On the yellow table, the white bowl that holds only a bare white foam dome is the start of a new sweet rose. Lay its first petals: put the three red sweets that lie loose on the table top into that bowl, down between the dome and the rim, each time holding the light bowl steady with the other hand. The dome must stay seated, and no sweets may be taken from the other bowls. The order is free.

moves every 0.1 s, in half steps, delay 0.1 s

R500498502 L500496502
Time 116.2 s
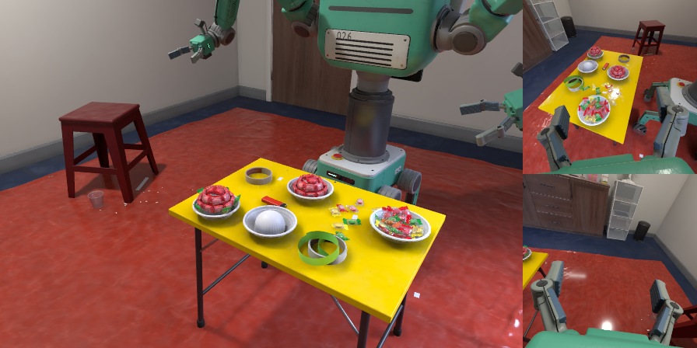C527 R429557588435533431428502569116e491470583 L614568445414545525519483597116e663466465

B500505494
B498516479
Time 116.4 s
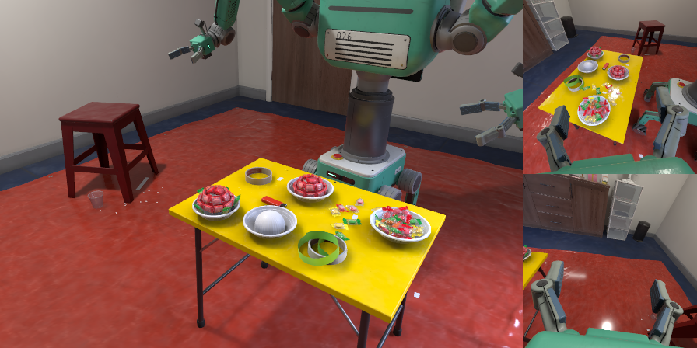C527 R429557588435533432428502570116e491470583 L614568445414545525519483597116e663466464

B497530462
B497540449
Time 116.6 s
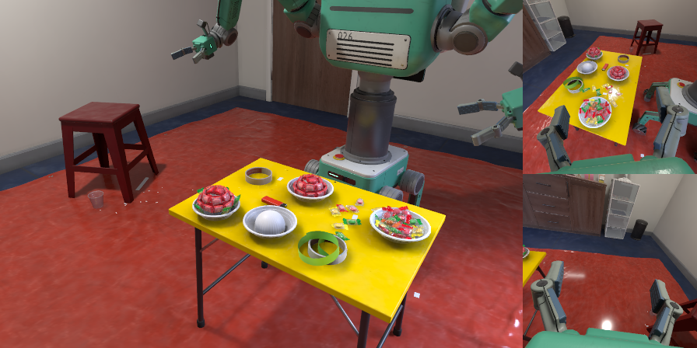C527 R433558595431533435432503573116e496470586 L610567442416545530524483595116e661466457

B498543446
B498538452
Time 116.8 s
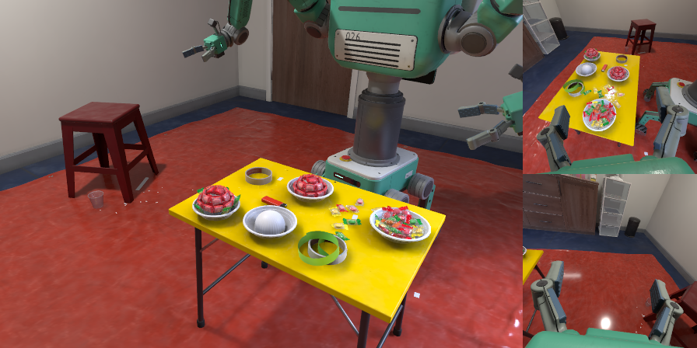C527 R443557602426533441438502579116e505470588 L607568434418545537532483593116e658466446

B498525466
B499509484
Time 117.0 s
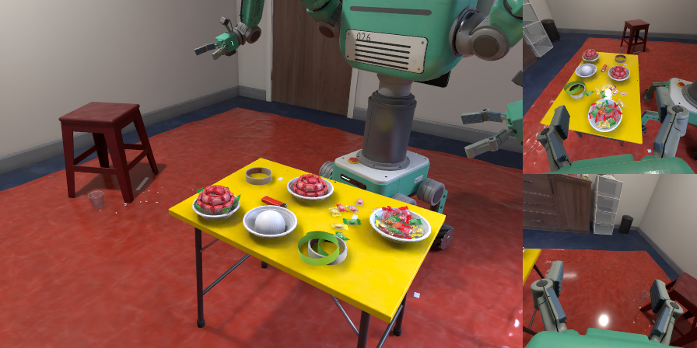C527 R451556605423533446443501582116e510470590 L604569429420544542538482591116e655466439

hold
hold
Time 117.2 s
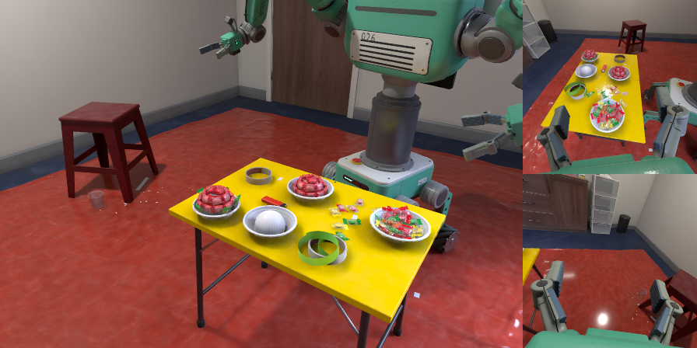C527 R451556607422533446443501582116e509471591 L603569429421544542538482591116e654465440

hold
hold
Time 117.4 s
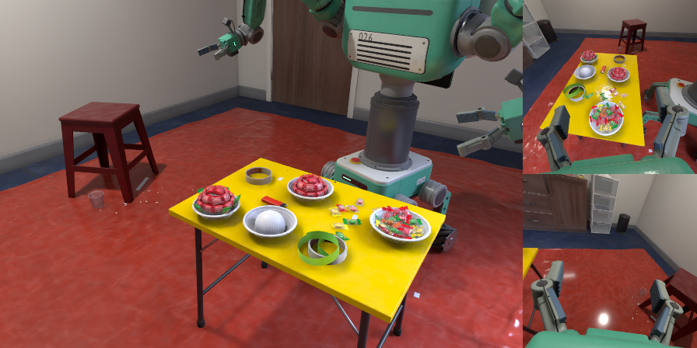C527 R449557609423533446443502582116e508471592 L601568431421545542538483591116e653465441

hold
hold
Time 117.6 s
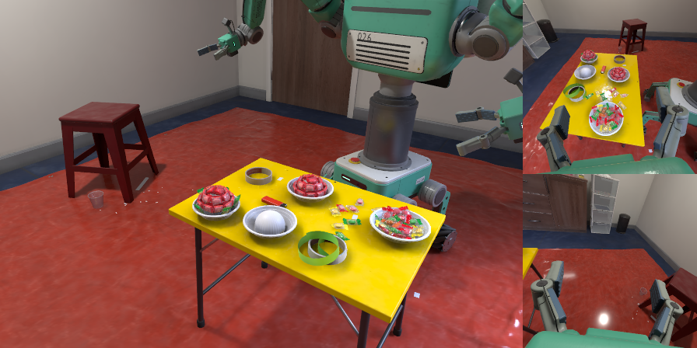C527 R449557608423533446443502582116e509471591 L602568430421545542538483591116e654466440

hold
hold
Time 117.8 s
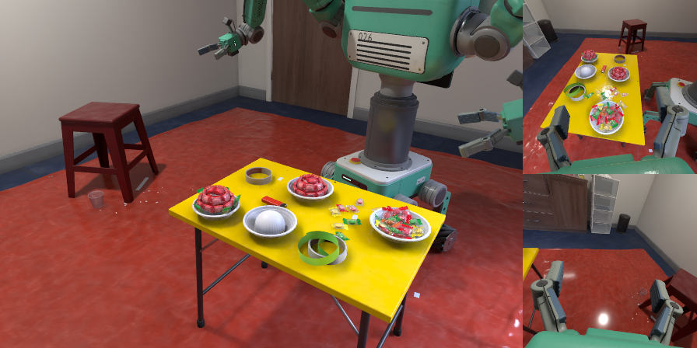C527 R450557607423533446443502582116e510470590 L603568430421545542538483591116e654466439

hold
R505508482496502494460 L504504506488508497460
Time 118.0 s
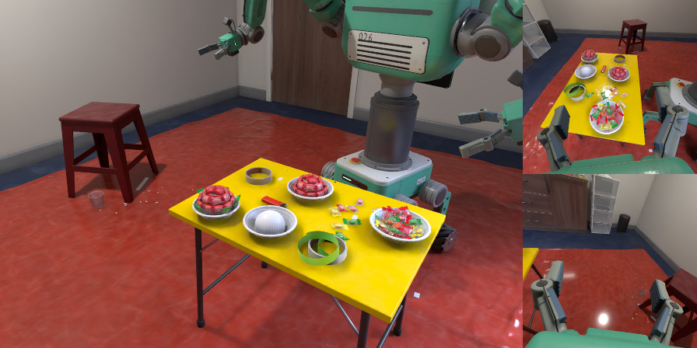C527 R450557607423533446443502582116e510470590 L603568430421545542538483591116e654466439

R508518460493502486460 L510514509478516495460
R511524445491504481460 L512520509472520492460
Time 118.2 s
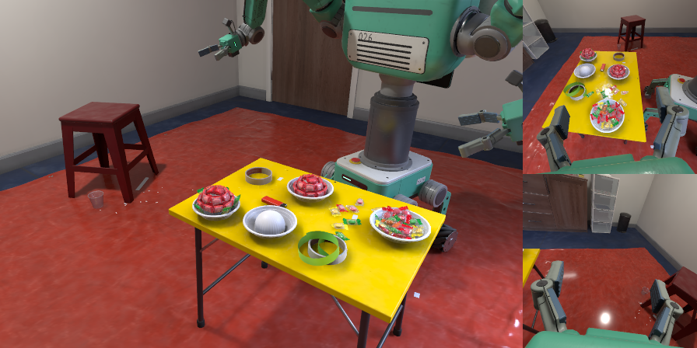C527 R451559603424535446444507583116e511470588 L603570431424549542543489590111e653465440

R511528437489504479500 L510520509470522492460
R514528435489504477460 L509520511470522494460
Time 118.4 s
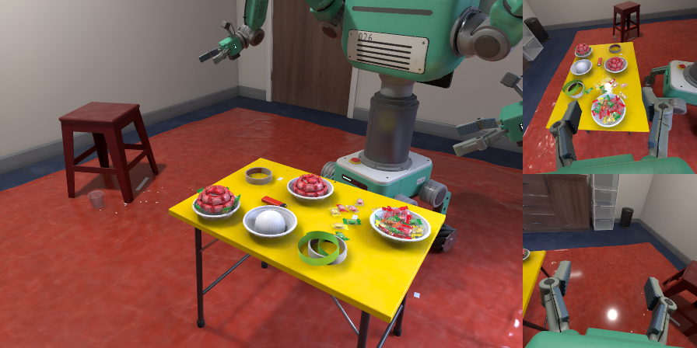C527 R452562596426539446446514583078e514470584 L604573431429556543550497587071e651464441

R514528435489504477460e523494475 L507522512470522492469
R514526435489504477460 L505522512470522492500
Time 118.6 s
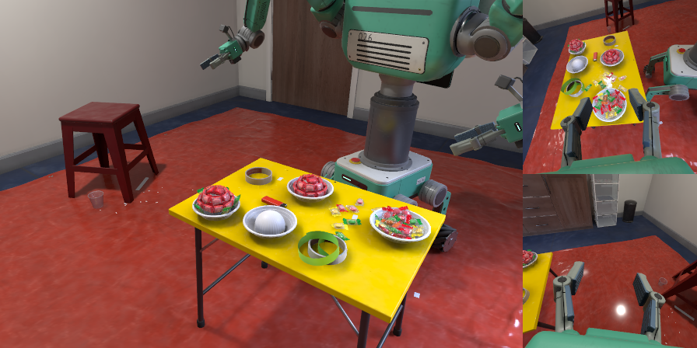C527 R453565589428543445449522583076e516470582 L605576432434562542557506582040e650463442

R514526435489504477460 L503522514470522492500
R514524435489504477460 L501524514470522490500
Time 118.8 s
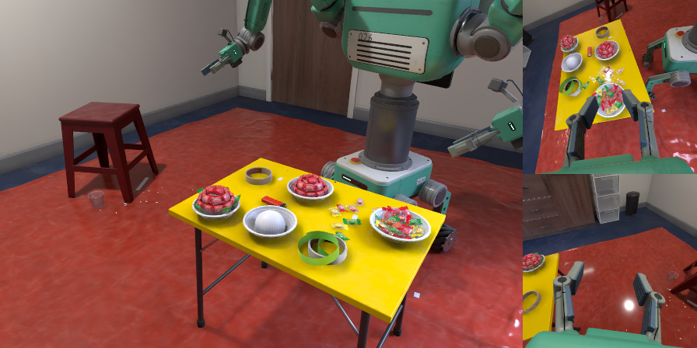C527 R455568581431547445453529583076e518469579 L606578434439569540564513576040e648462443

R516522433489502477500 L495524516471520488500
R514522433489502477500 L487528521469518486500
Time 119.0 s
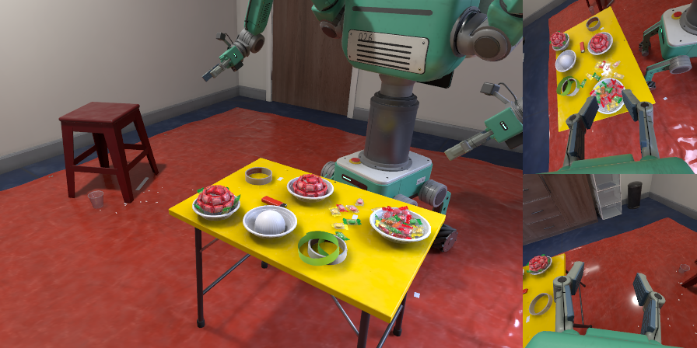C527 R456571574434550444457536582073e521469577 L605582435445575537570518569040e645461445

R516520433489502477460e510498493 L477532525469514486500
R516518433489500479469e506498496 L460540530469506482500
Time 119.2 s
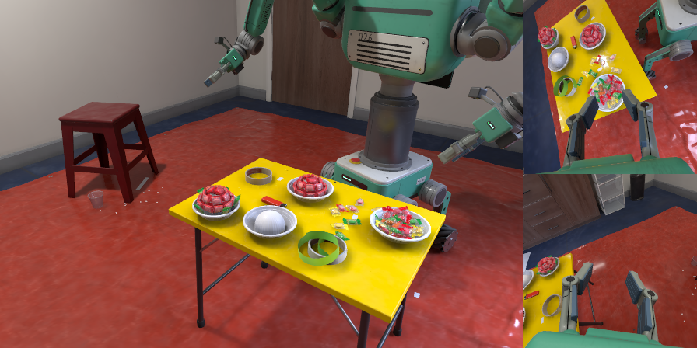C527 R458574566438553442461543581036e522469576 L603586438451582530575522563040e643461446

R518518435491498479500e502500496 L450542535471498480500
R515516443493498482500 L448536535479490481500e475516489
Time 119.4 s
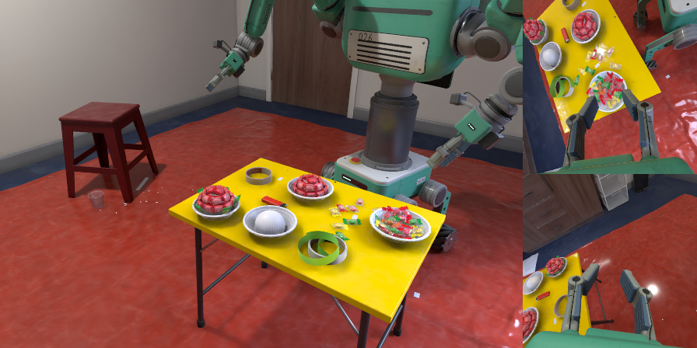C527 R459576559443556440464549580035e522469575 L597591441457588521577523560040e640462445

R515512451493498484500 L454528530489484485500
R514510455493498486500 L456526530493480488500
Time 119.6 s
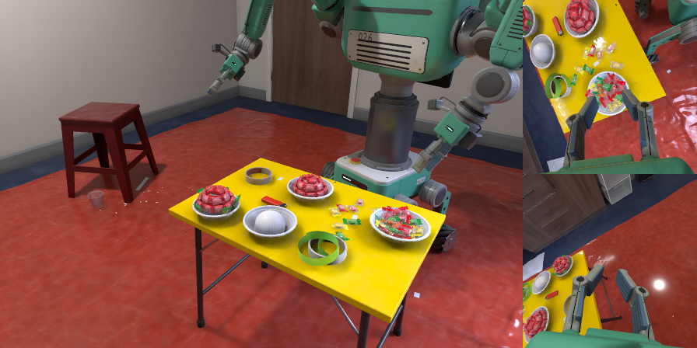C527 R461578553446558438467553578023e523469575 L592594445462591514574521563040e639464443

R515510449493498484500 L452526531495474490500e590602401
R519512437493496482500 L448526529497468490500e553614411
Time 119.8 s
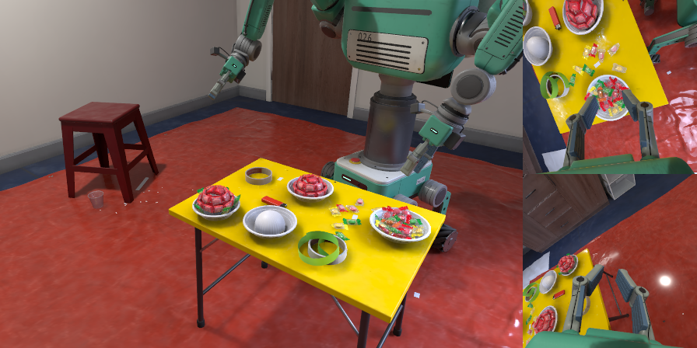C527 R462579547450559436470557576023e523469575 L587598448465593510569519570040e648474433

R522514431493494480500 L447522525496464494500e499592442
R522516433493494480500 L448520527496462496500
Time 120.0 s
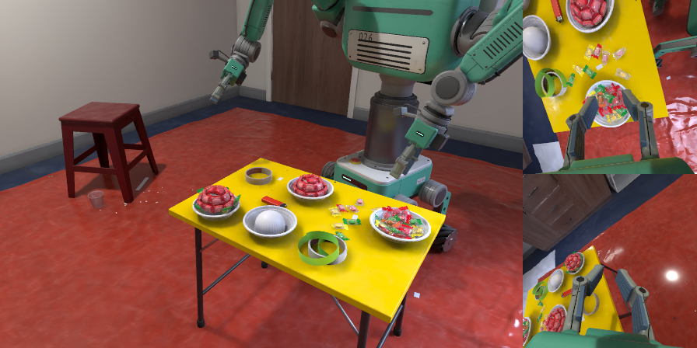C527 R465581539456561434473561575023e522470575 L581601451467594504560517578040e649485426

R524514435493494480500 L454516528498462498500
R524514435495494480500 L461516526502462500500
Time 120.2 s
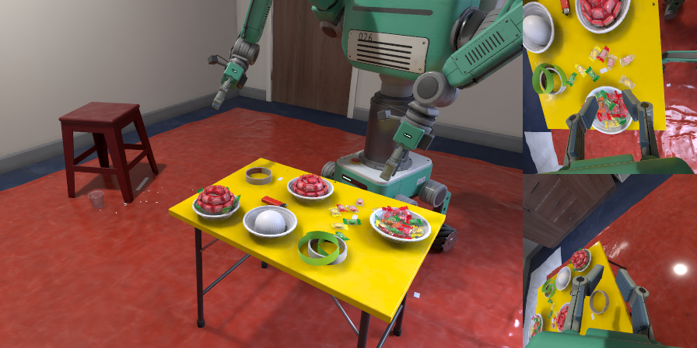C527 R467583532462563432476564573023e520471575 L576603454468595499548517586040e643490424

R526514433495494482500e482516503 L467514526502462504500
R528514433495494482500e480518503 L471514524502462504500
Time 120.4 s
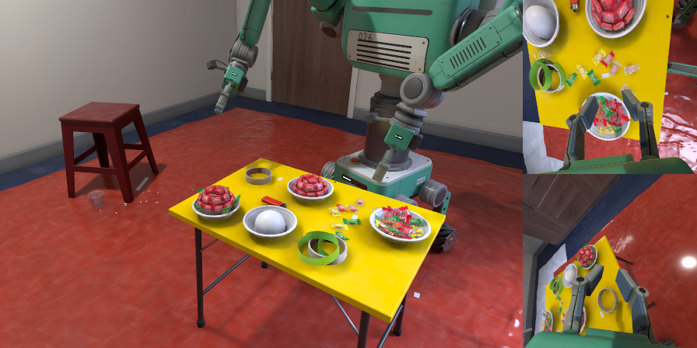C527 R470585525468564430479567571023e519472575 L572605456468595495535517592040e639495423

R530516436497494482500e480522499 L475512523502464506500
R529516438499494484500e480524495 L477512521502464508500
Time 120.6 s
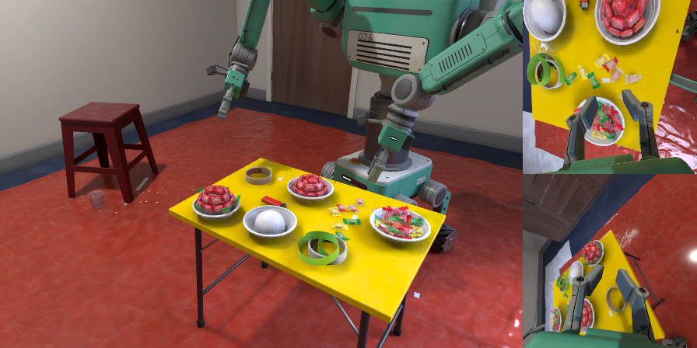C527 R473587517474565429482569570023e517474575 L569606459467594491522517596040e635499422

R531518438499494486500 L481512521502462508500
R531518438501494486500 L483510519502464508500
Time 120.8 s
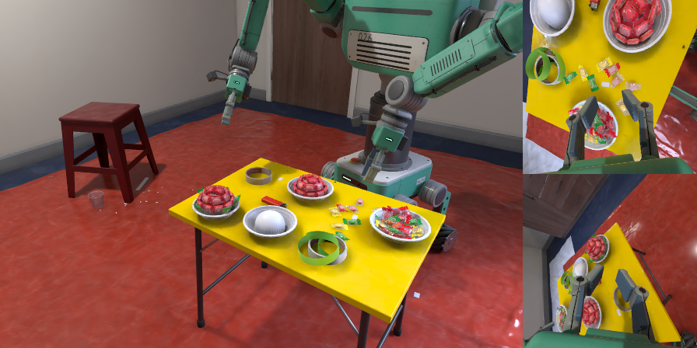C527 R476589510479566428485570569023e516477574 L567608461466593487508517598040e631504422

R533522440501496486500 L487508519501464510500
R531522442501498486500 L489508519499464512500
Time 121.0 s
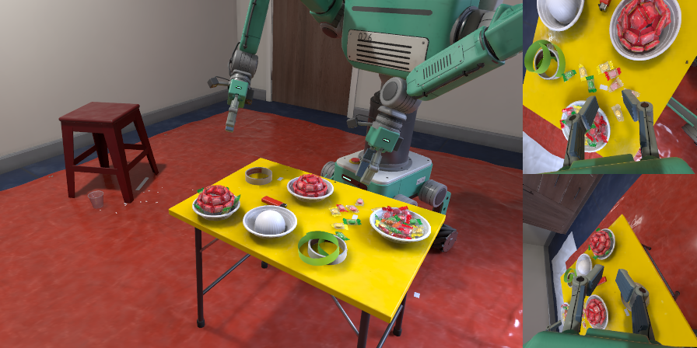C527 R479592503484568428487571570023e514480572 L565609462465592483494516599040e628507422

R533524442503498488500 L493508518499464512500
R533526442503498490500 L495506518499464512500
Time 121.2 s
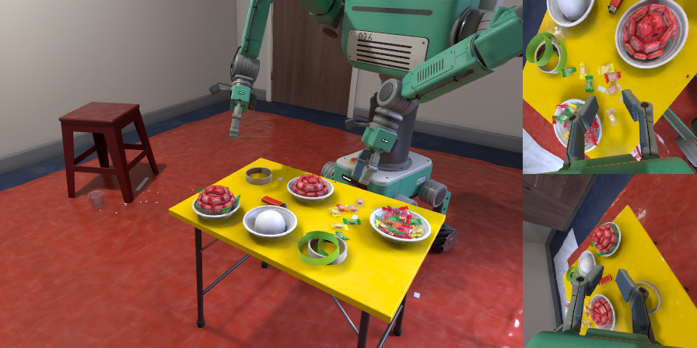C527 R483595497488569429490570570023e514483570 L564611464464591478480516597040e625512422

R537528442503498490500 L499506516497466514500
R535528444505500490500 L501508516497466516500
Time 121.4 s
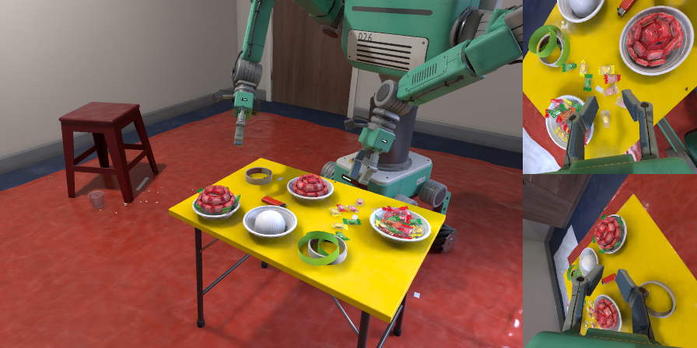C527 R487598490491570430492570571023e513487567 L564612466463589472467515593040e622515422

R535530446504500492500 L503506516497466516500
R537530448504500492500 L507506514497466516500
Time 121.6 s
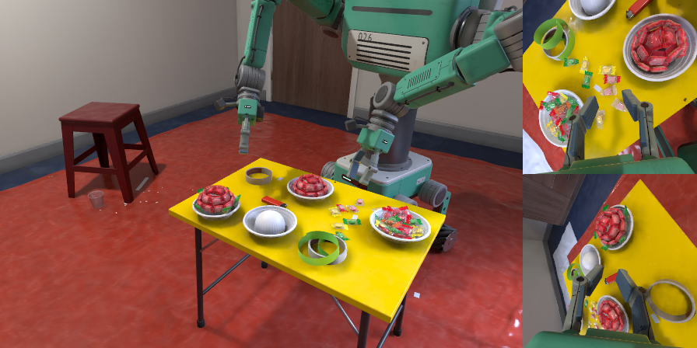C527 R490602484493572431495569573023e513492565 L564613467462586467454514588040e618520423

R537532448504502492500 L509506515495466516500
R533532450504504494500 L509506515493466518500
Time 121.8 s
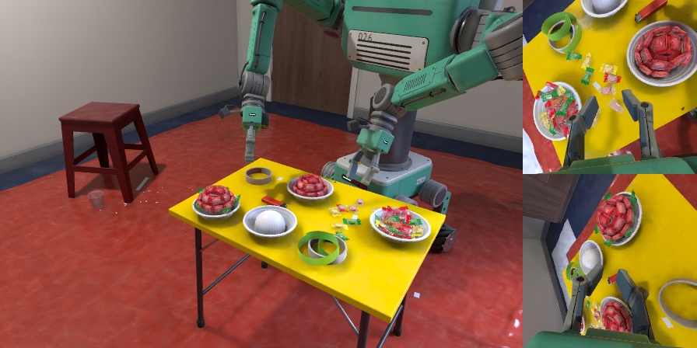C527 R494605478495574433497567574023e513496562 L565614469461583461442512581040e615525424

R537536450506502494500 L511506513493468518500
R535536450506502494500 L513506513493468518500
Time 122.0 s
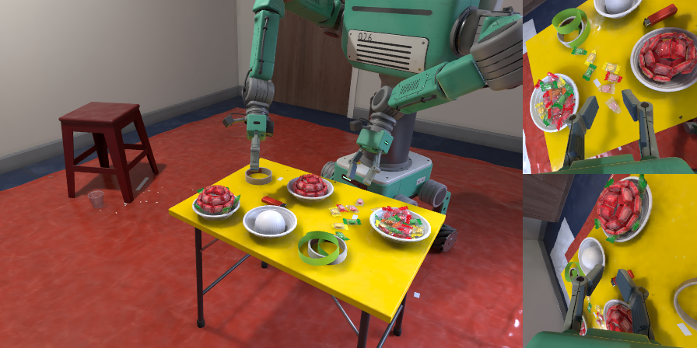C527 R498610472496576435499565576023e513502559 L567615470461580454432509573040e612530426

R533534452504504496500 L513506513493468518500
R532532456504504496500 L515506513493470518500
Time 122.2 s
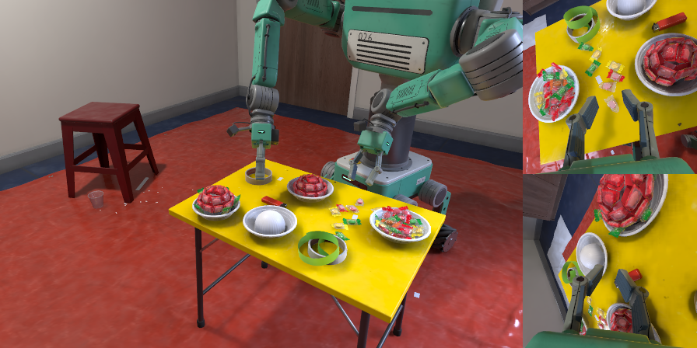C527 R501614467496577436502564577023e514508557 L568616471462576447423506564040e608535428

R530528462504502496500 L515506511493472518500
R520524471502504498500 L513506511493476516500
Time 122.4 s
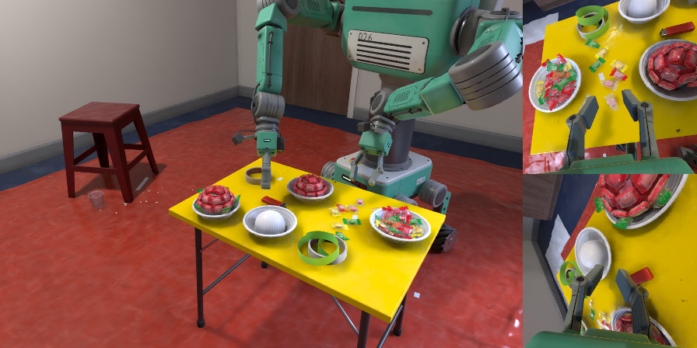C527 R504618462497578438503562578023e513515555 L570617472463572442417502555040e606540430

R513512485 L508502508493486510500
R508500494500500500500
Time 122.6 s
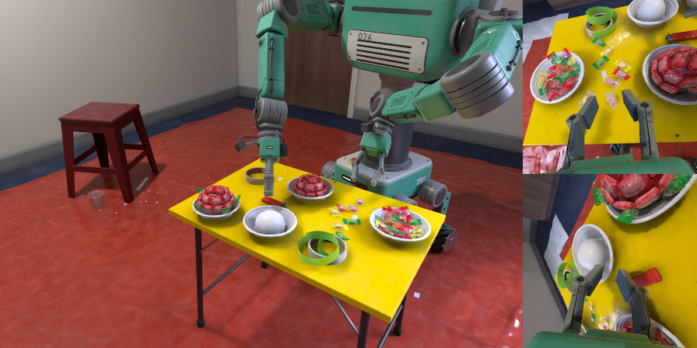C527 R506620460496579438504562578023e515517553 L571617473464569438414500550040e604544432

R502496502
hold
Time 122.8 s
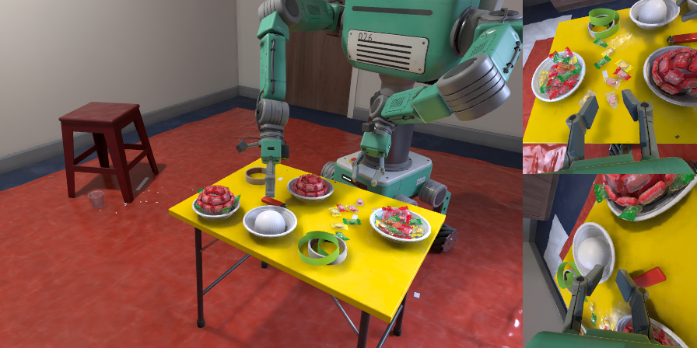C527 R506619459497579438504562579023e515518554 L571617473464569437413500550040e604544432

hold
hold
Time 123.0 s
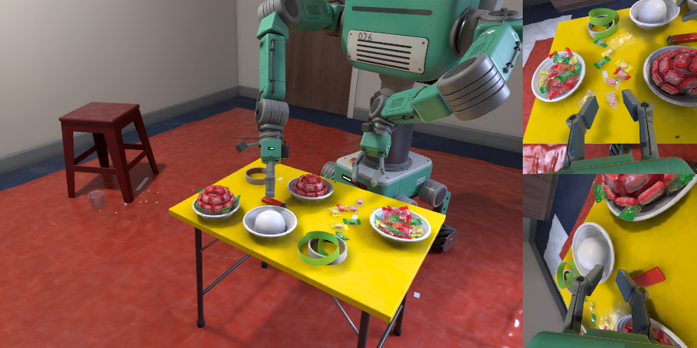C527 R506620459497579438504562579023e515517554 L571617473464569437413500550040e604544432

R502496502
R504494502 L502496500
hold
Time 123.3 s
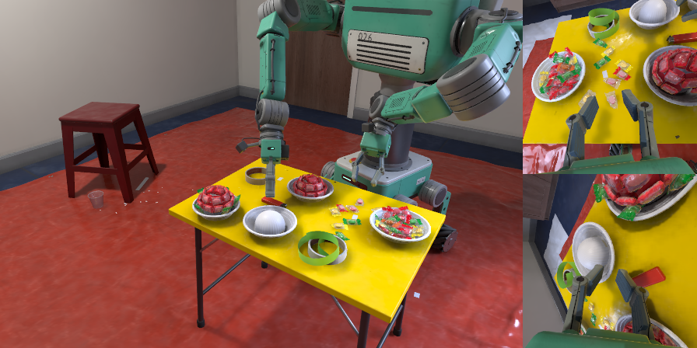C527 R506619459497579438504562579023e515517554 L571617473464569437413500550040e604544432

hold
L500496502
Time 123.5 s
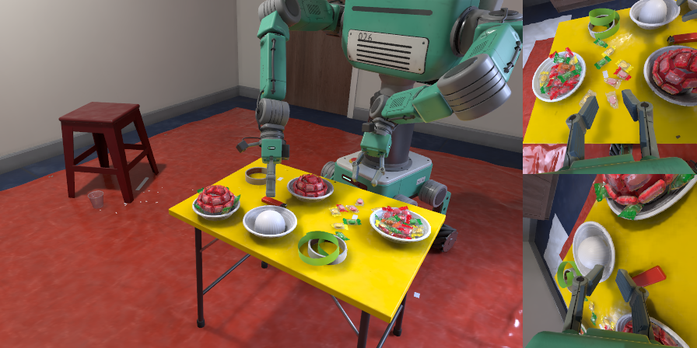C527 R506619459497579438504562579023e515517554 L571617473464569437413500550040e604544432

hold
R502500500 L498504500500500500496
R500512492 L494522492
R501520486 L493536488
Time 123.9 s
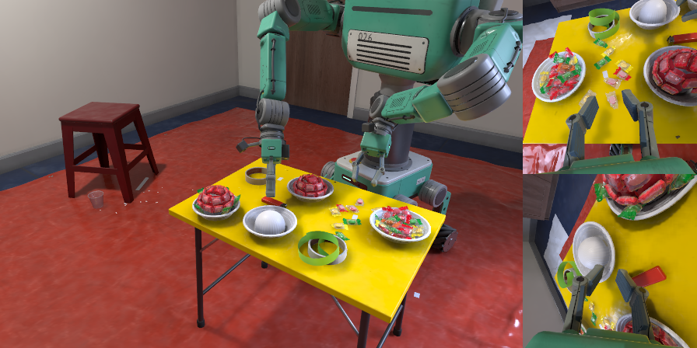C527 R506620459497579438504562579023e515519554 L570618473464569438413500550040e605544432

R501520486 L493542486502498500500
R501514488 L495538490
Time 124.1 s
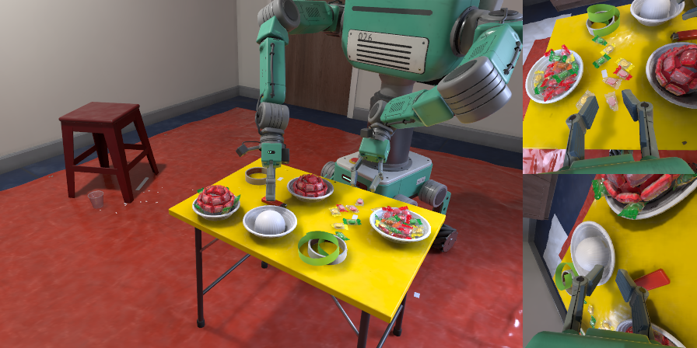C527 R506623457497579439504562579023e514524554 L569623471464569437413500550036e605547432

R501514490 L496530494500500500500
R500510492 L500520498
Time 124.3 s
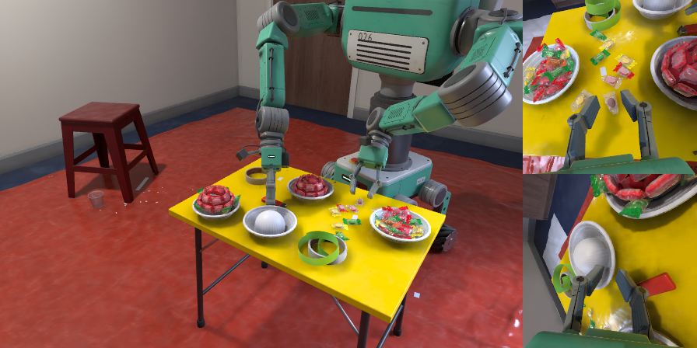C527 R506625455497579439504562579023e514528554 L569627470465570438413500549036e606548432

R502506496 L502512502
R502500498 L500504502
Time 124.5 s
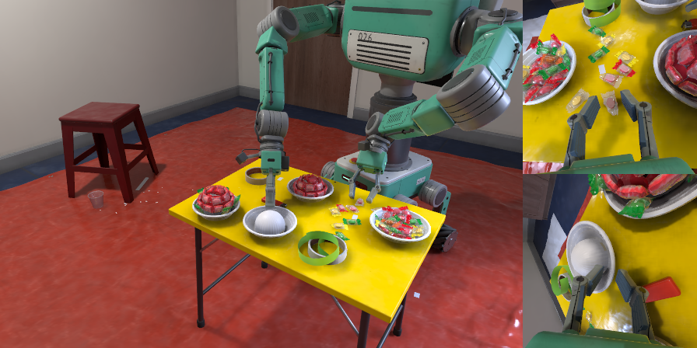C527 R506626454497579438504562579023e514529554 L569630469465570438413500549036e606550433

hold
hold
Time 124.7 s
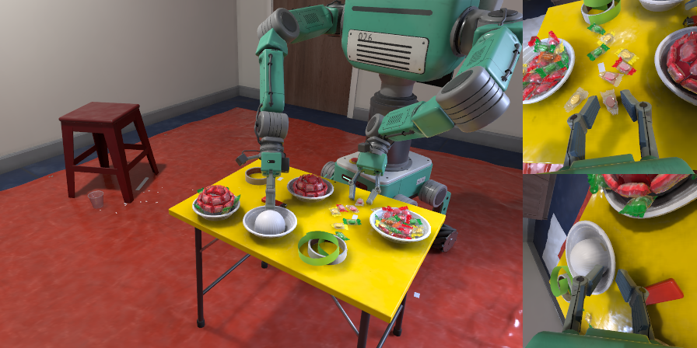C527 R506626454497579438504562579023e514530554 L569630469464570438413500549036e606550433

R502496502500500500484 L500498502500500500481
hold
hold
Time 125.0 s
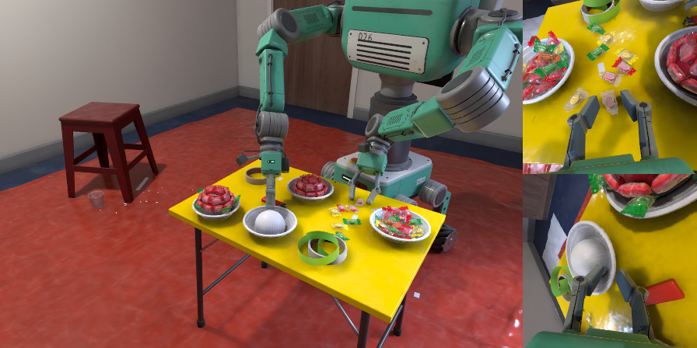C527 R506626454497579439504562579023e514530554 L569630469465570438413500549036e606550433

hold
hold
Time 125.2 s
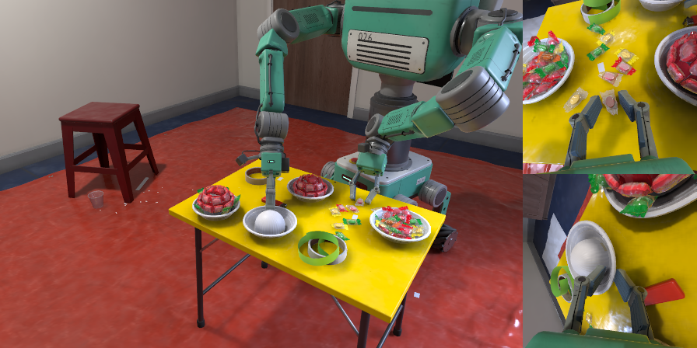C527 R506626454497579439504562579006e514530554 L569630469465570438413500549021e606550433

hold
hold
R500498504500500500497
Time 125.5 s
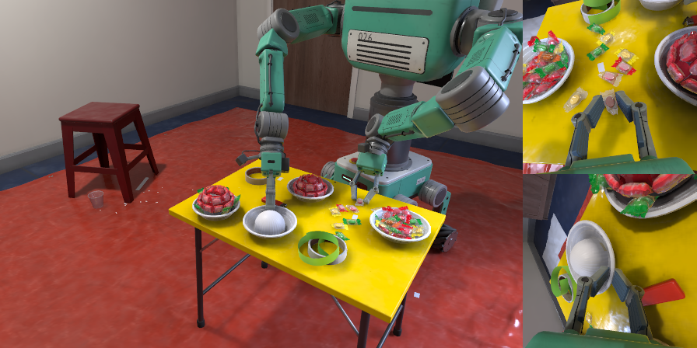C527 R506626454497579438504562579006e514530554 L569630469465570438413500549021e606550433

hold
R502496502
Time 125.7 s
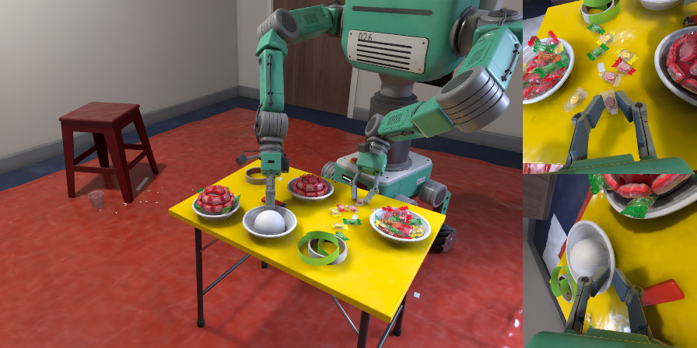C527 R506626454497579438504562578006e514530554 L569630469465570438413500549021e606550433

R504496502500500500506
hold
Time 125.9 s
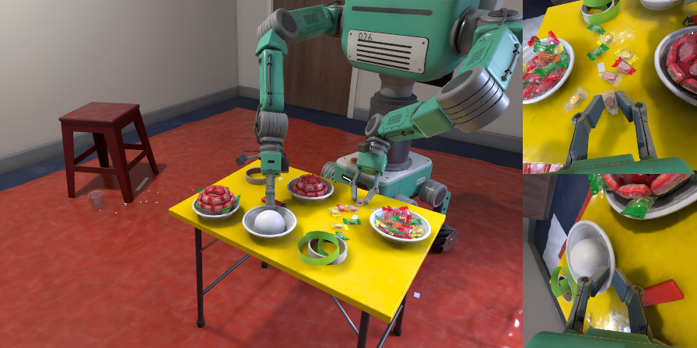C527 R506626454497578438504562578005e514530554 L569630469465570438413500549021e606550433

R502498504502500500500
hold
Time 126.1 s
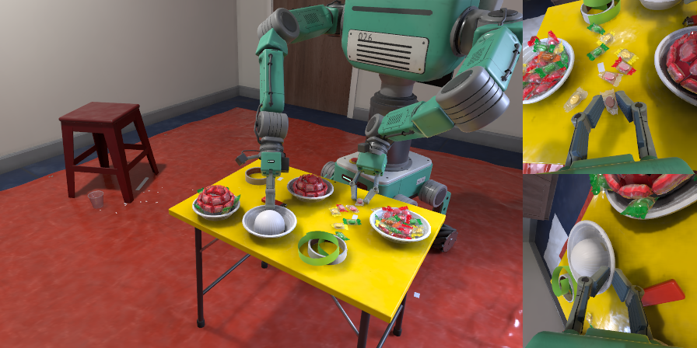C527 R506626454497578438504562578006e514530554 L569630469465570438413500549021e606550433

R502498502
hold
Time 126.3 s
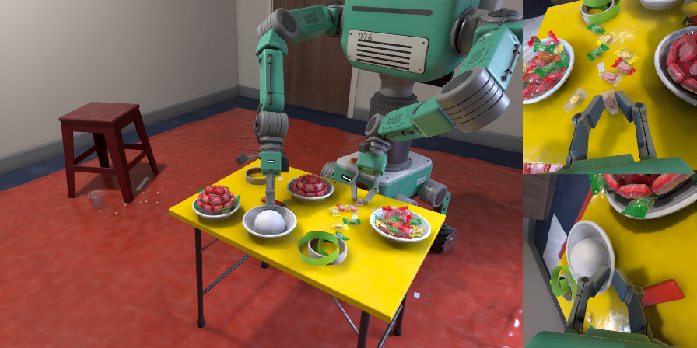C527 R506626454497579438504562578006e514530554 L569630469465570438413500549021e606550433

L500496500
L492480494500504500500
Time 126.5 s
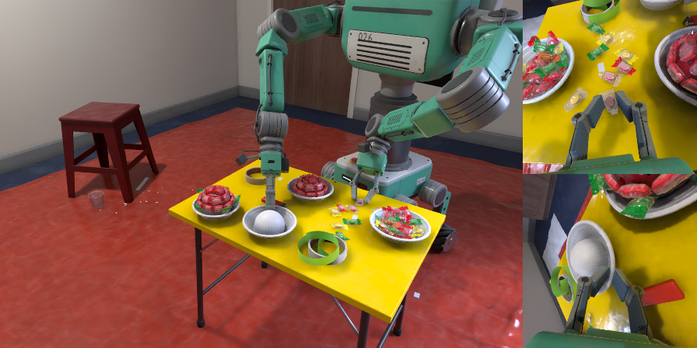C527 R506626454497579438504562578006e514530554 L569630469465570438413500549021e606550433

L481460487500510500500
L461452472498520498500
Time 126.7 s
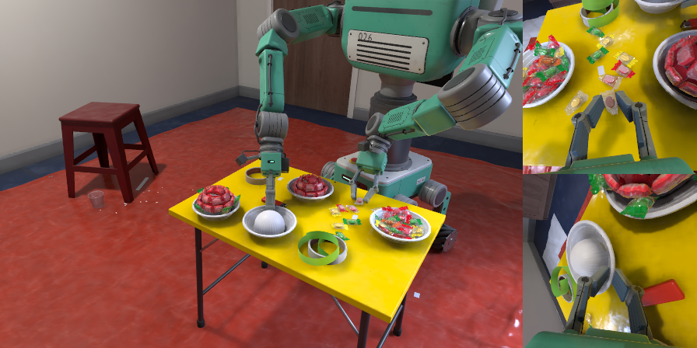C527 R506626454497579438504562579006e514530554 L567626468462570439415500552021e606546431

L444454459496530498500
L436462452496536498500
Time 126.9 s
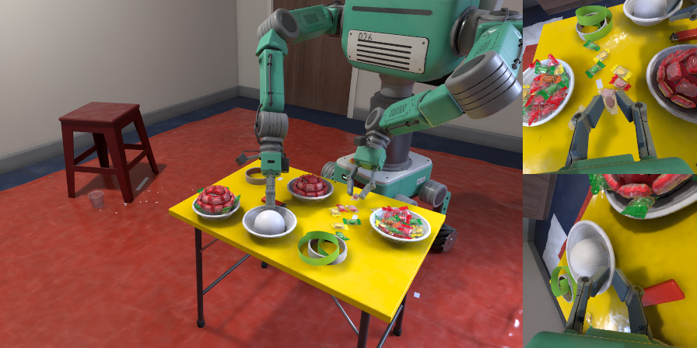C527 R506626454497579438504562579006e514530554 L561622463457569442421502561021e609538428

L434470452498536498500
L434478452498536500500
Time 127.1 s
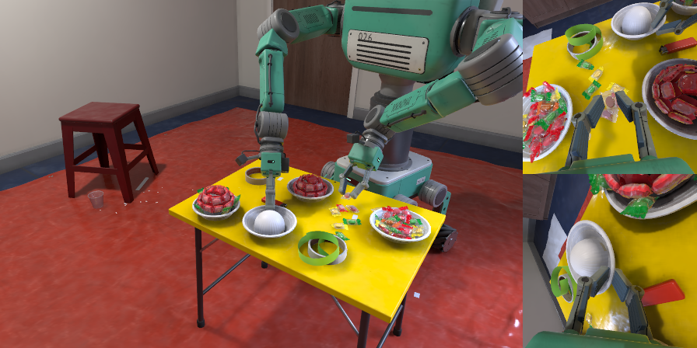C527 R506626454497579438504562579006e514530554 L554619458450569448430503571021e612531426

L434484452496536500500
L436488452496536500500e521462491
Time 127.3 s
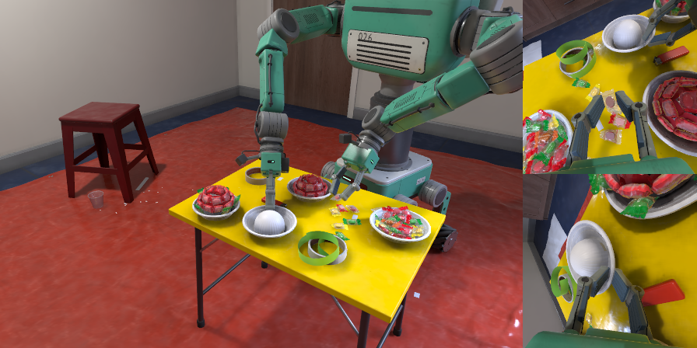C527 R506626454497579438504562579006e514530554 L546618453443569454440504580021e615527424

L437490450498536500500e518464493
L436490452498536500500
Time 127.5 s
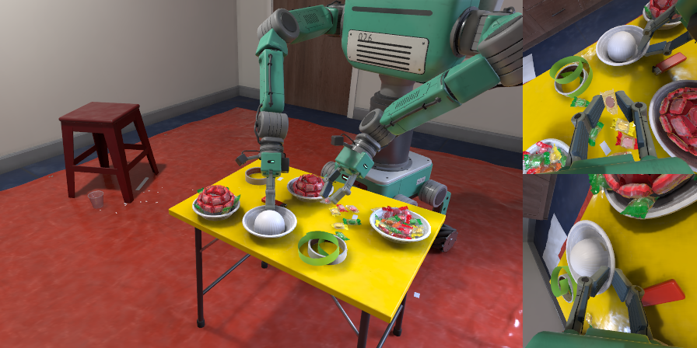C527 R506626454497579438504562579006e514530554 L538617446437568464454505589021e617522424

L436490452496536500500
L436492452496536500500
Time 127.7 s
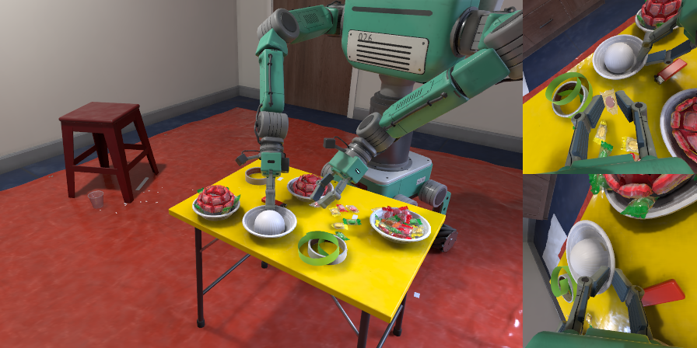C527 R506626454497579438504562579006e514530554 L532616442433568469464507593021e618520423

L436492452496536500500
L436492454496536500500
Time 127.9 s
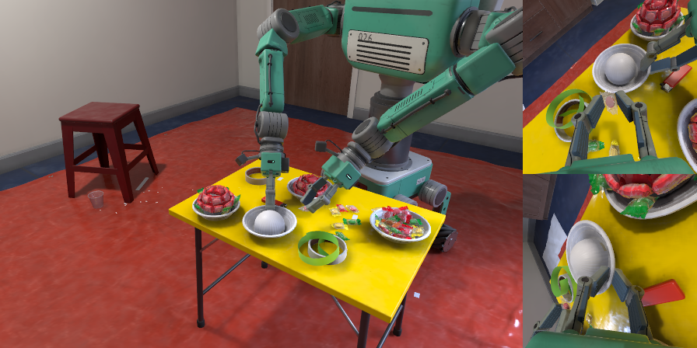C527 R506626454497579438504562579006e514530554 L525616437430568477477508597021e618519424

L436494456498534500500
L446496463498528500500
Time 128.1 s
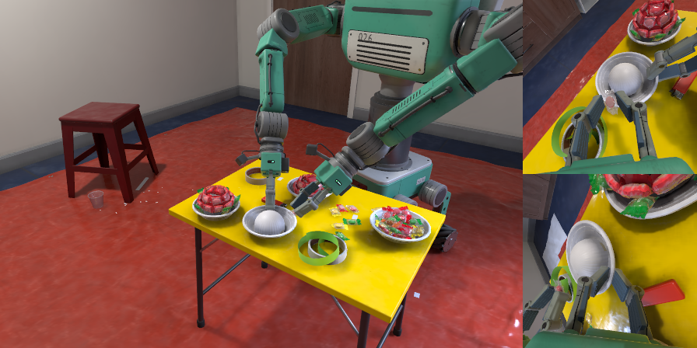C527 R506626454497579438504562579006e514530554 L517615430427568488492509599021e616519424

L459498472498522500500
L479498485498514502500
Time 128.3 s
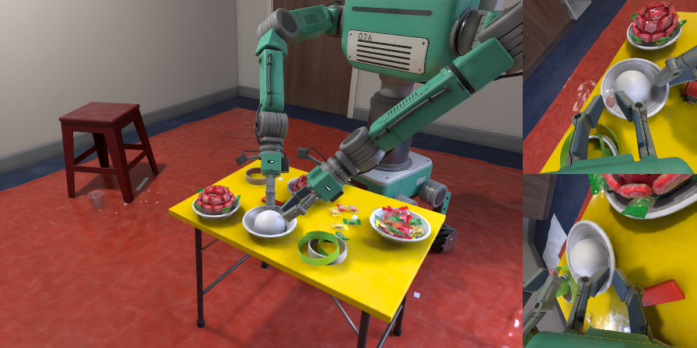C527 R506626454497579438504562579006e514530554 L514615428427568492498510600021e614519425

L492496496
hold
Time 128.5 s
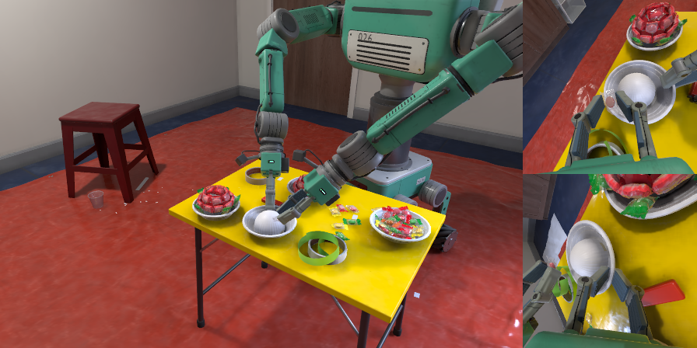C527 R506626454497579438504562579006e514530554 L512615427426567493501510599021e614521425

hold
hold
hold
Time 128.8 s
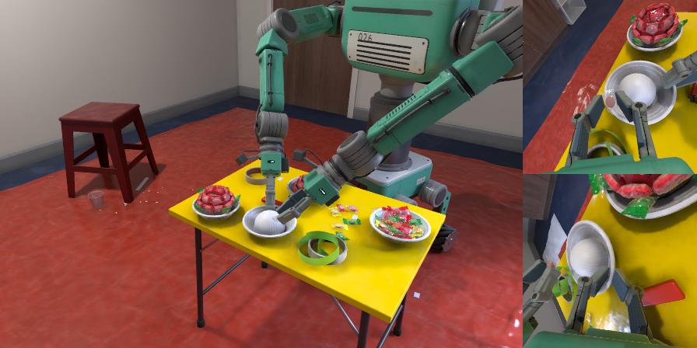C527 R506626454497579438504562579006e514530554 L512615427426567493500510599021e614521425

L500512502
L502528504
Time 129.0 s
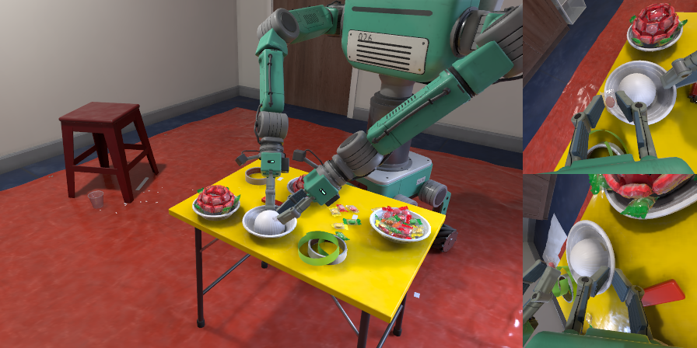C527 R506626454497579438504562579006e514530554 L512616427426567493500510599021e614522425

L502530504
L500518502500500500500
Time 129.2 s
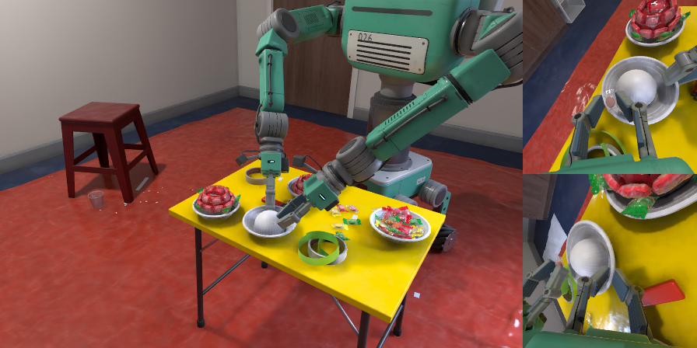C527 R506626454497579438504562579006e514530554 L513620427426567493500510599021e614525425

L500510502
L500504502500500500510
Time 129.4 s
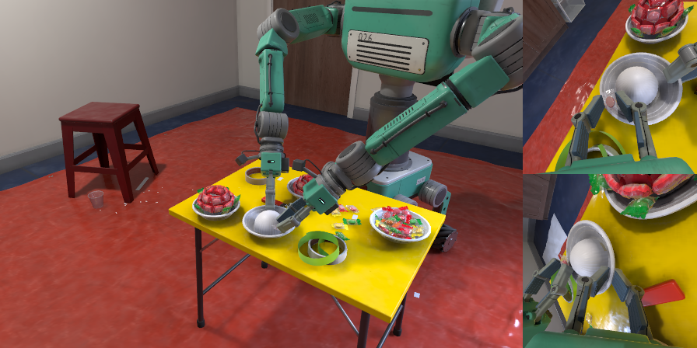C527 R506626454497579438504562579006e514530554 L512622427426567494501510600021e614527425

L500498502500500500507
hold
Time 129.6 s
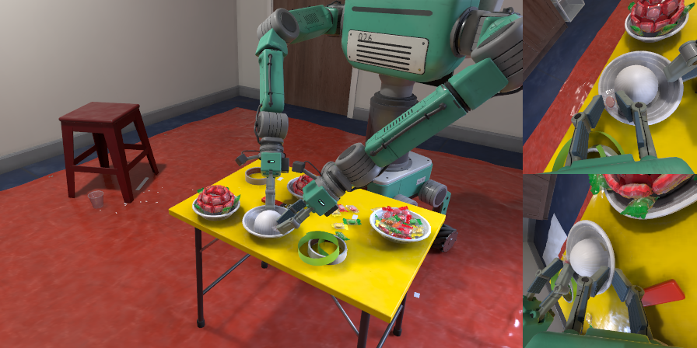C527 R506626454497579438504562579006e514530554 L512622427426567494500510600026e614527425

L500496502
hold
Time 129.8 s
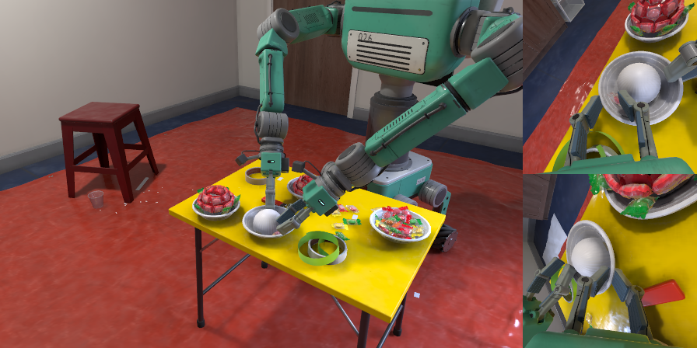C527 R506626454497579438504562579006e514530554 L512623427426567494501510600028e614527425

hold
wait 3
L506476504500504500512
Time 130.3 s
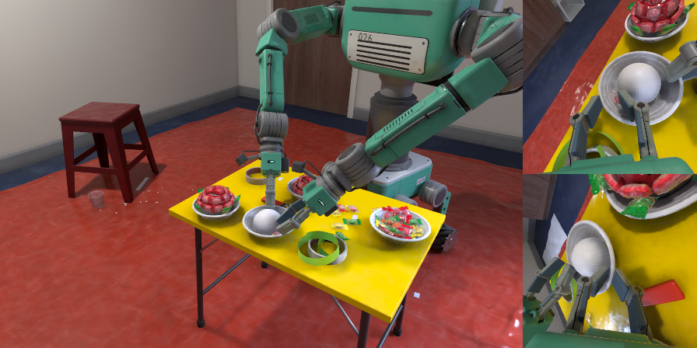C527 R506626454497579438504562579006e514530554 L512622427426567494501510600028e614527425

L512458507500512500500
L521460511500522500500
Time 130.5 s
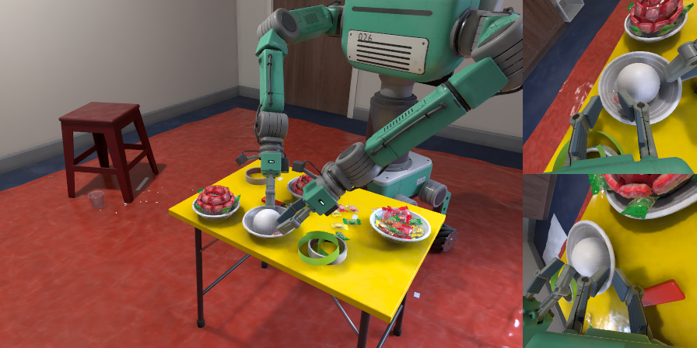C527 R506626454497579438504562579006e514530554 L513619428426567495503510599028e616523424

L529476518502532500500
L533486522504538500500
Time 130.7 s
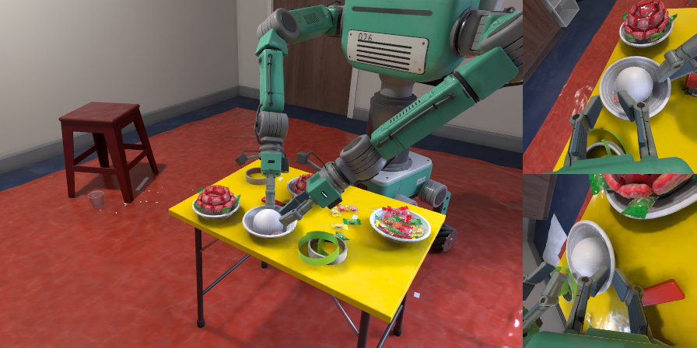C527 R506626454497579438504562579006e514530554 L516616429426567503512510599032e620522422

L535490520504538500500
L535494520504538498500
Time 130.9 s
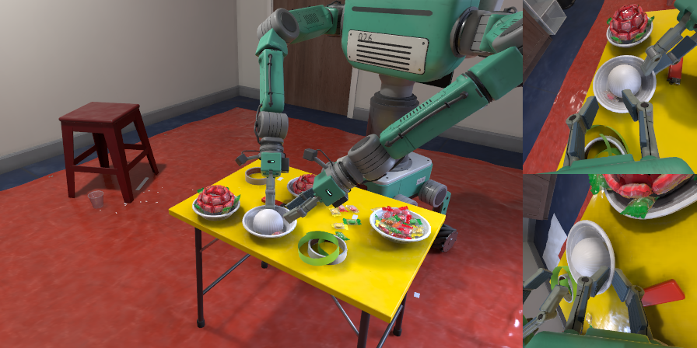C527 R506626454497579438504562579006e514530554 L519615431427567514526508596040e624523421

L535494520502538498500
L535496522502538500500
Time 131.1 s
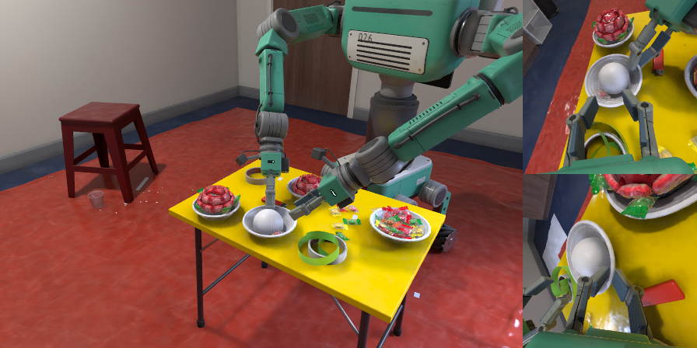C527 R506626454497579438504562579006e514530554 L523615433430567525540507592040e627523420

L535498522504538500500
L535498520504538498500e512522495
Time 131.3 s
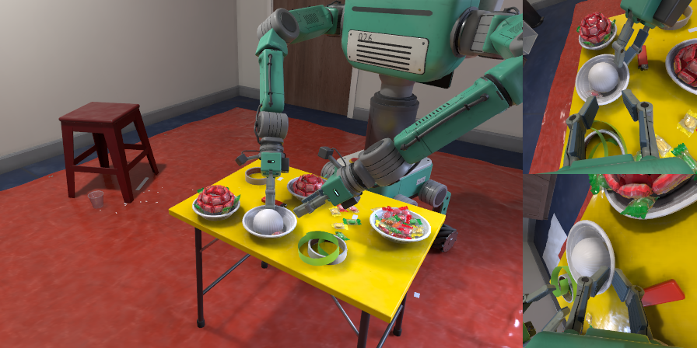C527 R506626454497579438504562579006e514530554 L527615436434567535552506585040e629525419

L535498522502538498500
L537498522502538498500
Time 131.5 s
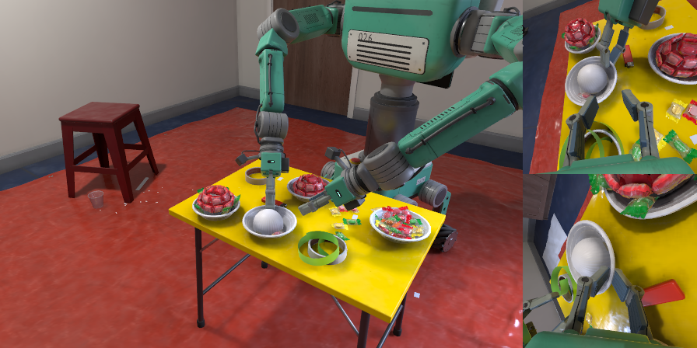C527 R506626454497579438504562579006e514530554 L531615438441567545564505577040e630526418

L537500522502538498500
L535498520502538498500
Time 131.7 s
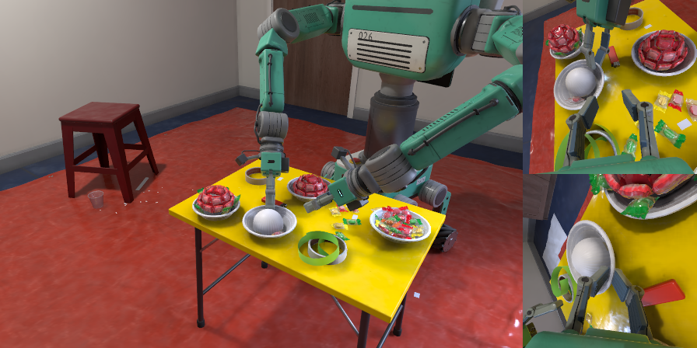C527 R506626454497579438504562578006e514530554 L535615440448567553574504567040e630527418

L535500520502538496500
L535500520502538496500
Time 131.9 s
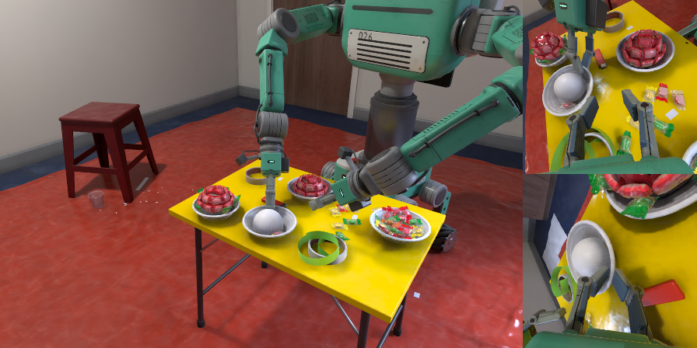C527 R506626454497579438504562579006e514530554 L539615442457567561583503556040e629528419

L537500520500538496500
L537500520500538498500
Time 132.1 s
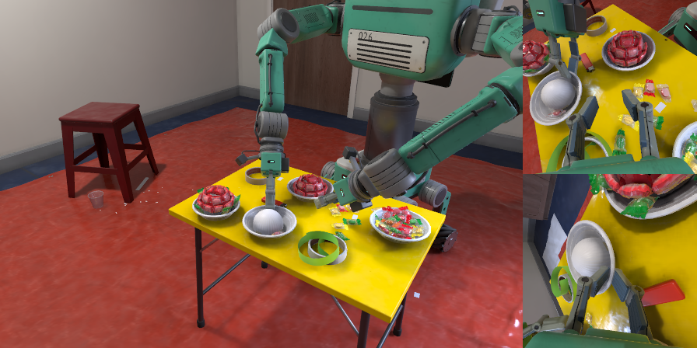C527 R506626454497579438504562579006e514530554 L542616444467567567590502543040e627528419

L533498518500536498500
L529500518500530498500
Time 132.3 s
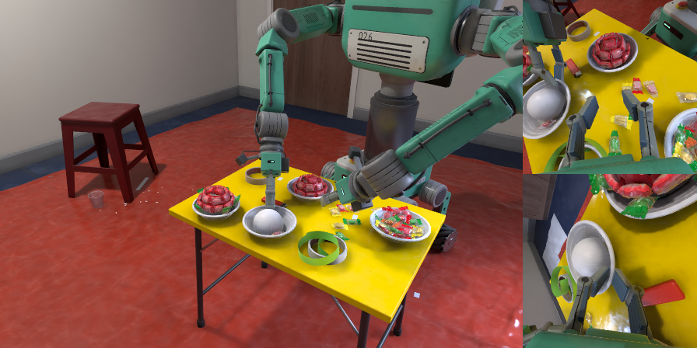C527 R506626454497579438504562579006e514530554 L546616446477567571595501530040e625528420

L521498513500524498500
L514498507
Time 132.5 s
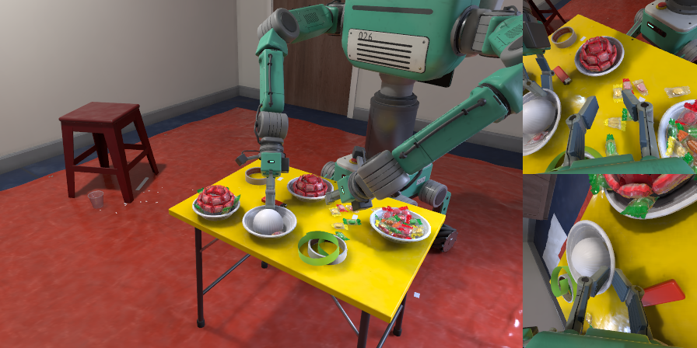C527 R506626454497579438504562579006e514530554 L549617447484567573598501520040e624528421

L504498504500504498500
hold
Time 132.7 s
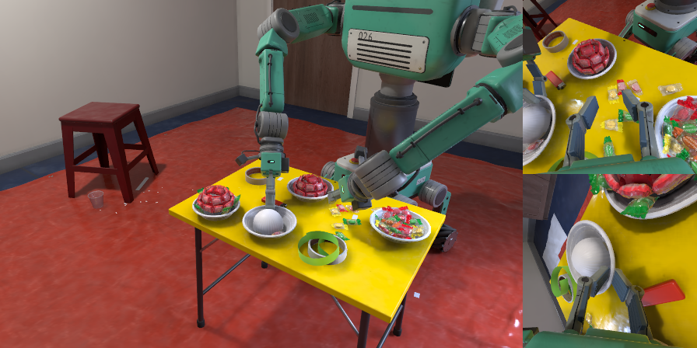C527 R506626454497579438504562579006e514530554 L550617448488567573599500517040e623528421

hold
L499514510500502500496e492522504
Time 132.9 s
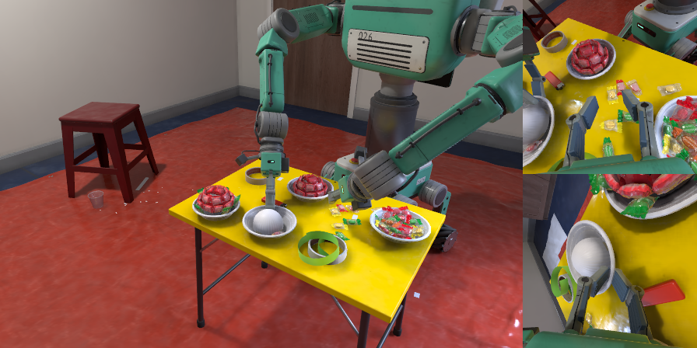C527 R506626454497579438504562579006e514530554 L550617448488567573599499517040e623528421

L497534520500504502500e482536507
L495542522500504502500e475538511
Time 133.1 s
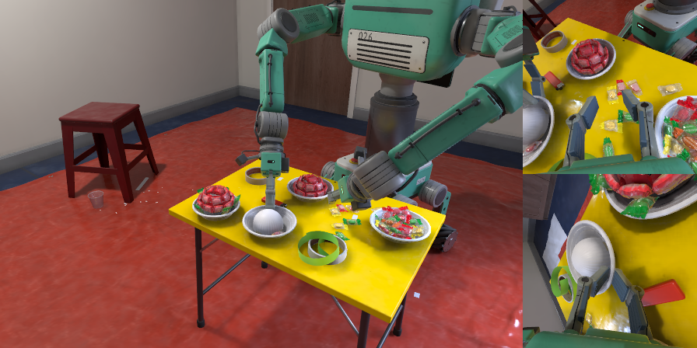C527 R506626454497579438504562579006e514530554 L550619449489567574599500515040e622532421

L495536518500504500500e477532513
L497532514e481532511
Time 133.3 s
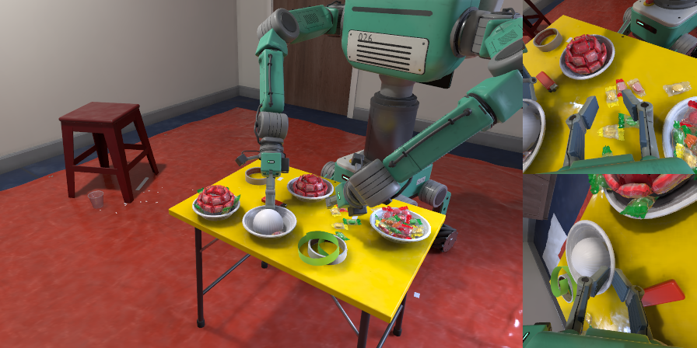C527 R506626454497579438504562579006e514530554 L549624451490566574599500514036e619535423

L500526508e488528507
L500514504498500502500e494518504
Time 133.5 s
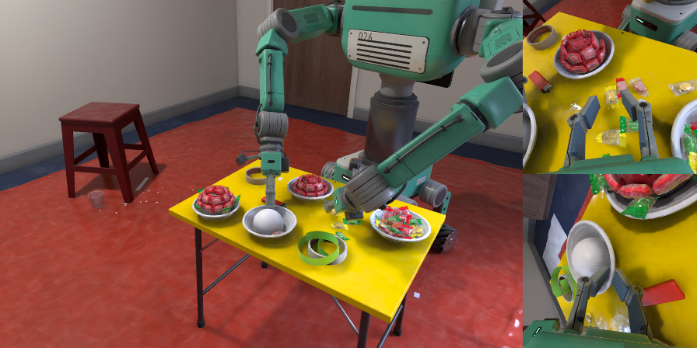C527 R506626454497579438504562578006e514530554 L549628452491566574599500513036e618537423

L500506504
L499500514
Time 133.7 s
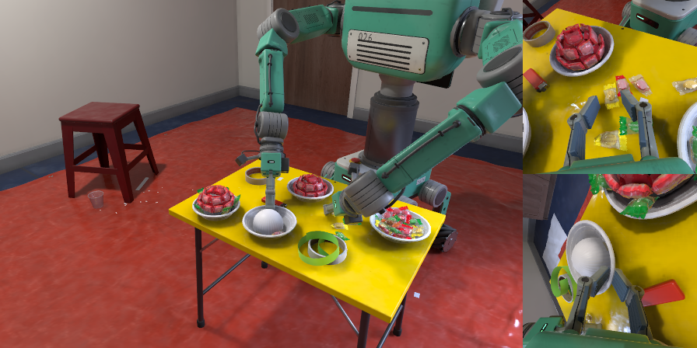C527 R506626454497579438504562579006e514530554 L549629452490567574599500513036e618538423

L499498524
L496496528
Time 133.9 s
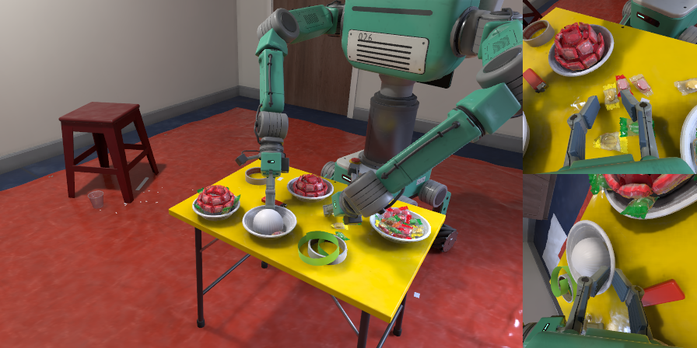C527 R506626454497579438504562579006e514530554 L549630454490567574599501513036e618537423

L499494526
L507478522496500500500
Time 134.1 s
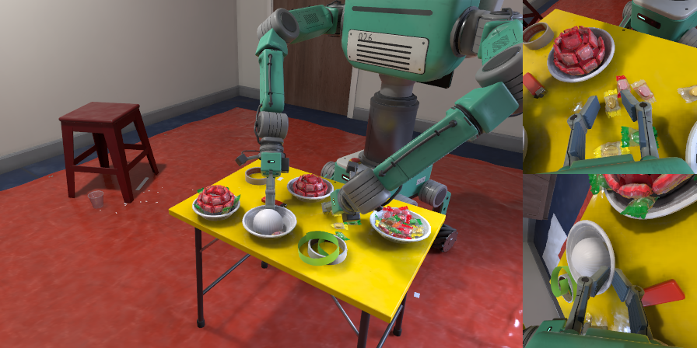C527 R506626454497579438504562579006e514530554 L548630457490567574599500513036e617537424

L515464523492500498504
L522464529486500497500
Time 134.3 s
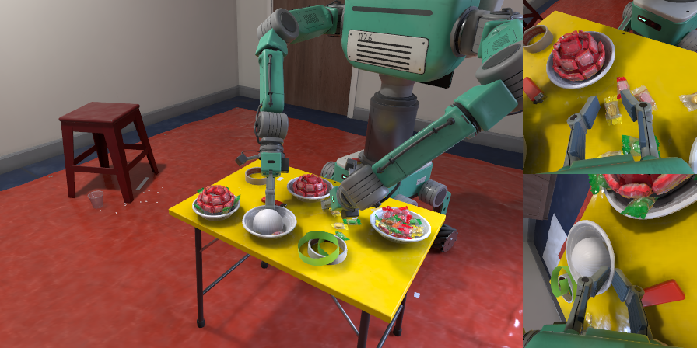C527 R506626454497579438504562579006e514530554 L549627459490568572599500513036e619532423

L526476535484500497500
L519486525490500499500
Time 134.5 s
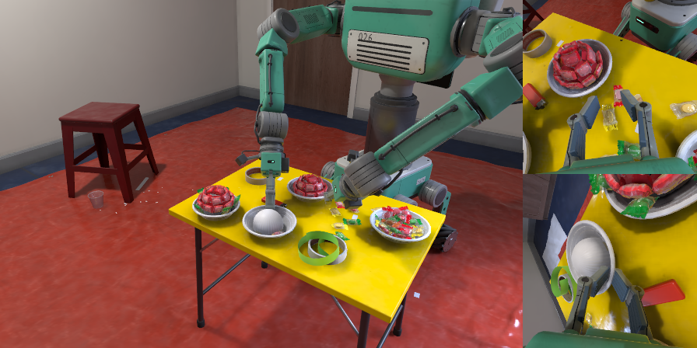C527 R506626454497579438504562579006e514530554 L552624462491572568599500513038e620526422

L507492510
hold
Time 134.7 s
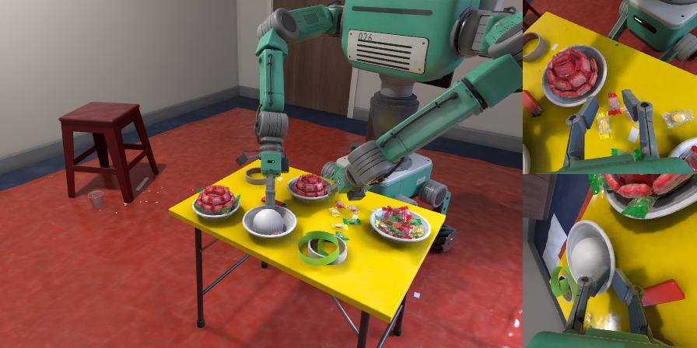C527 R506626454497579438504562579006e514530554 L553623465491574566599501513040e620524422

hold
hold
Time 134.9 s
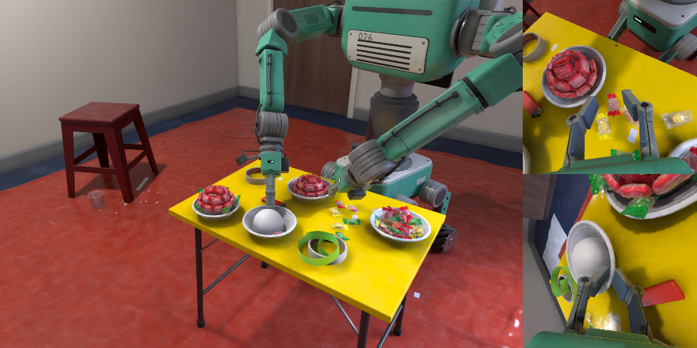C527 R506626454497579438504562579006e514530554 L553623465491574567599500513040e620525422

hold
L502508502500488500496
L502520502498478498500
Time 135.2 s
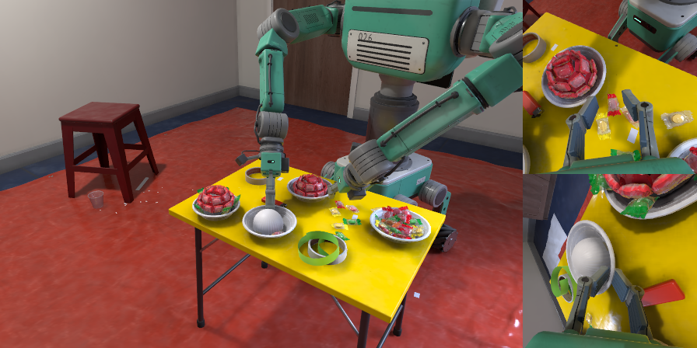C527 R506626454497579438504562579006e514530554 L553624465489574566599500516040e621525422

L504526504498480498500
L500524508500488500500e504526496
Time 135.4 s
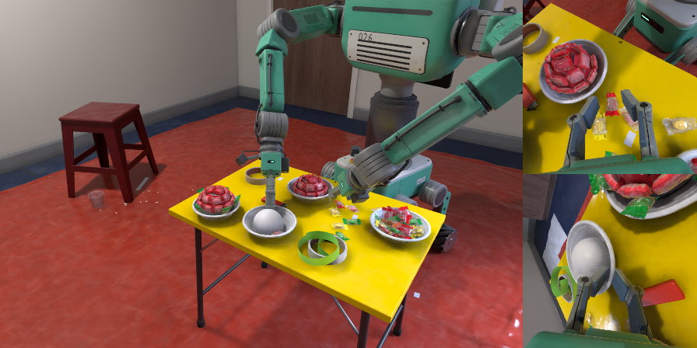C527 R506626454497579438504562579006e514530554 L554627465484575565597499524036e621526421

L499518510500494500500
L500508506
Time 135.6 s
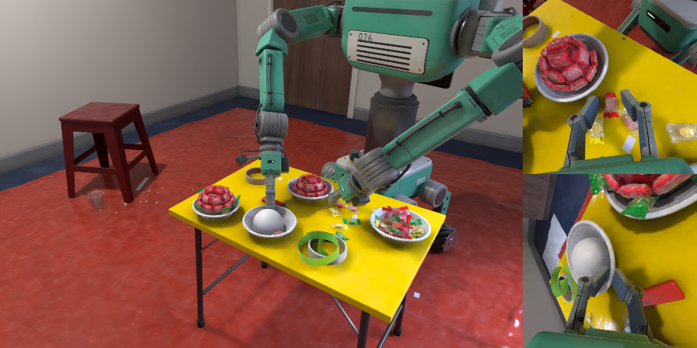C527 R506626454497579438504562579006e514530554 L554630466483574565596499526036e622528421

hold
L500498502
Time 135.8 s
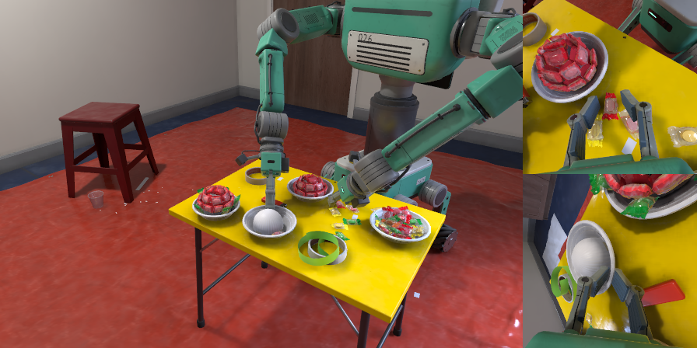C527 R506626454497579438504562579006e514530554 L554630466483575564596499527036e621528421

L500498502500500502481
hold
L502498502500500500500
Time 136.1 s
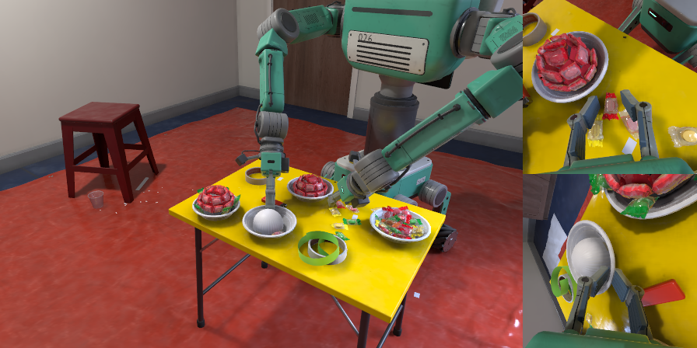C527 R506626454497579438504562579006e514530554 L553630466482574564596500527036e622529421

hold
hold
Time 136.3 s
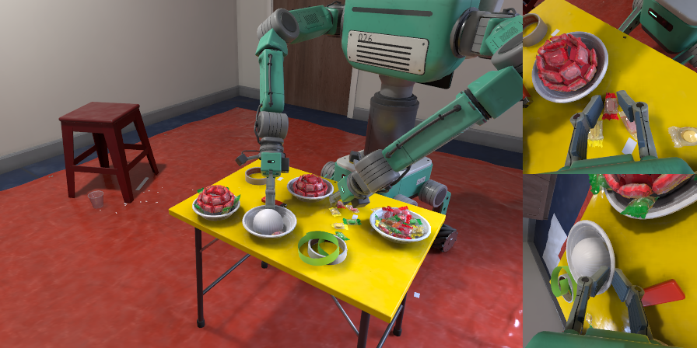C527 R506626454497579438504562579006e514530554 L554630466482574564596500527021e622529421

hold
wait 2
L496478494500498500500
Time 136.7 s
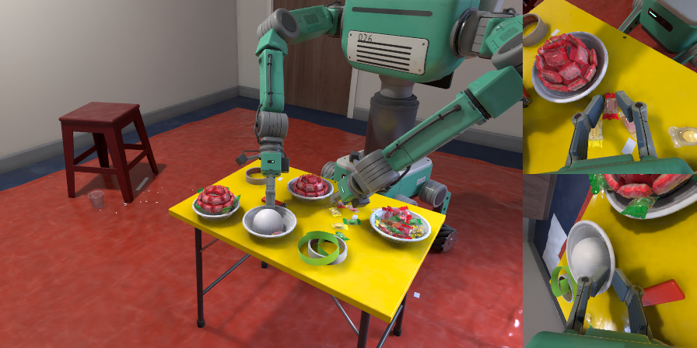C527 R506626454497579438504562579006e514530554 L554630466482574564596500527021e622529421

L489458483500494500500
L465444472502484500500
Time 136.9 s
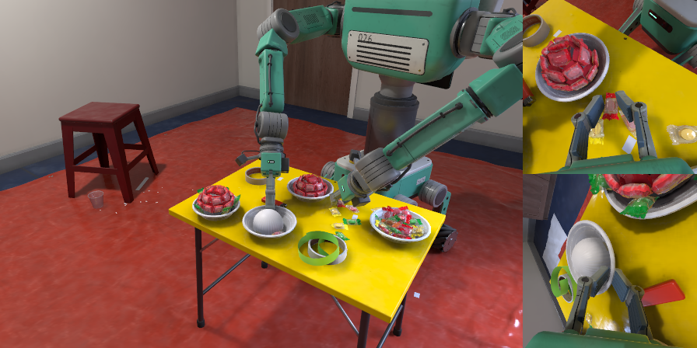C527 R506626454497579438504562579006e514530554 L553626464481574564596500529021e623526421

L444444467504476500500
L430454464506472502500
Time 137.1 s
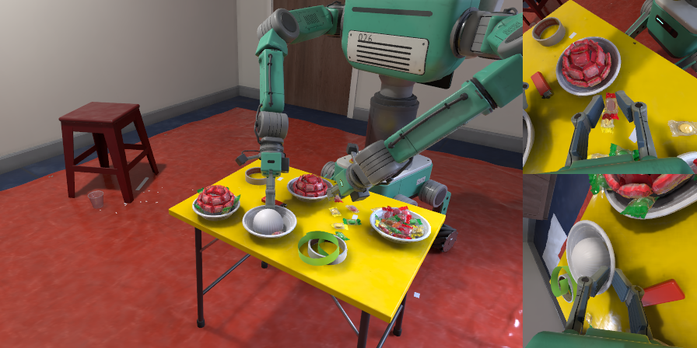C527 R506626454497579438504562579006e514530554 L547620460475573563593499537021e623523421

L426468462506468504500e492516502
L424478460506468504500
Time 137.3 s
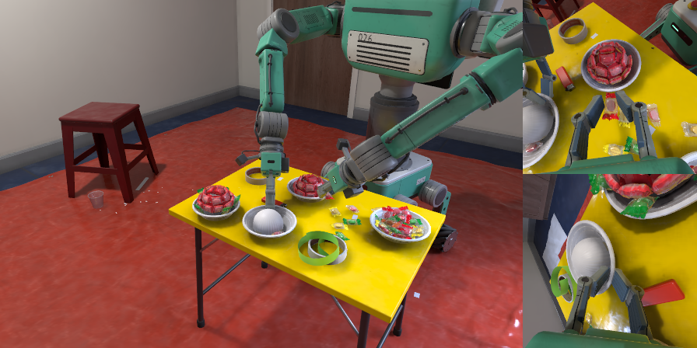C527 R506626454497579438504562579006e514530554 L539617456468572562588499547021e622524421

L426484460504468504500
L426488462504468504500
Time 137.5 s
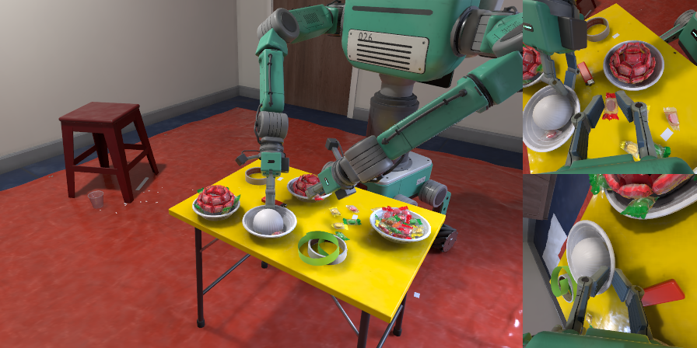C527 R506626454497579438504562579006e514530554 L530616452460570559582499557021e620525422

L430490462504468504500
L444494469502474504500
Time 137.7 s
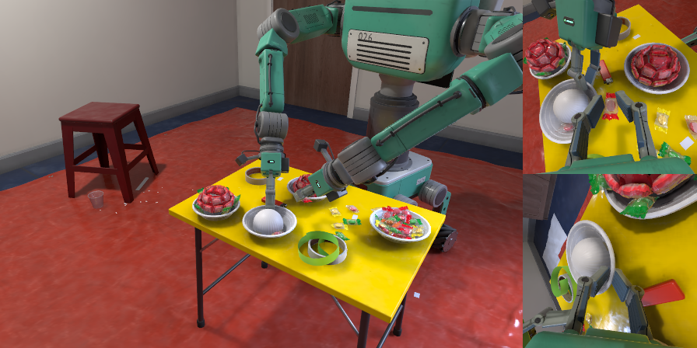C527 R506626454497579438504562579006e514530554 L523615447452568555575499566021e617527423

L457494478500480504500
L477496489
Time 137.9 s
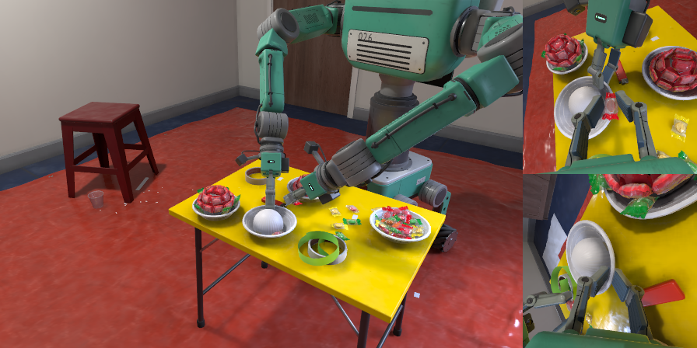C527 R506626454497579438504562579006e514530554 L518615444447567552570500572021e615528424

L492496498500496502500
hold
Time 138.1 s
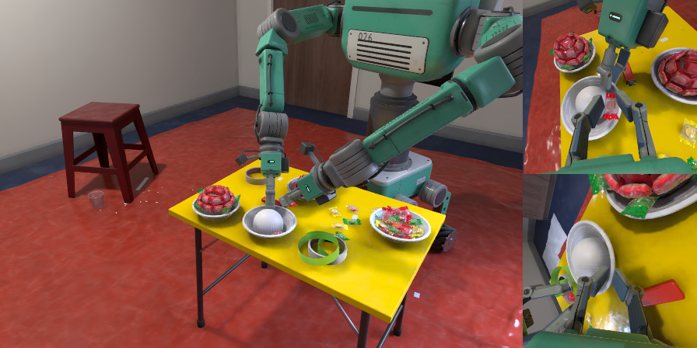C527 R506626454497579438504562579006e514530554 L516615444446567551568500573021e615529424

hold
hold
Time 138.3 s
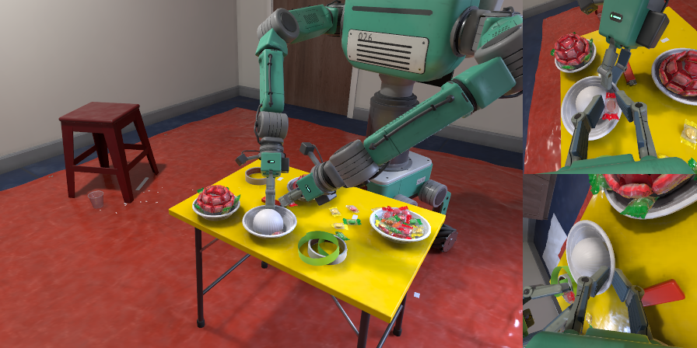C527 R506626454497579438504562579006e514530554 L517615444446567551568500573021e615529424

L502506502504496496500
L502516502508490492500
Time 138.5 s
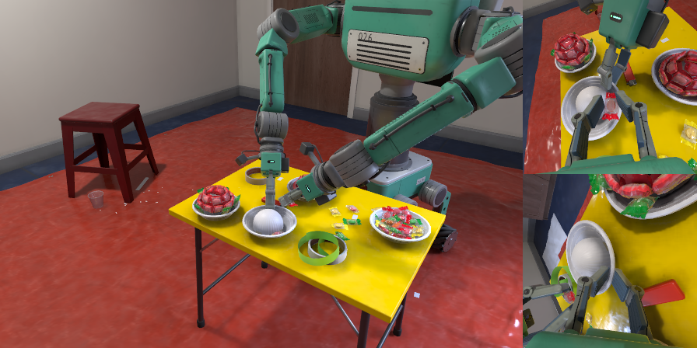C527 R506626454497579438504562579006e514530554 L517615444446567551567498574021e615529424

L502524502509488490500
L502524502509490490500
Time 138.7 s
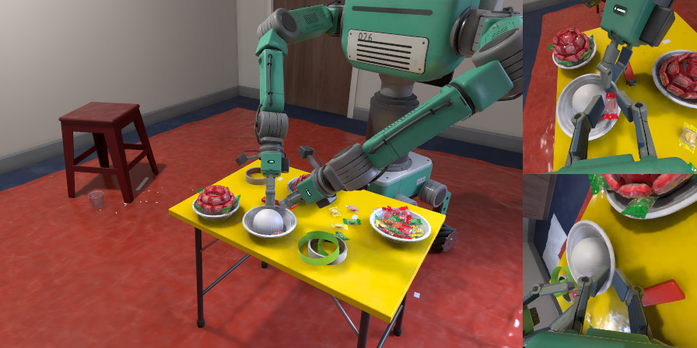C527 R506626454497579438504562579006e514530554 L517618444446567551564493577021e614531425

L502518502506492494500
L502512502
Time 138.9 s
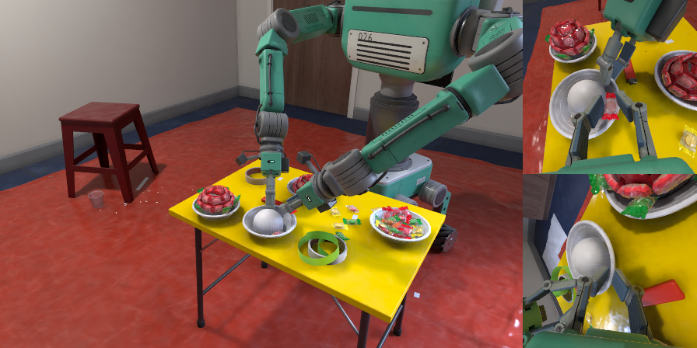C527 R506626454497579438504562579006e514530554 L517621444446567551561490578021e613532425

L502508502
L500504502500500500510
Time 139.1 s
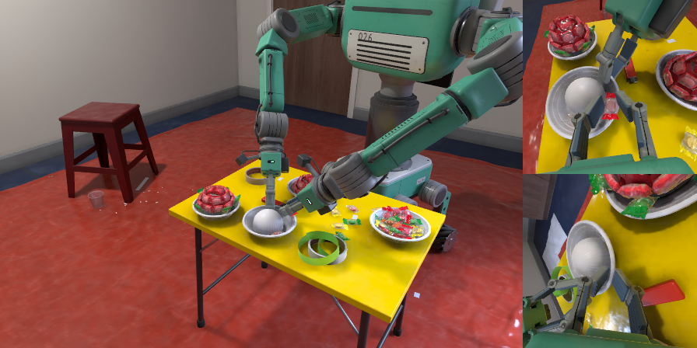C527 R506626454497579438504562579006e514530554 L517622444446567551561490579021e613533425

L500500500500500500506
hold
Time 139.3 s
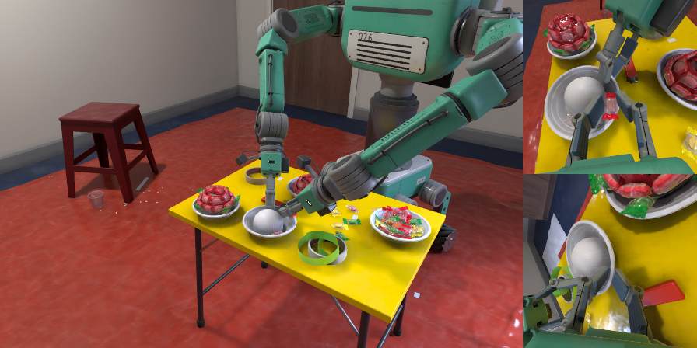C527 R506626454497579438504562579006e514530553 L517622444446567551561489579021e613534425

L502498502
hold
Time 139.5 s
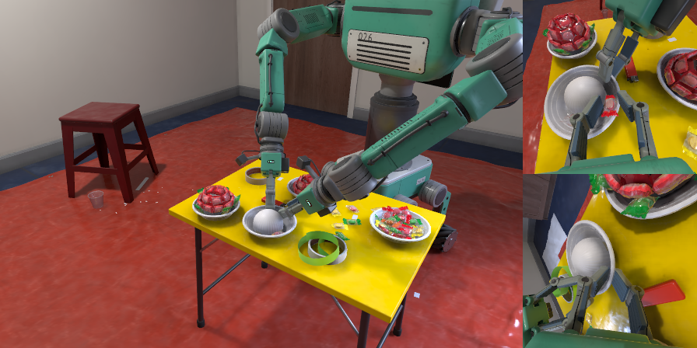C527 R506626454497579438504562579006e514530554 L517622444446567551561489579027e613534425

hold
hold
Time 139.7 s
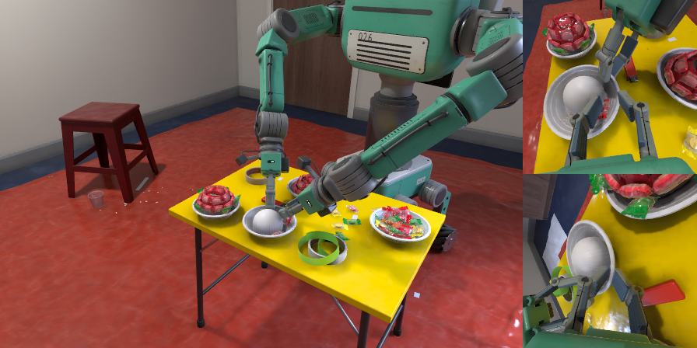C527 R506626454497579438504562579006e514530554 L517623444446567551561489579027e613534425

hold
hold
L506476502498502500513
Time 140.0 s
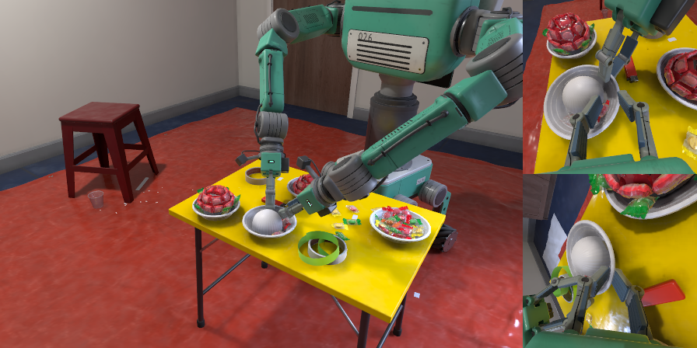C527 R506626454497579438504562579006e514530554 L517622444446567551561489579027e613534425

L516458505498504500500e513476491
L545458512496510500500e533466482
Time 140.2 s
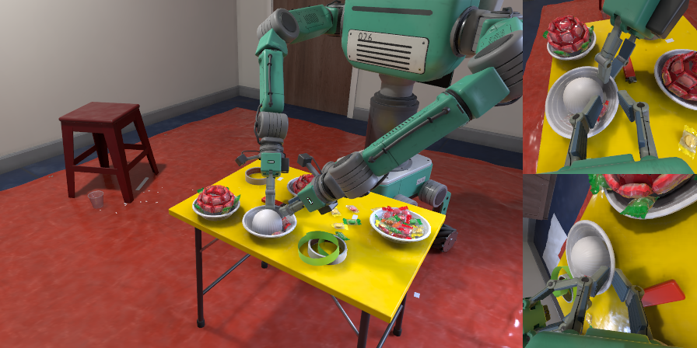C527 R506626454497579438504562579006e514530554 L518618444447567551562490578027e615530424

Re498512502 L577472520492518500500e549464479
L593482523492522500500e553466479
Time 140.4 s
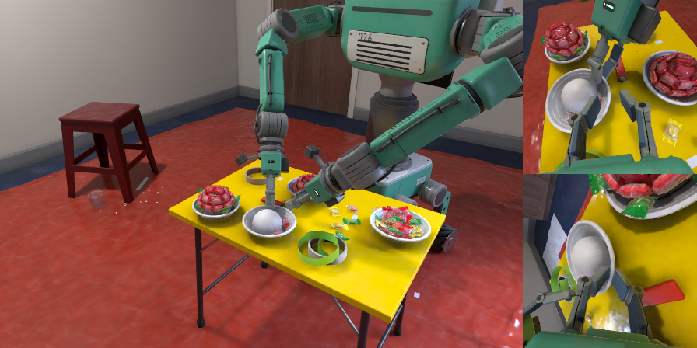C527 R506626454497579438504562579006e514530554 L526615446450569552567492574040e621525422

L597494525492522500500e555476481
L597500525492522500500e555484483
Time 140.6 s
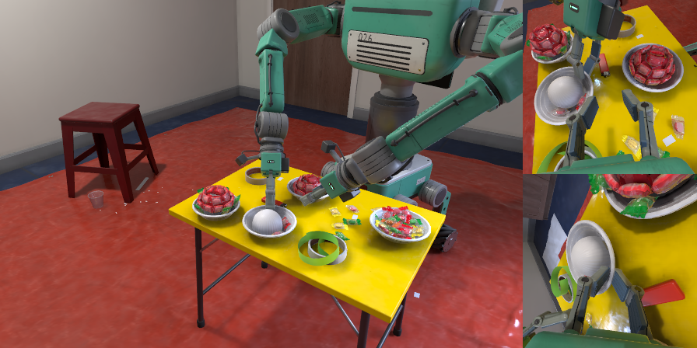C527 R506626454497579438504562579006e514530554 L536615449454570554572494569040e627522420

L597504525492524500500
L595502525492524500500
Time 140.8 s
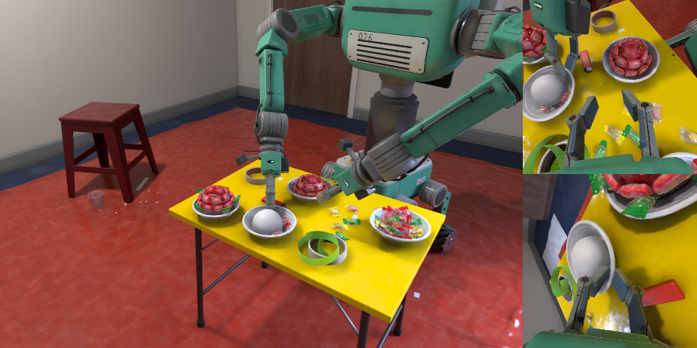C527 R506626454497579438504562578006e514530554 L547615451458572556578497563040e633520418

L591504525492522500500
L575504520494520500500
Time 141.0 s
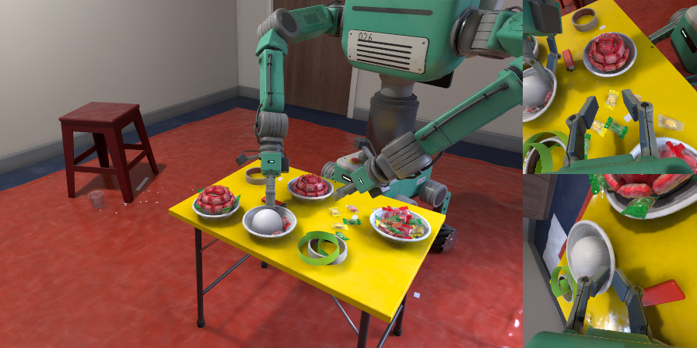C527 R506626454497579438504562578006e514530554 L557616454462573556582499557040e639518417

L557502515496514500500
L532500510498508500500
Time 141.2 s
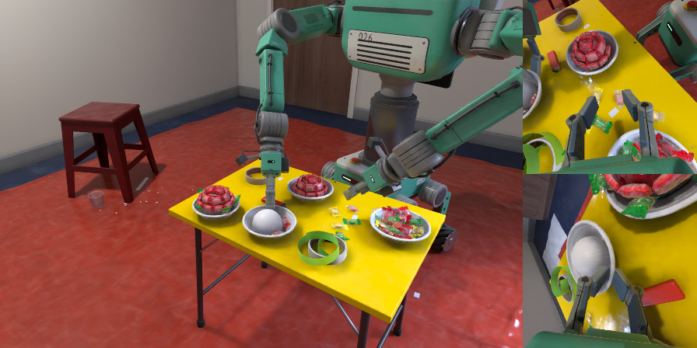C527 R506626454497579438504562579006e514530554 L563617455465574557585500552040e642516417

hold
L500498502
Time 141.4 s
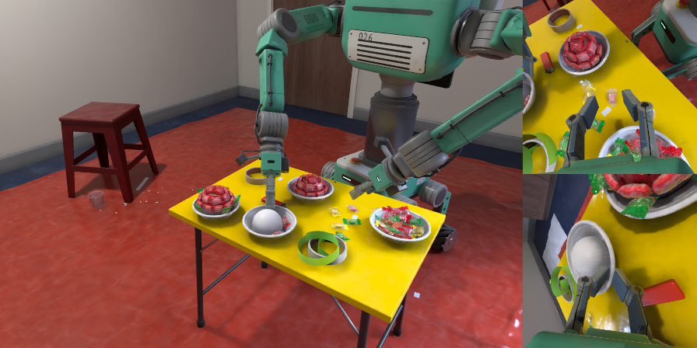C527 R506626454497579438504562579006e514530554 L565617456466574558586500551040e643516417

hold
L500500502500500500496
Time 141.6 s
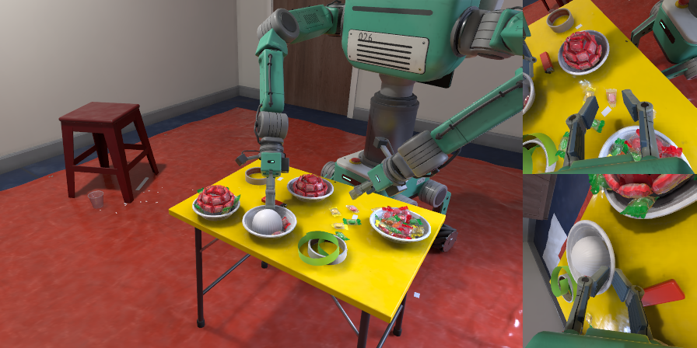C527 R506626454497579438504562579006e514530554 L565617456466574558586500551040e642516417

L496516508500494500500
L491534516500488500500
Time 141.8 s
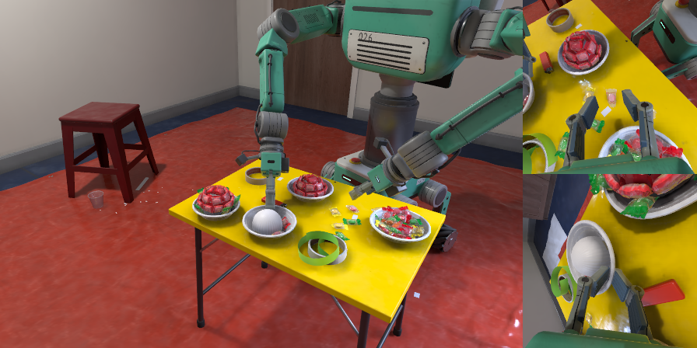C527 R506626454497579438504562579006e514530554 L564619456465574557585500552040e642517417

L491542518500486500500
L491540516498488500500
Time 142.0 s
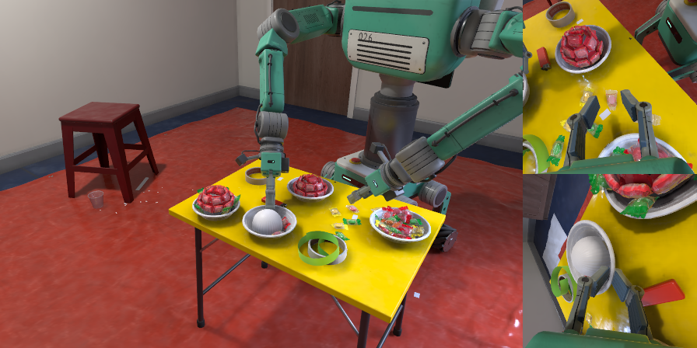C527 R506626454497579438504562579006e514530554 L563624458462574555582499557036e640521417

L495532510498492500500
L498524506500496500500
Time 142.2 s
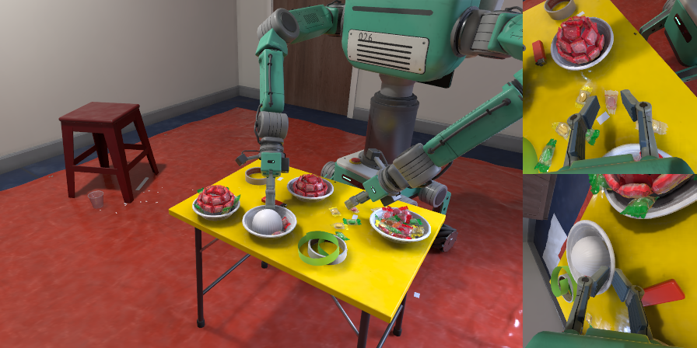C527 R506626454497579438504562579006e514530554 L562628459461575554581500559036e638523417

L500514504
L500506502
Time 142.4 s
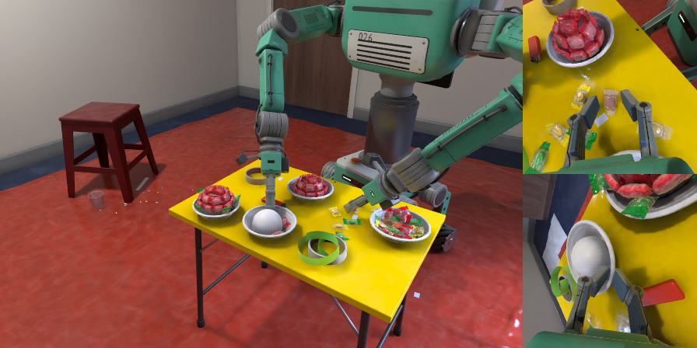C527 R506626454497579438504562579006e514530554 L562630459461574554580499560036e638525417

hold
hold
L500500500500500500481
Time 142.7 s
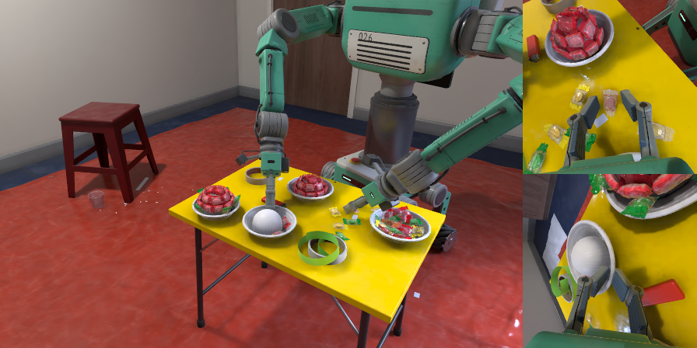C527 R506626454497579438504562579006e514530554 L562630459460574554580500560036e638526417

hold
hold
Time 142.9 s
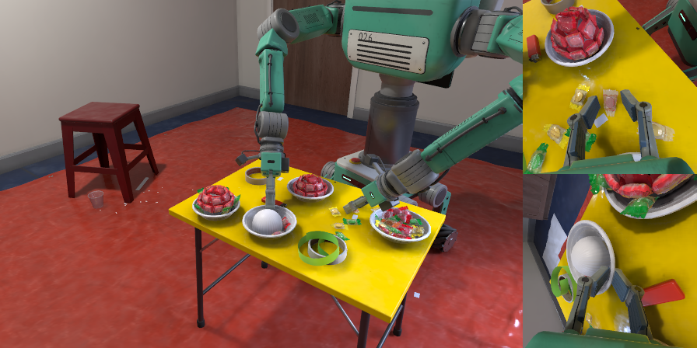C527 R506626454497579438504562579006e514530554 L562630459460574554580500560036e638526417

hold
hold
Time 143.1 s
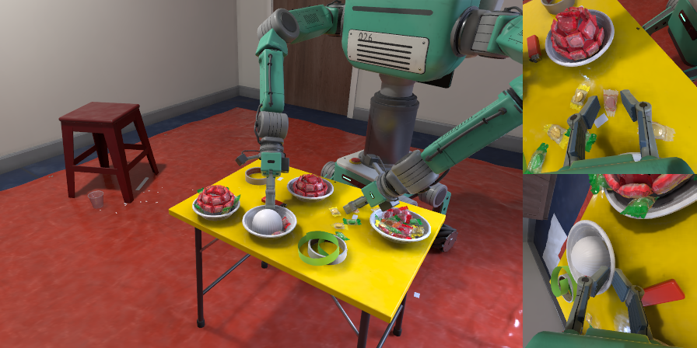C527 R506626454497579438504562579006e514530554 L562630459460574554580500560023e638526417

hold
hold
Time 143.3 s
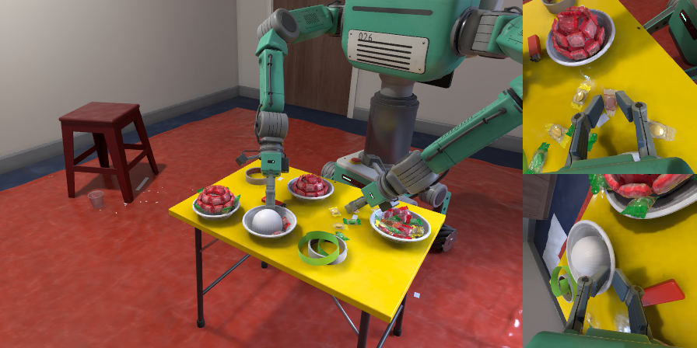C527 R506626454497579438504562579006e514530554 L562630459460574554580500560021e638526417

L504498504500500500495
hold
L502498502
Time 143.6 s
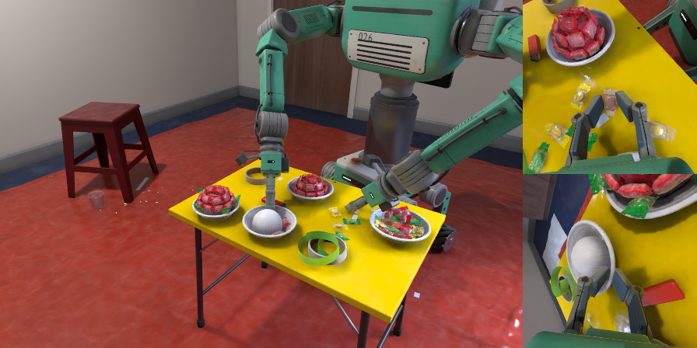C527 R506626454497579438504562579006e514530554 L562630459460574554580500560021e638526417

hold
L500496500
L490478495500496498500
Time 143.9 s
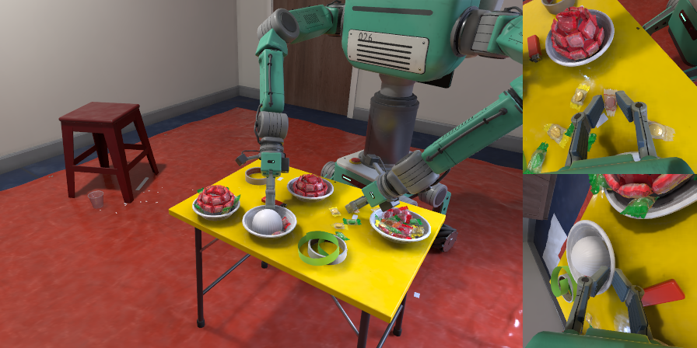C527 R506626454497579438504562579006e514530554 L562630459460574554580500560021e638526417

L474458491500490498500
L449448479502482500500e490476503
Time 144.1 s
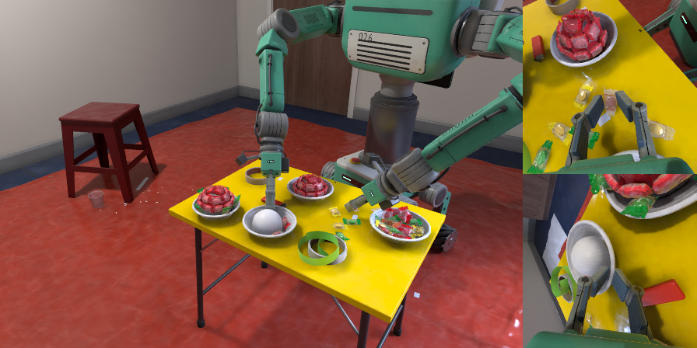C527 R506626454497579438504562579006e514530554 L560626458459574553578499562021e637522417

L430452470504476500500e482486505
L418460463506470500500e472498506
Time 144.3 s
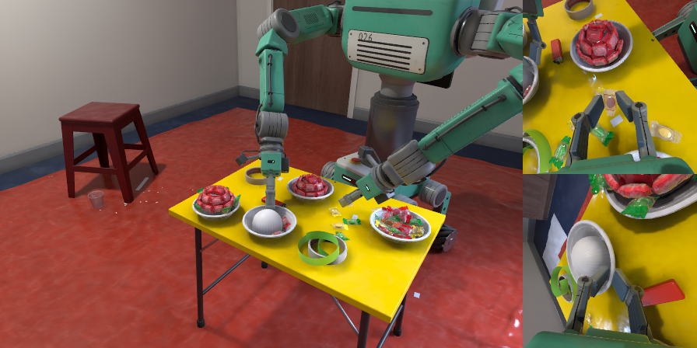C527 R506626454497579438504562579006e514530554 L552621455454574550572498569021e635520417

L412468461504468502500e466502508
L410478459504468502500e461510510
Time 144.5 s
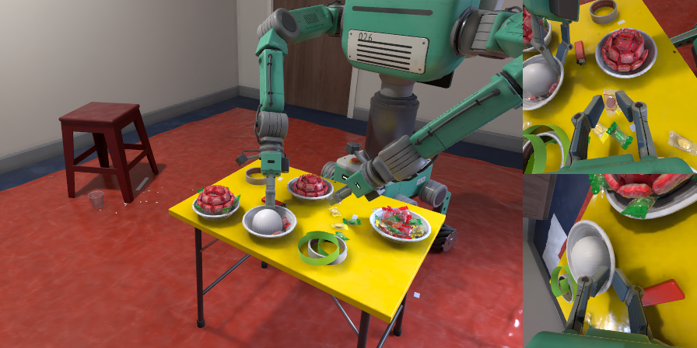C527 R506626454497579438504562579006e514530554 L543618450448572546564497577021e632520418

L410484459504468502500
L410486459506466502500
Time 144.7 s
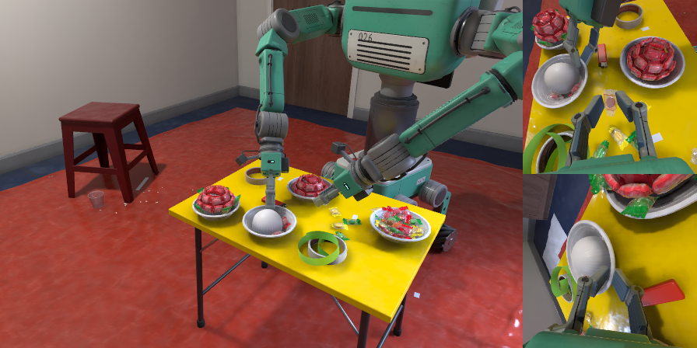C527 R506626454497579438504562579006e514530554 L533617446443571541554495584021e627521420

L410486459506466502500
L412490459504466502500
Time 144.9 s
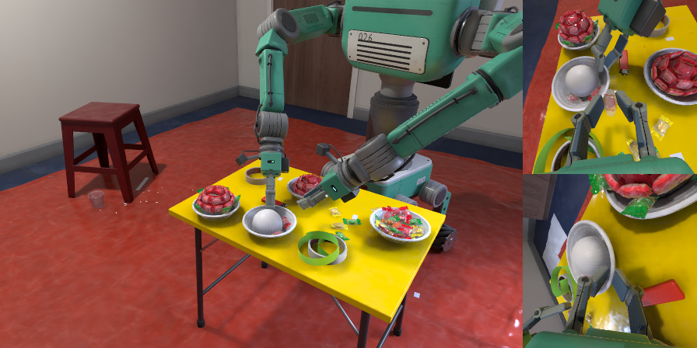C527 R506626454497579438504562579006e514530554 L523616441438570535544493590021e621522422

L410492459504466502500
L412492459504468502500
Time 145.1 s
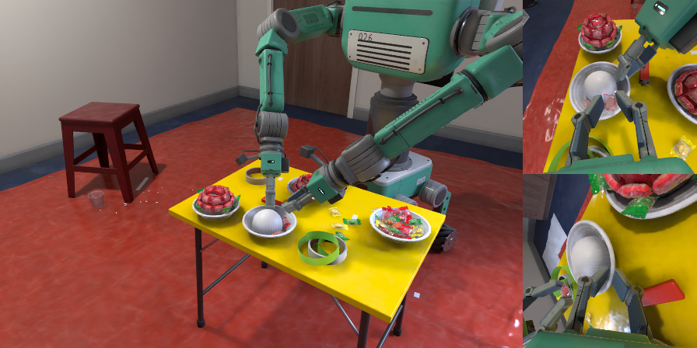C527 R506626454497579438504562579006e514530554 L513615436434569529532492594021e615523424

L416494461502470504500
L430496468502474504500
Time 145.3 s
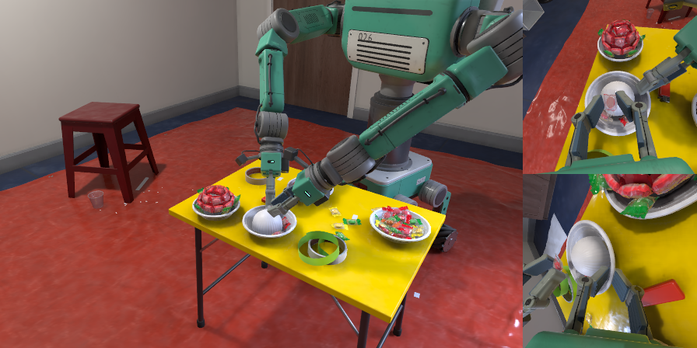C527 R506626454497579438504562579006e514530554 L504614432430568522522490597021e609525428

L447498477502478502500
L473496486
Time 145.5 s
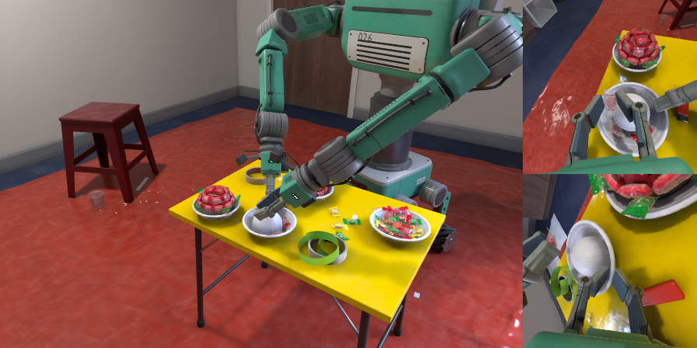C527 R506626454497579438504562579006e514530554 L498615429428567517514489598021e604527431

L492496496
hold
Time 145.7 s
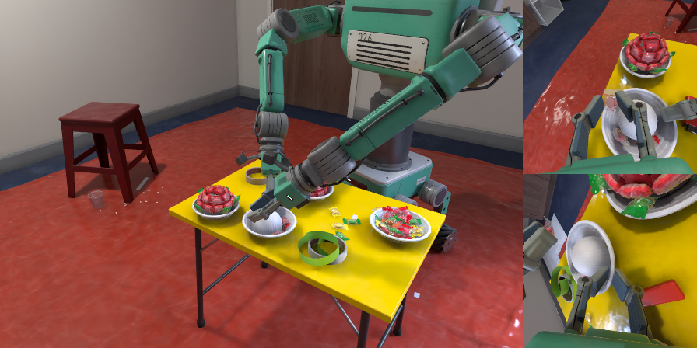C527 R506626454497579438504562579006e514530554 L496614429428567516512490599021e603527431

hold
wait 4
L504512502500498500500
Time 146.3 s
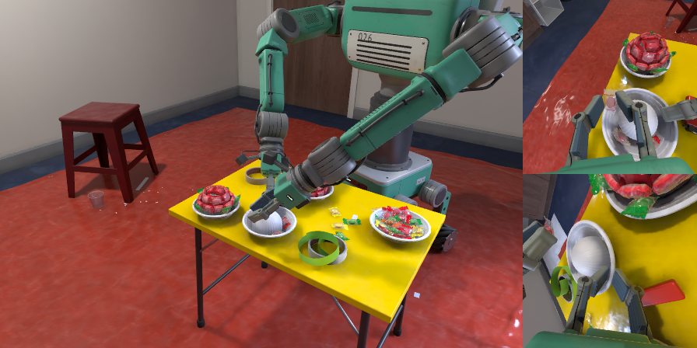C527 R506626454497579438504562579006e514530554 L496615429428567516512490599021e603527431

L506528504
L504530504
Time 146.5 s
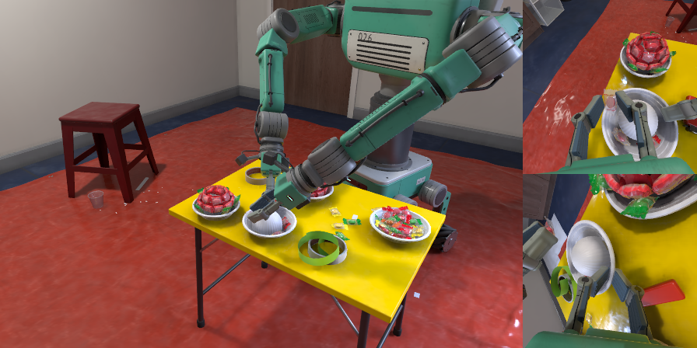C527 R506626454497579438504562579006e514530554 L497617429428567516512490599021e603530431

L502520500
L502510500
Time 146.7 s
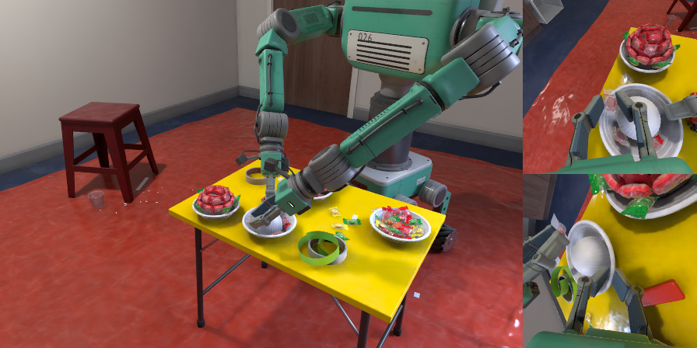C527 R506626454497579438504562579006e514530554 L497621429428567516512489599021e603532431

L500504502500500502510
L500500502500500500506
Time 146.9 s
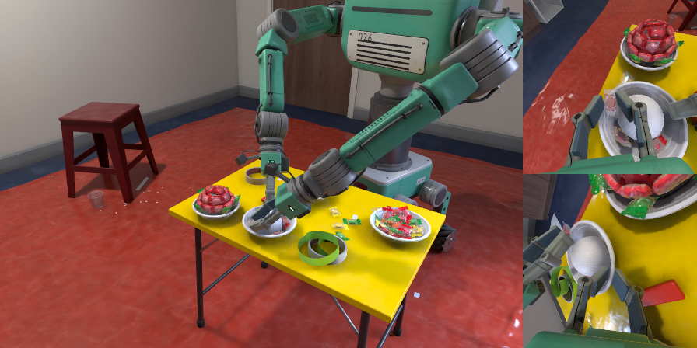C527 R506626454497579438504562579006e514530554 L497621429427567516512490599021e604533431

hold
hold
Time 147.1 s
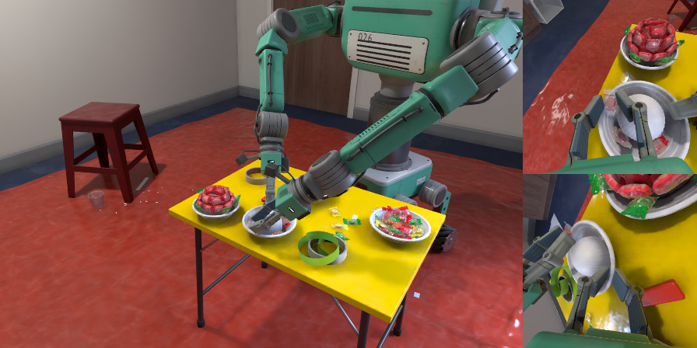C527 R506626454497579438504562579006e514530554 L497622429428567516512489599025e603533431

L502496502
hold
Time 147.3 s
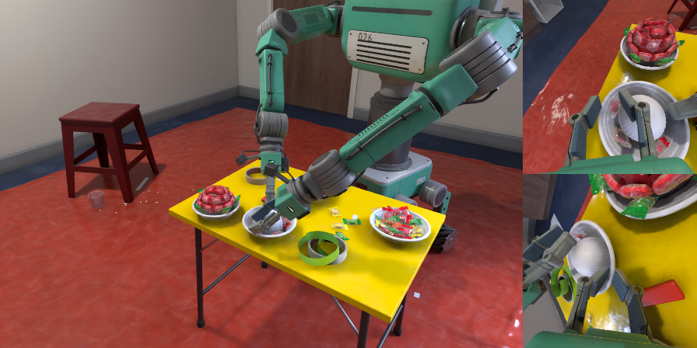C527 R506626454497579438504562579006e514530554 L497622429428567516512489599027e603533431

hold
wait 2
R502496504500500500515 L500486502
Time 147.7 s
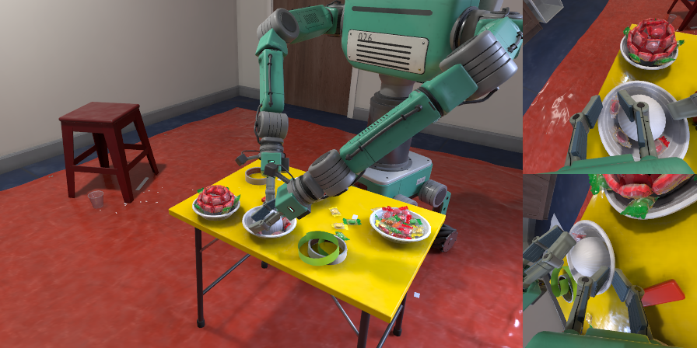C527 R506626454497579438504562579006e514530554 L497622429428567516512489599027e603533431

L502474502
L504464500
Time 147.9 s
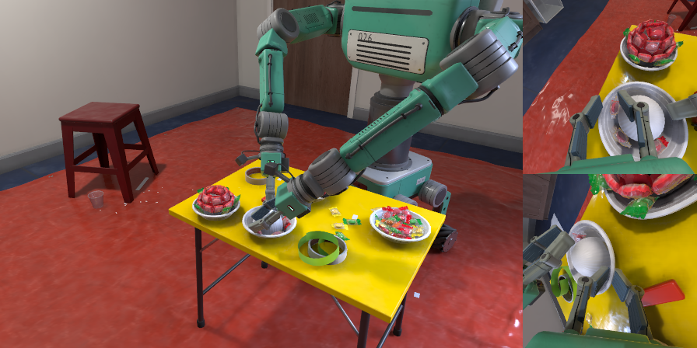C527 R506626454497579438504562578011e514530554 L497620429428567516512489599027e603531431

L506462500500500500540
R502496502 L512456501500500500540
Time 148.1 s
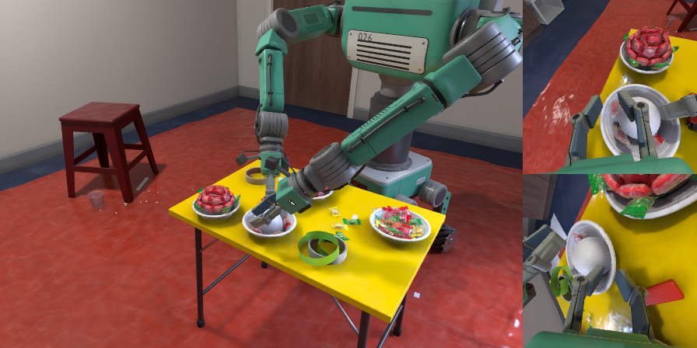C527 R506626454497579438504562579021e514530554 L498616429428567516512489599027e604528430

R502494504 L520452497498500502540
R503486510 L528452496496502502539
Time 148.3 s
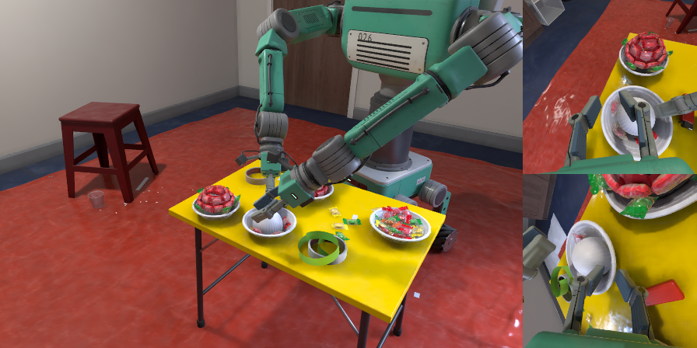C527 R506626454497579438504562579021e514530554 L500611428427567515511490599052e607523429

R503476518 L536456496494506502500
R503470522 L540458492492508502500
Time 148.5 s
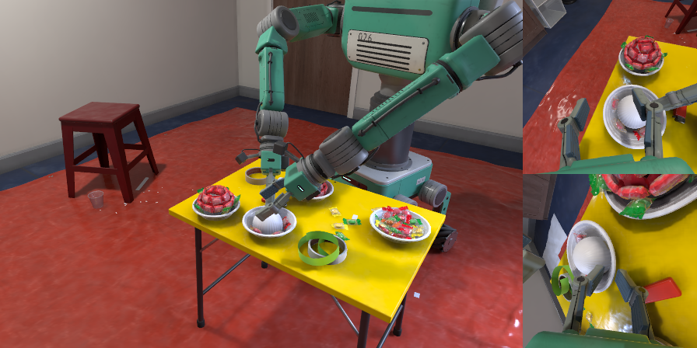C527 R506624456497579438504562579021e514526554 L503607428427567515513492599067e611519427

R505464526500500500540 L542460492492508504500
R506452532500500500540 L540464494494508504500
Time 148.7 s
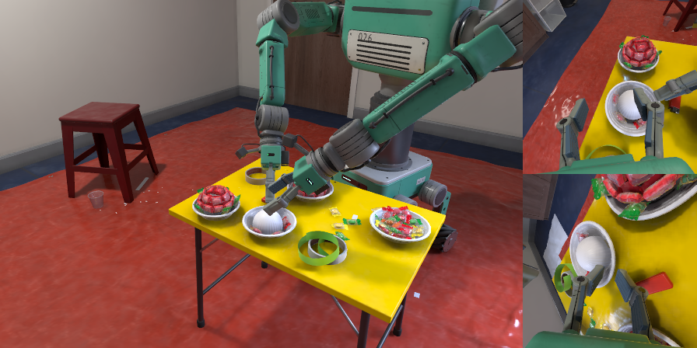C527 R506621458497579438504562579021e515520554 L508603427427566515516495599070e616515425

R504438540500500500540 L538466494494506502500
R504430542500500500540 L532470496494506502500
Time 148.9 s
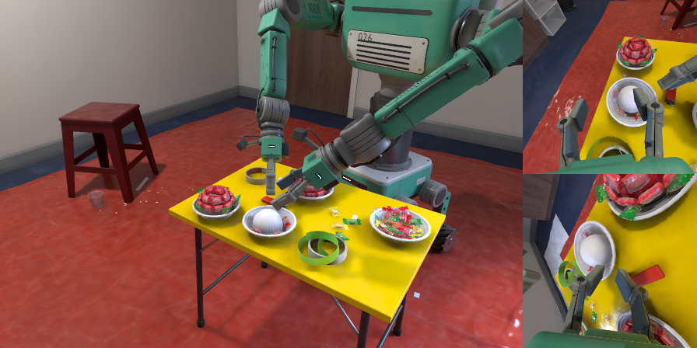C527 R506615462496579438504562578021e517510554 L512599426426566515518498598070e620512424

R504432542500500500540 L524476497
R504442536502500500540 L514488499498502500500
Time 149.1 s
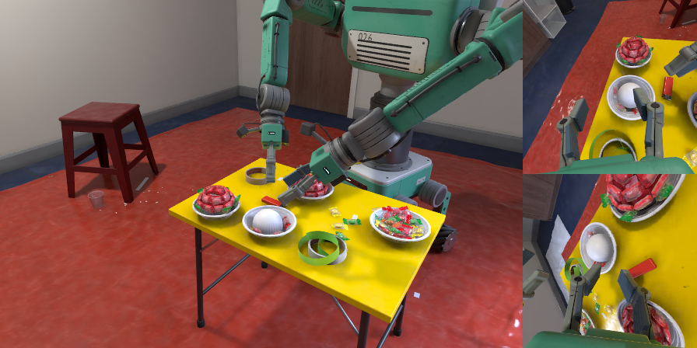C527 R506607466496578438504562578054e518500556 L515597425426566516520500598070e623510423

R504456528
R503474516
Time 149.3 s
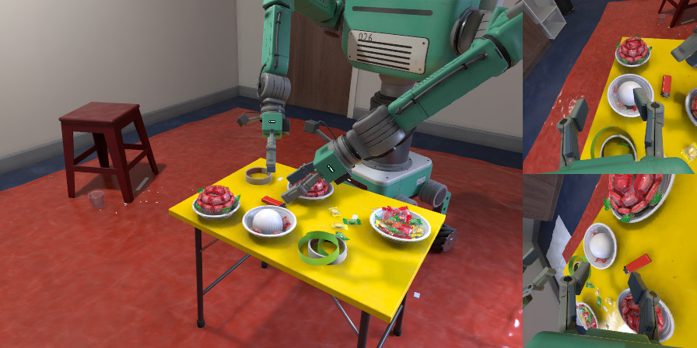C527 R507602470496579439504561579062e519495558 L516597425426566515521500598070e623509423

R504490506
L500496502
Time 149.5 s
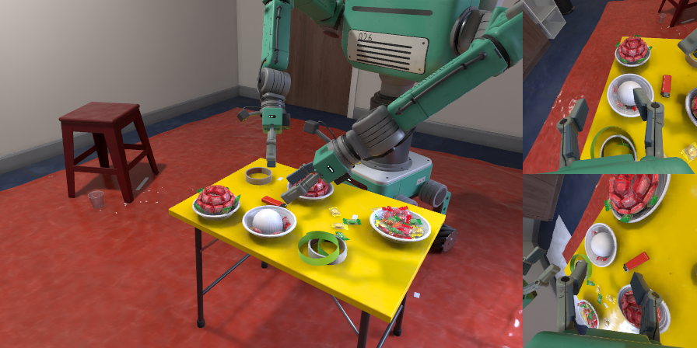C527 R507602470496579439504561579070e519494558 L516597425426566516520500598070e623510423

hold
hold
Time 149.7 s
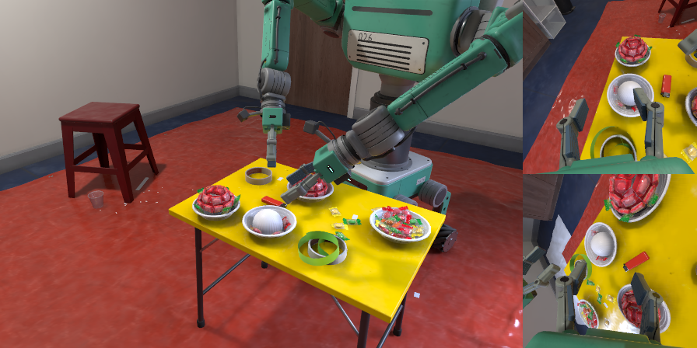C527 R507602470496579439504561579070e518494558 L516597425426566516520500598070e623509423

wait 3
L500494502
hold
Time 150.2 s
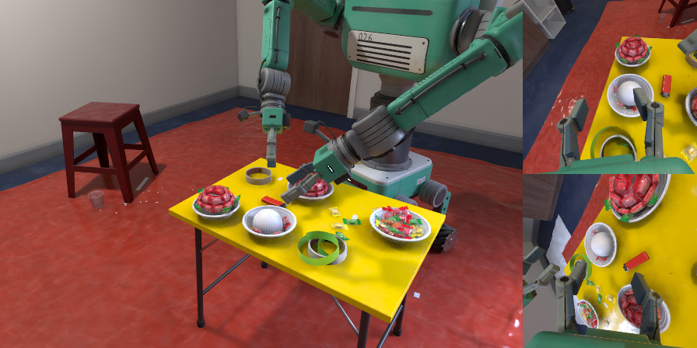C527 R507602470496579439504561579070e518494559 L515597425426566516520500598070e623509423

hold
hold
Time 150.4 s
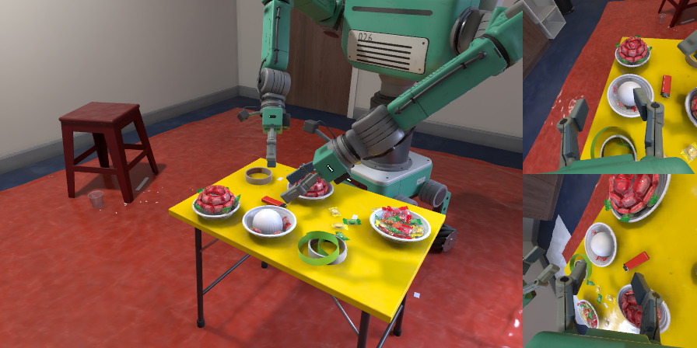C527 R507602470496579439504561579070e518494559 L515596425426566516520500598070e623509423

hold
hold
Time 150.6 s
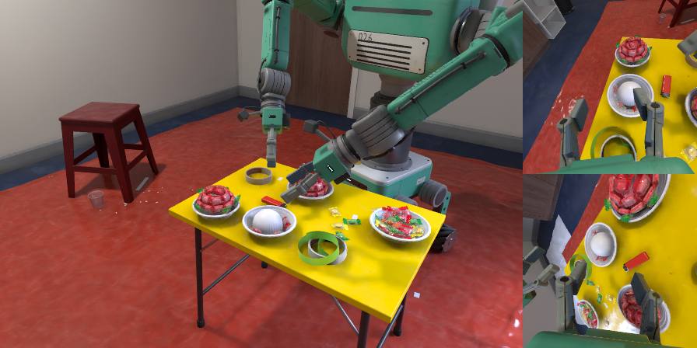C527 R507602470496579439504561579070e518494559 L515596425426566516520500598070e623509423

hold
hold
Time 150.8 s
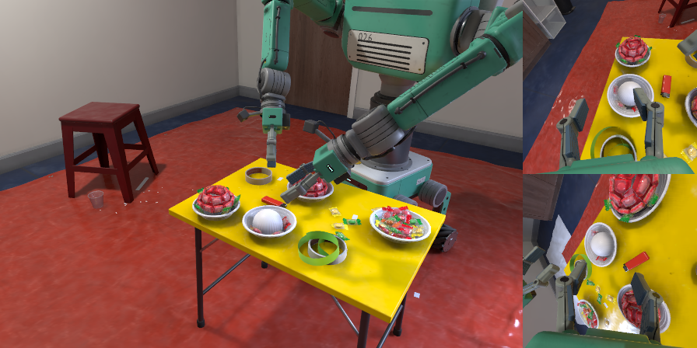C527 R507602470496579439504561579070e518494559 L515596425426566516520500598070e623509423

hold
hold
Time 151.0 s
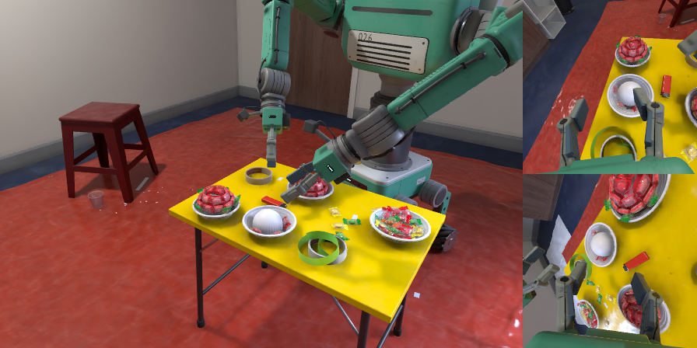C527 R507602470496579439504561579070e518494559 L515596425426566516520500598070e623509423

done
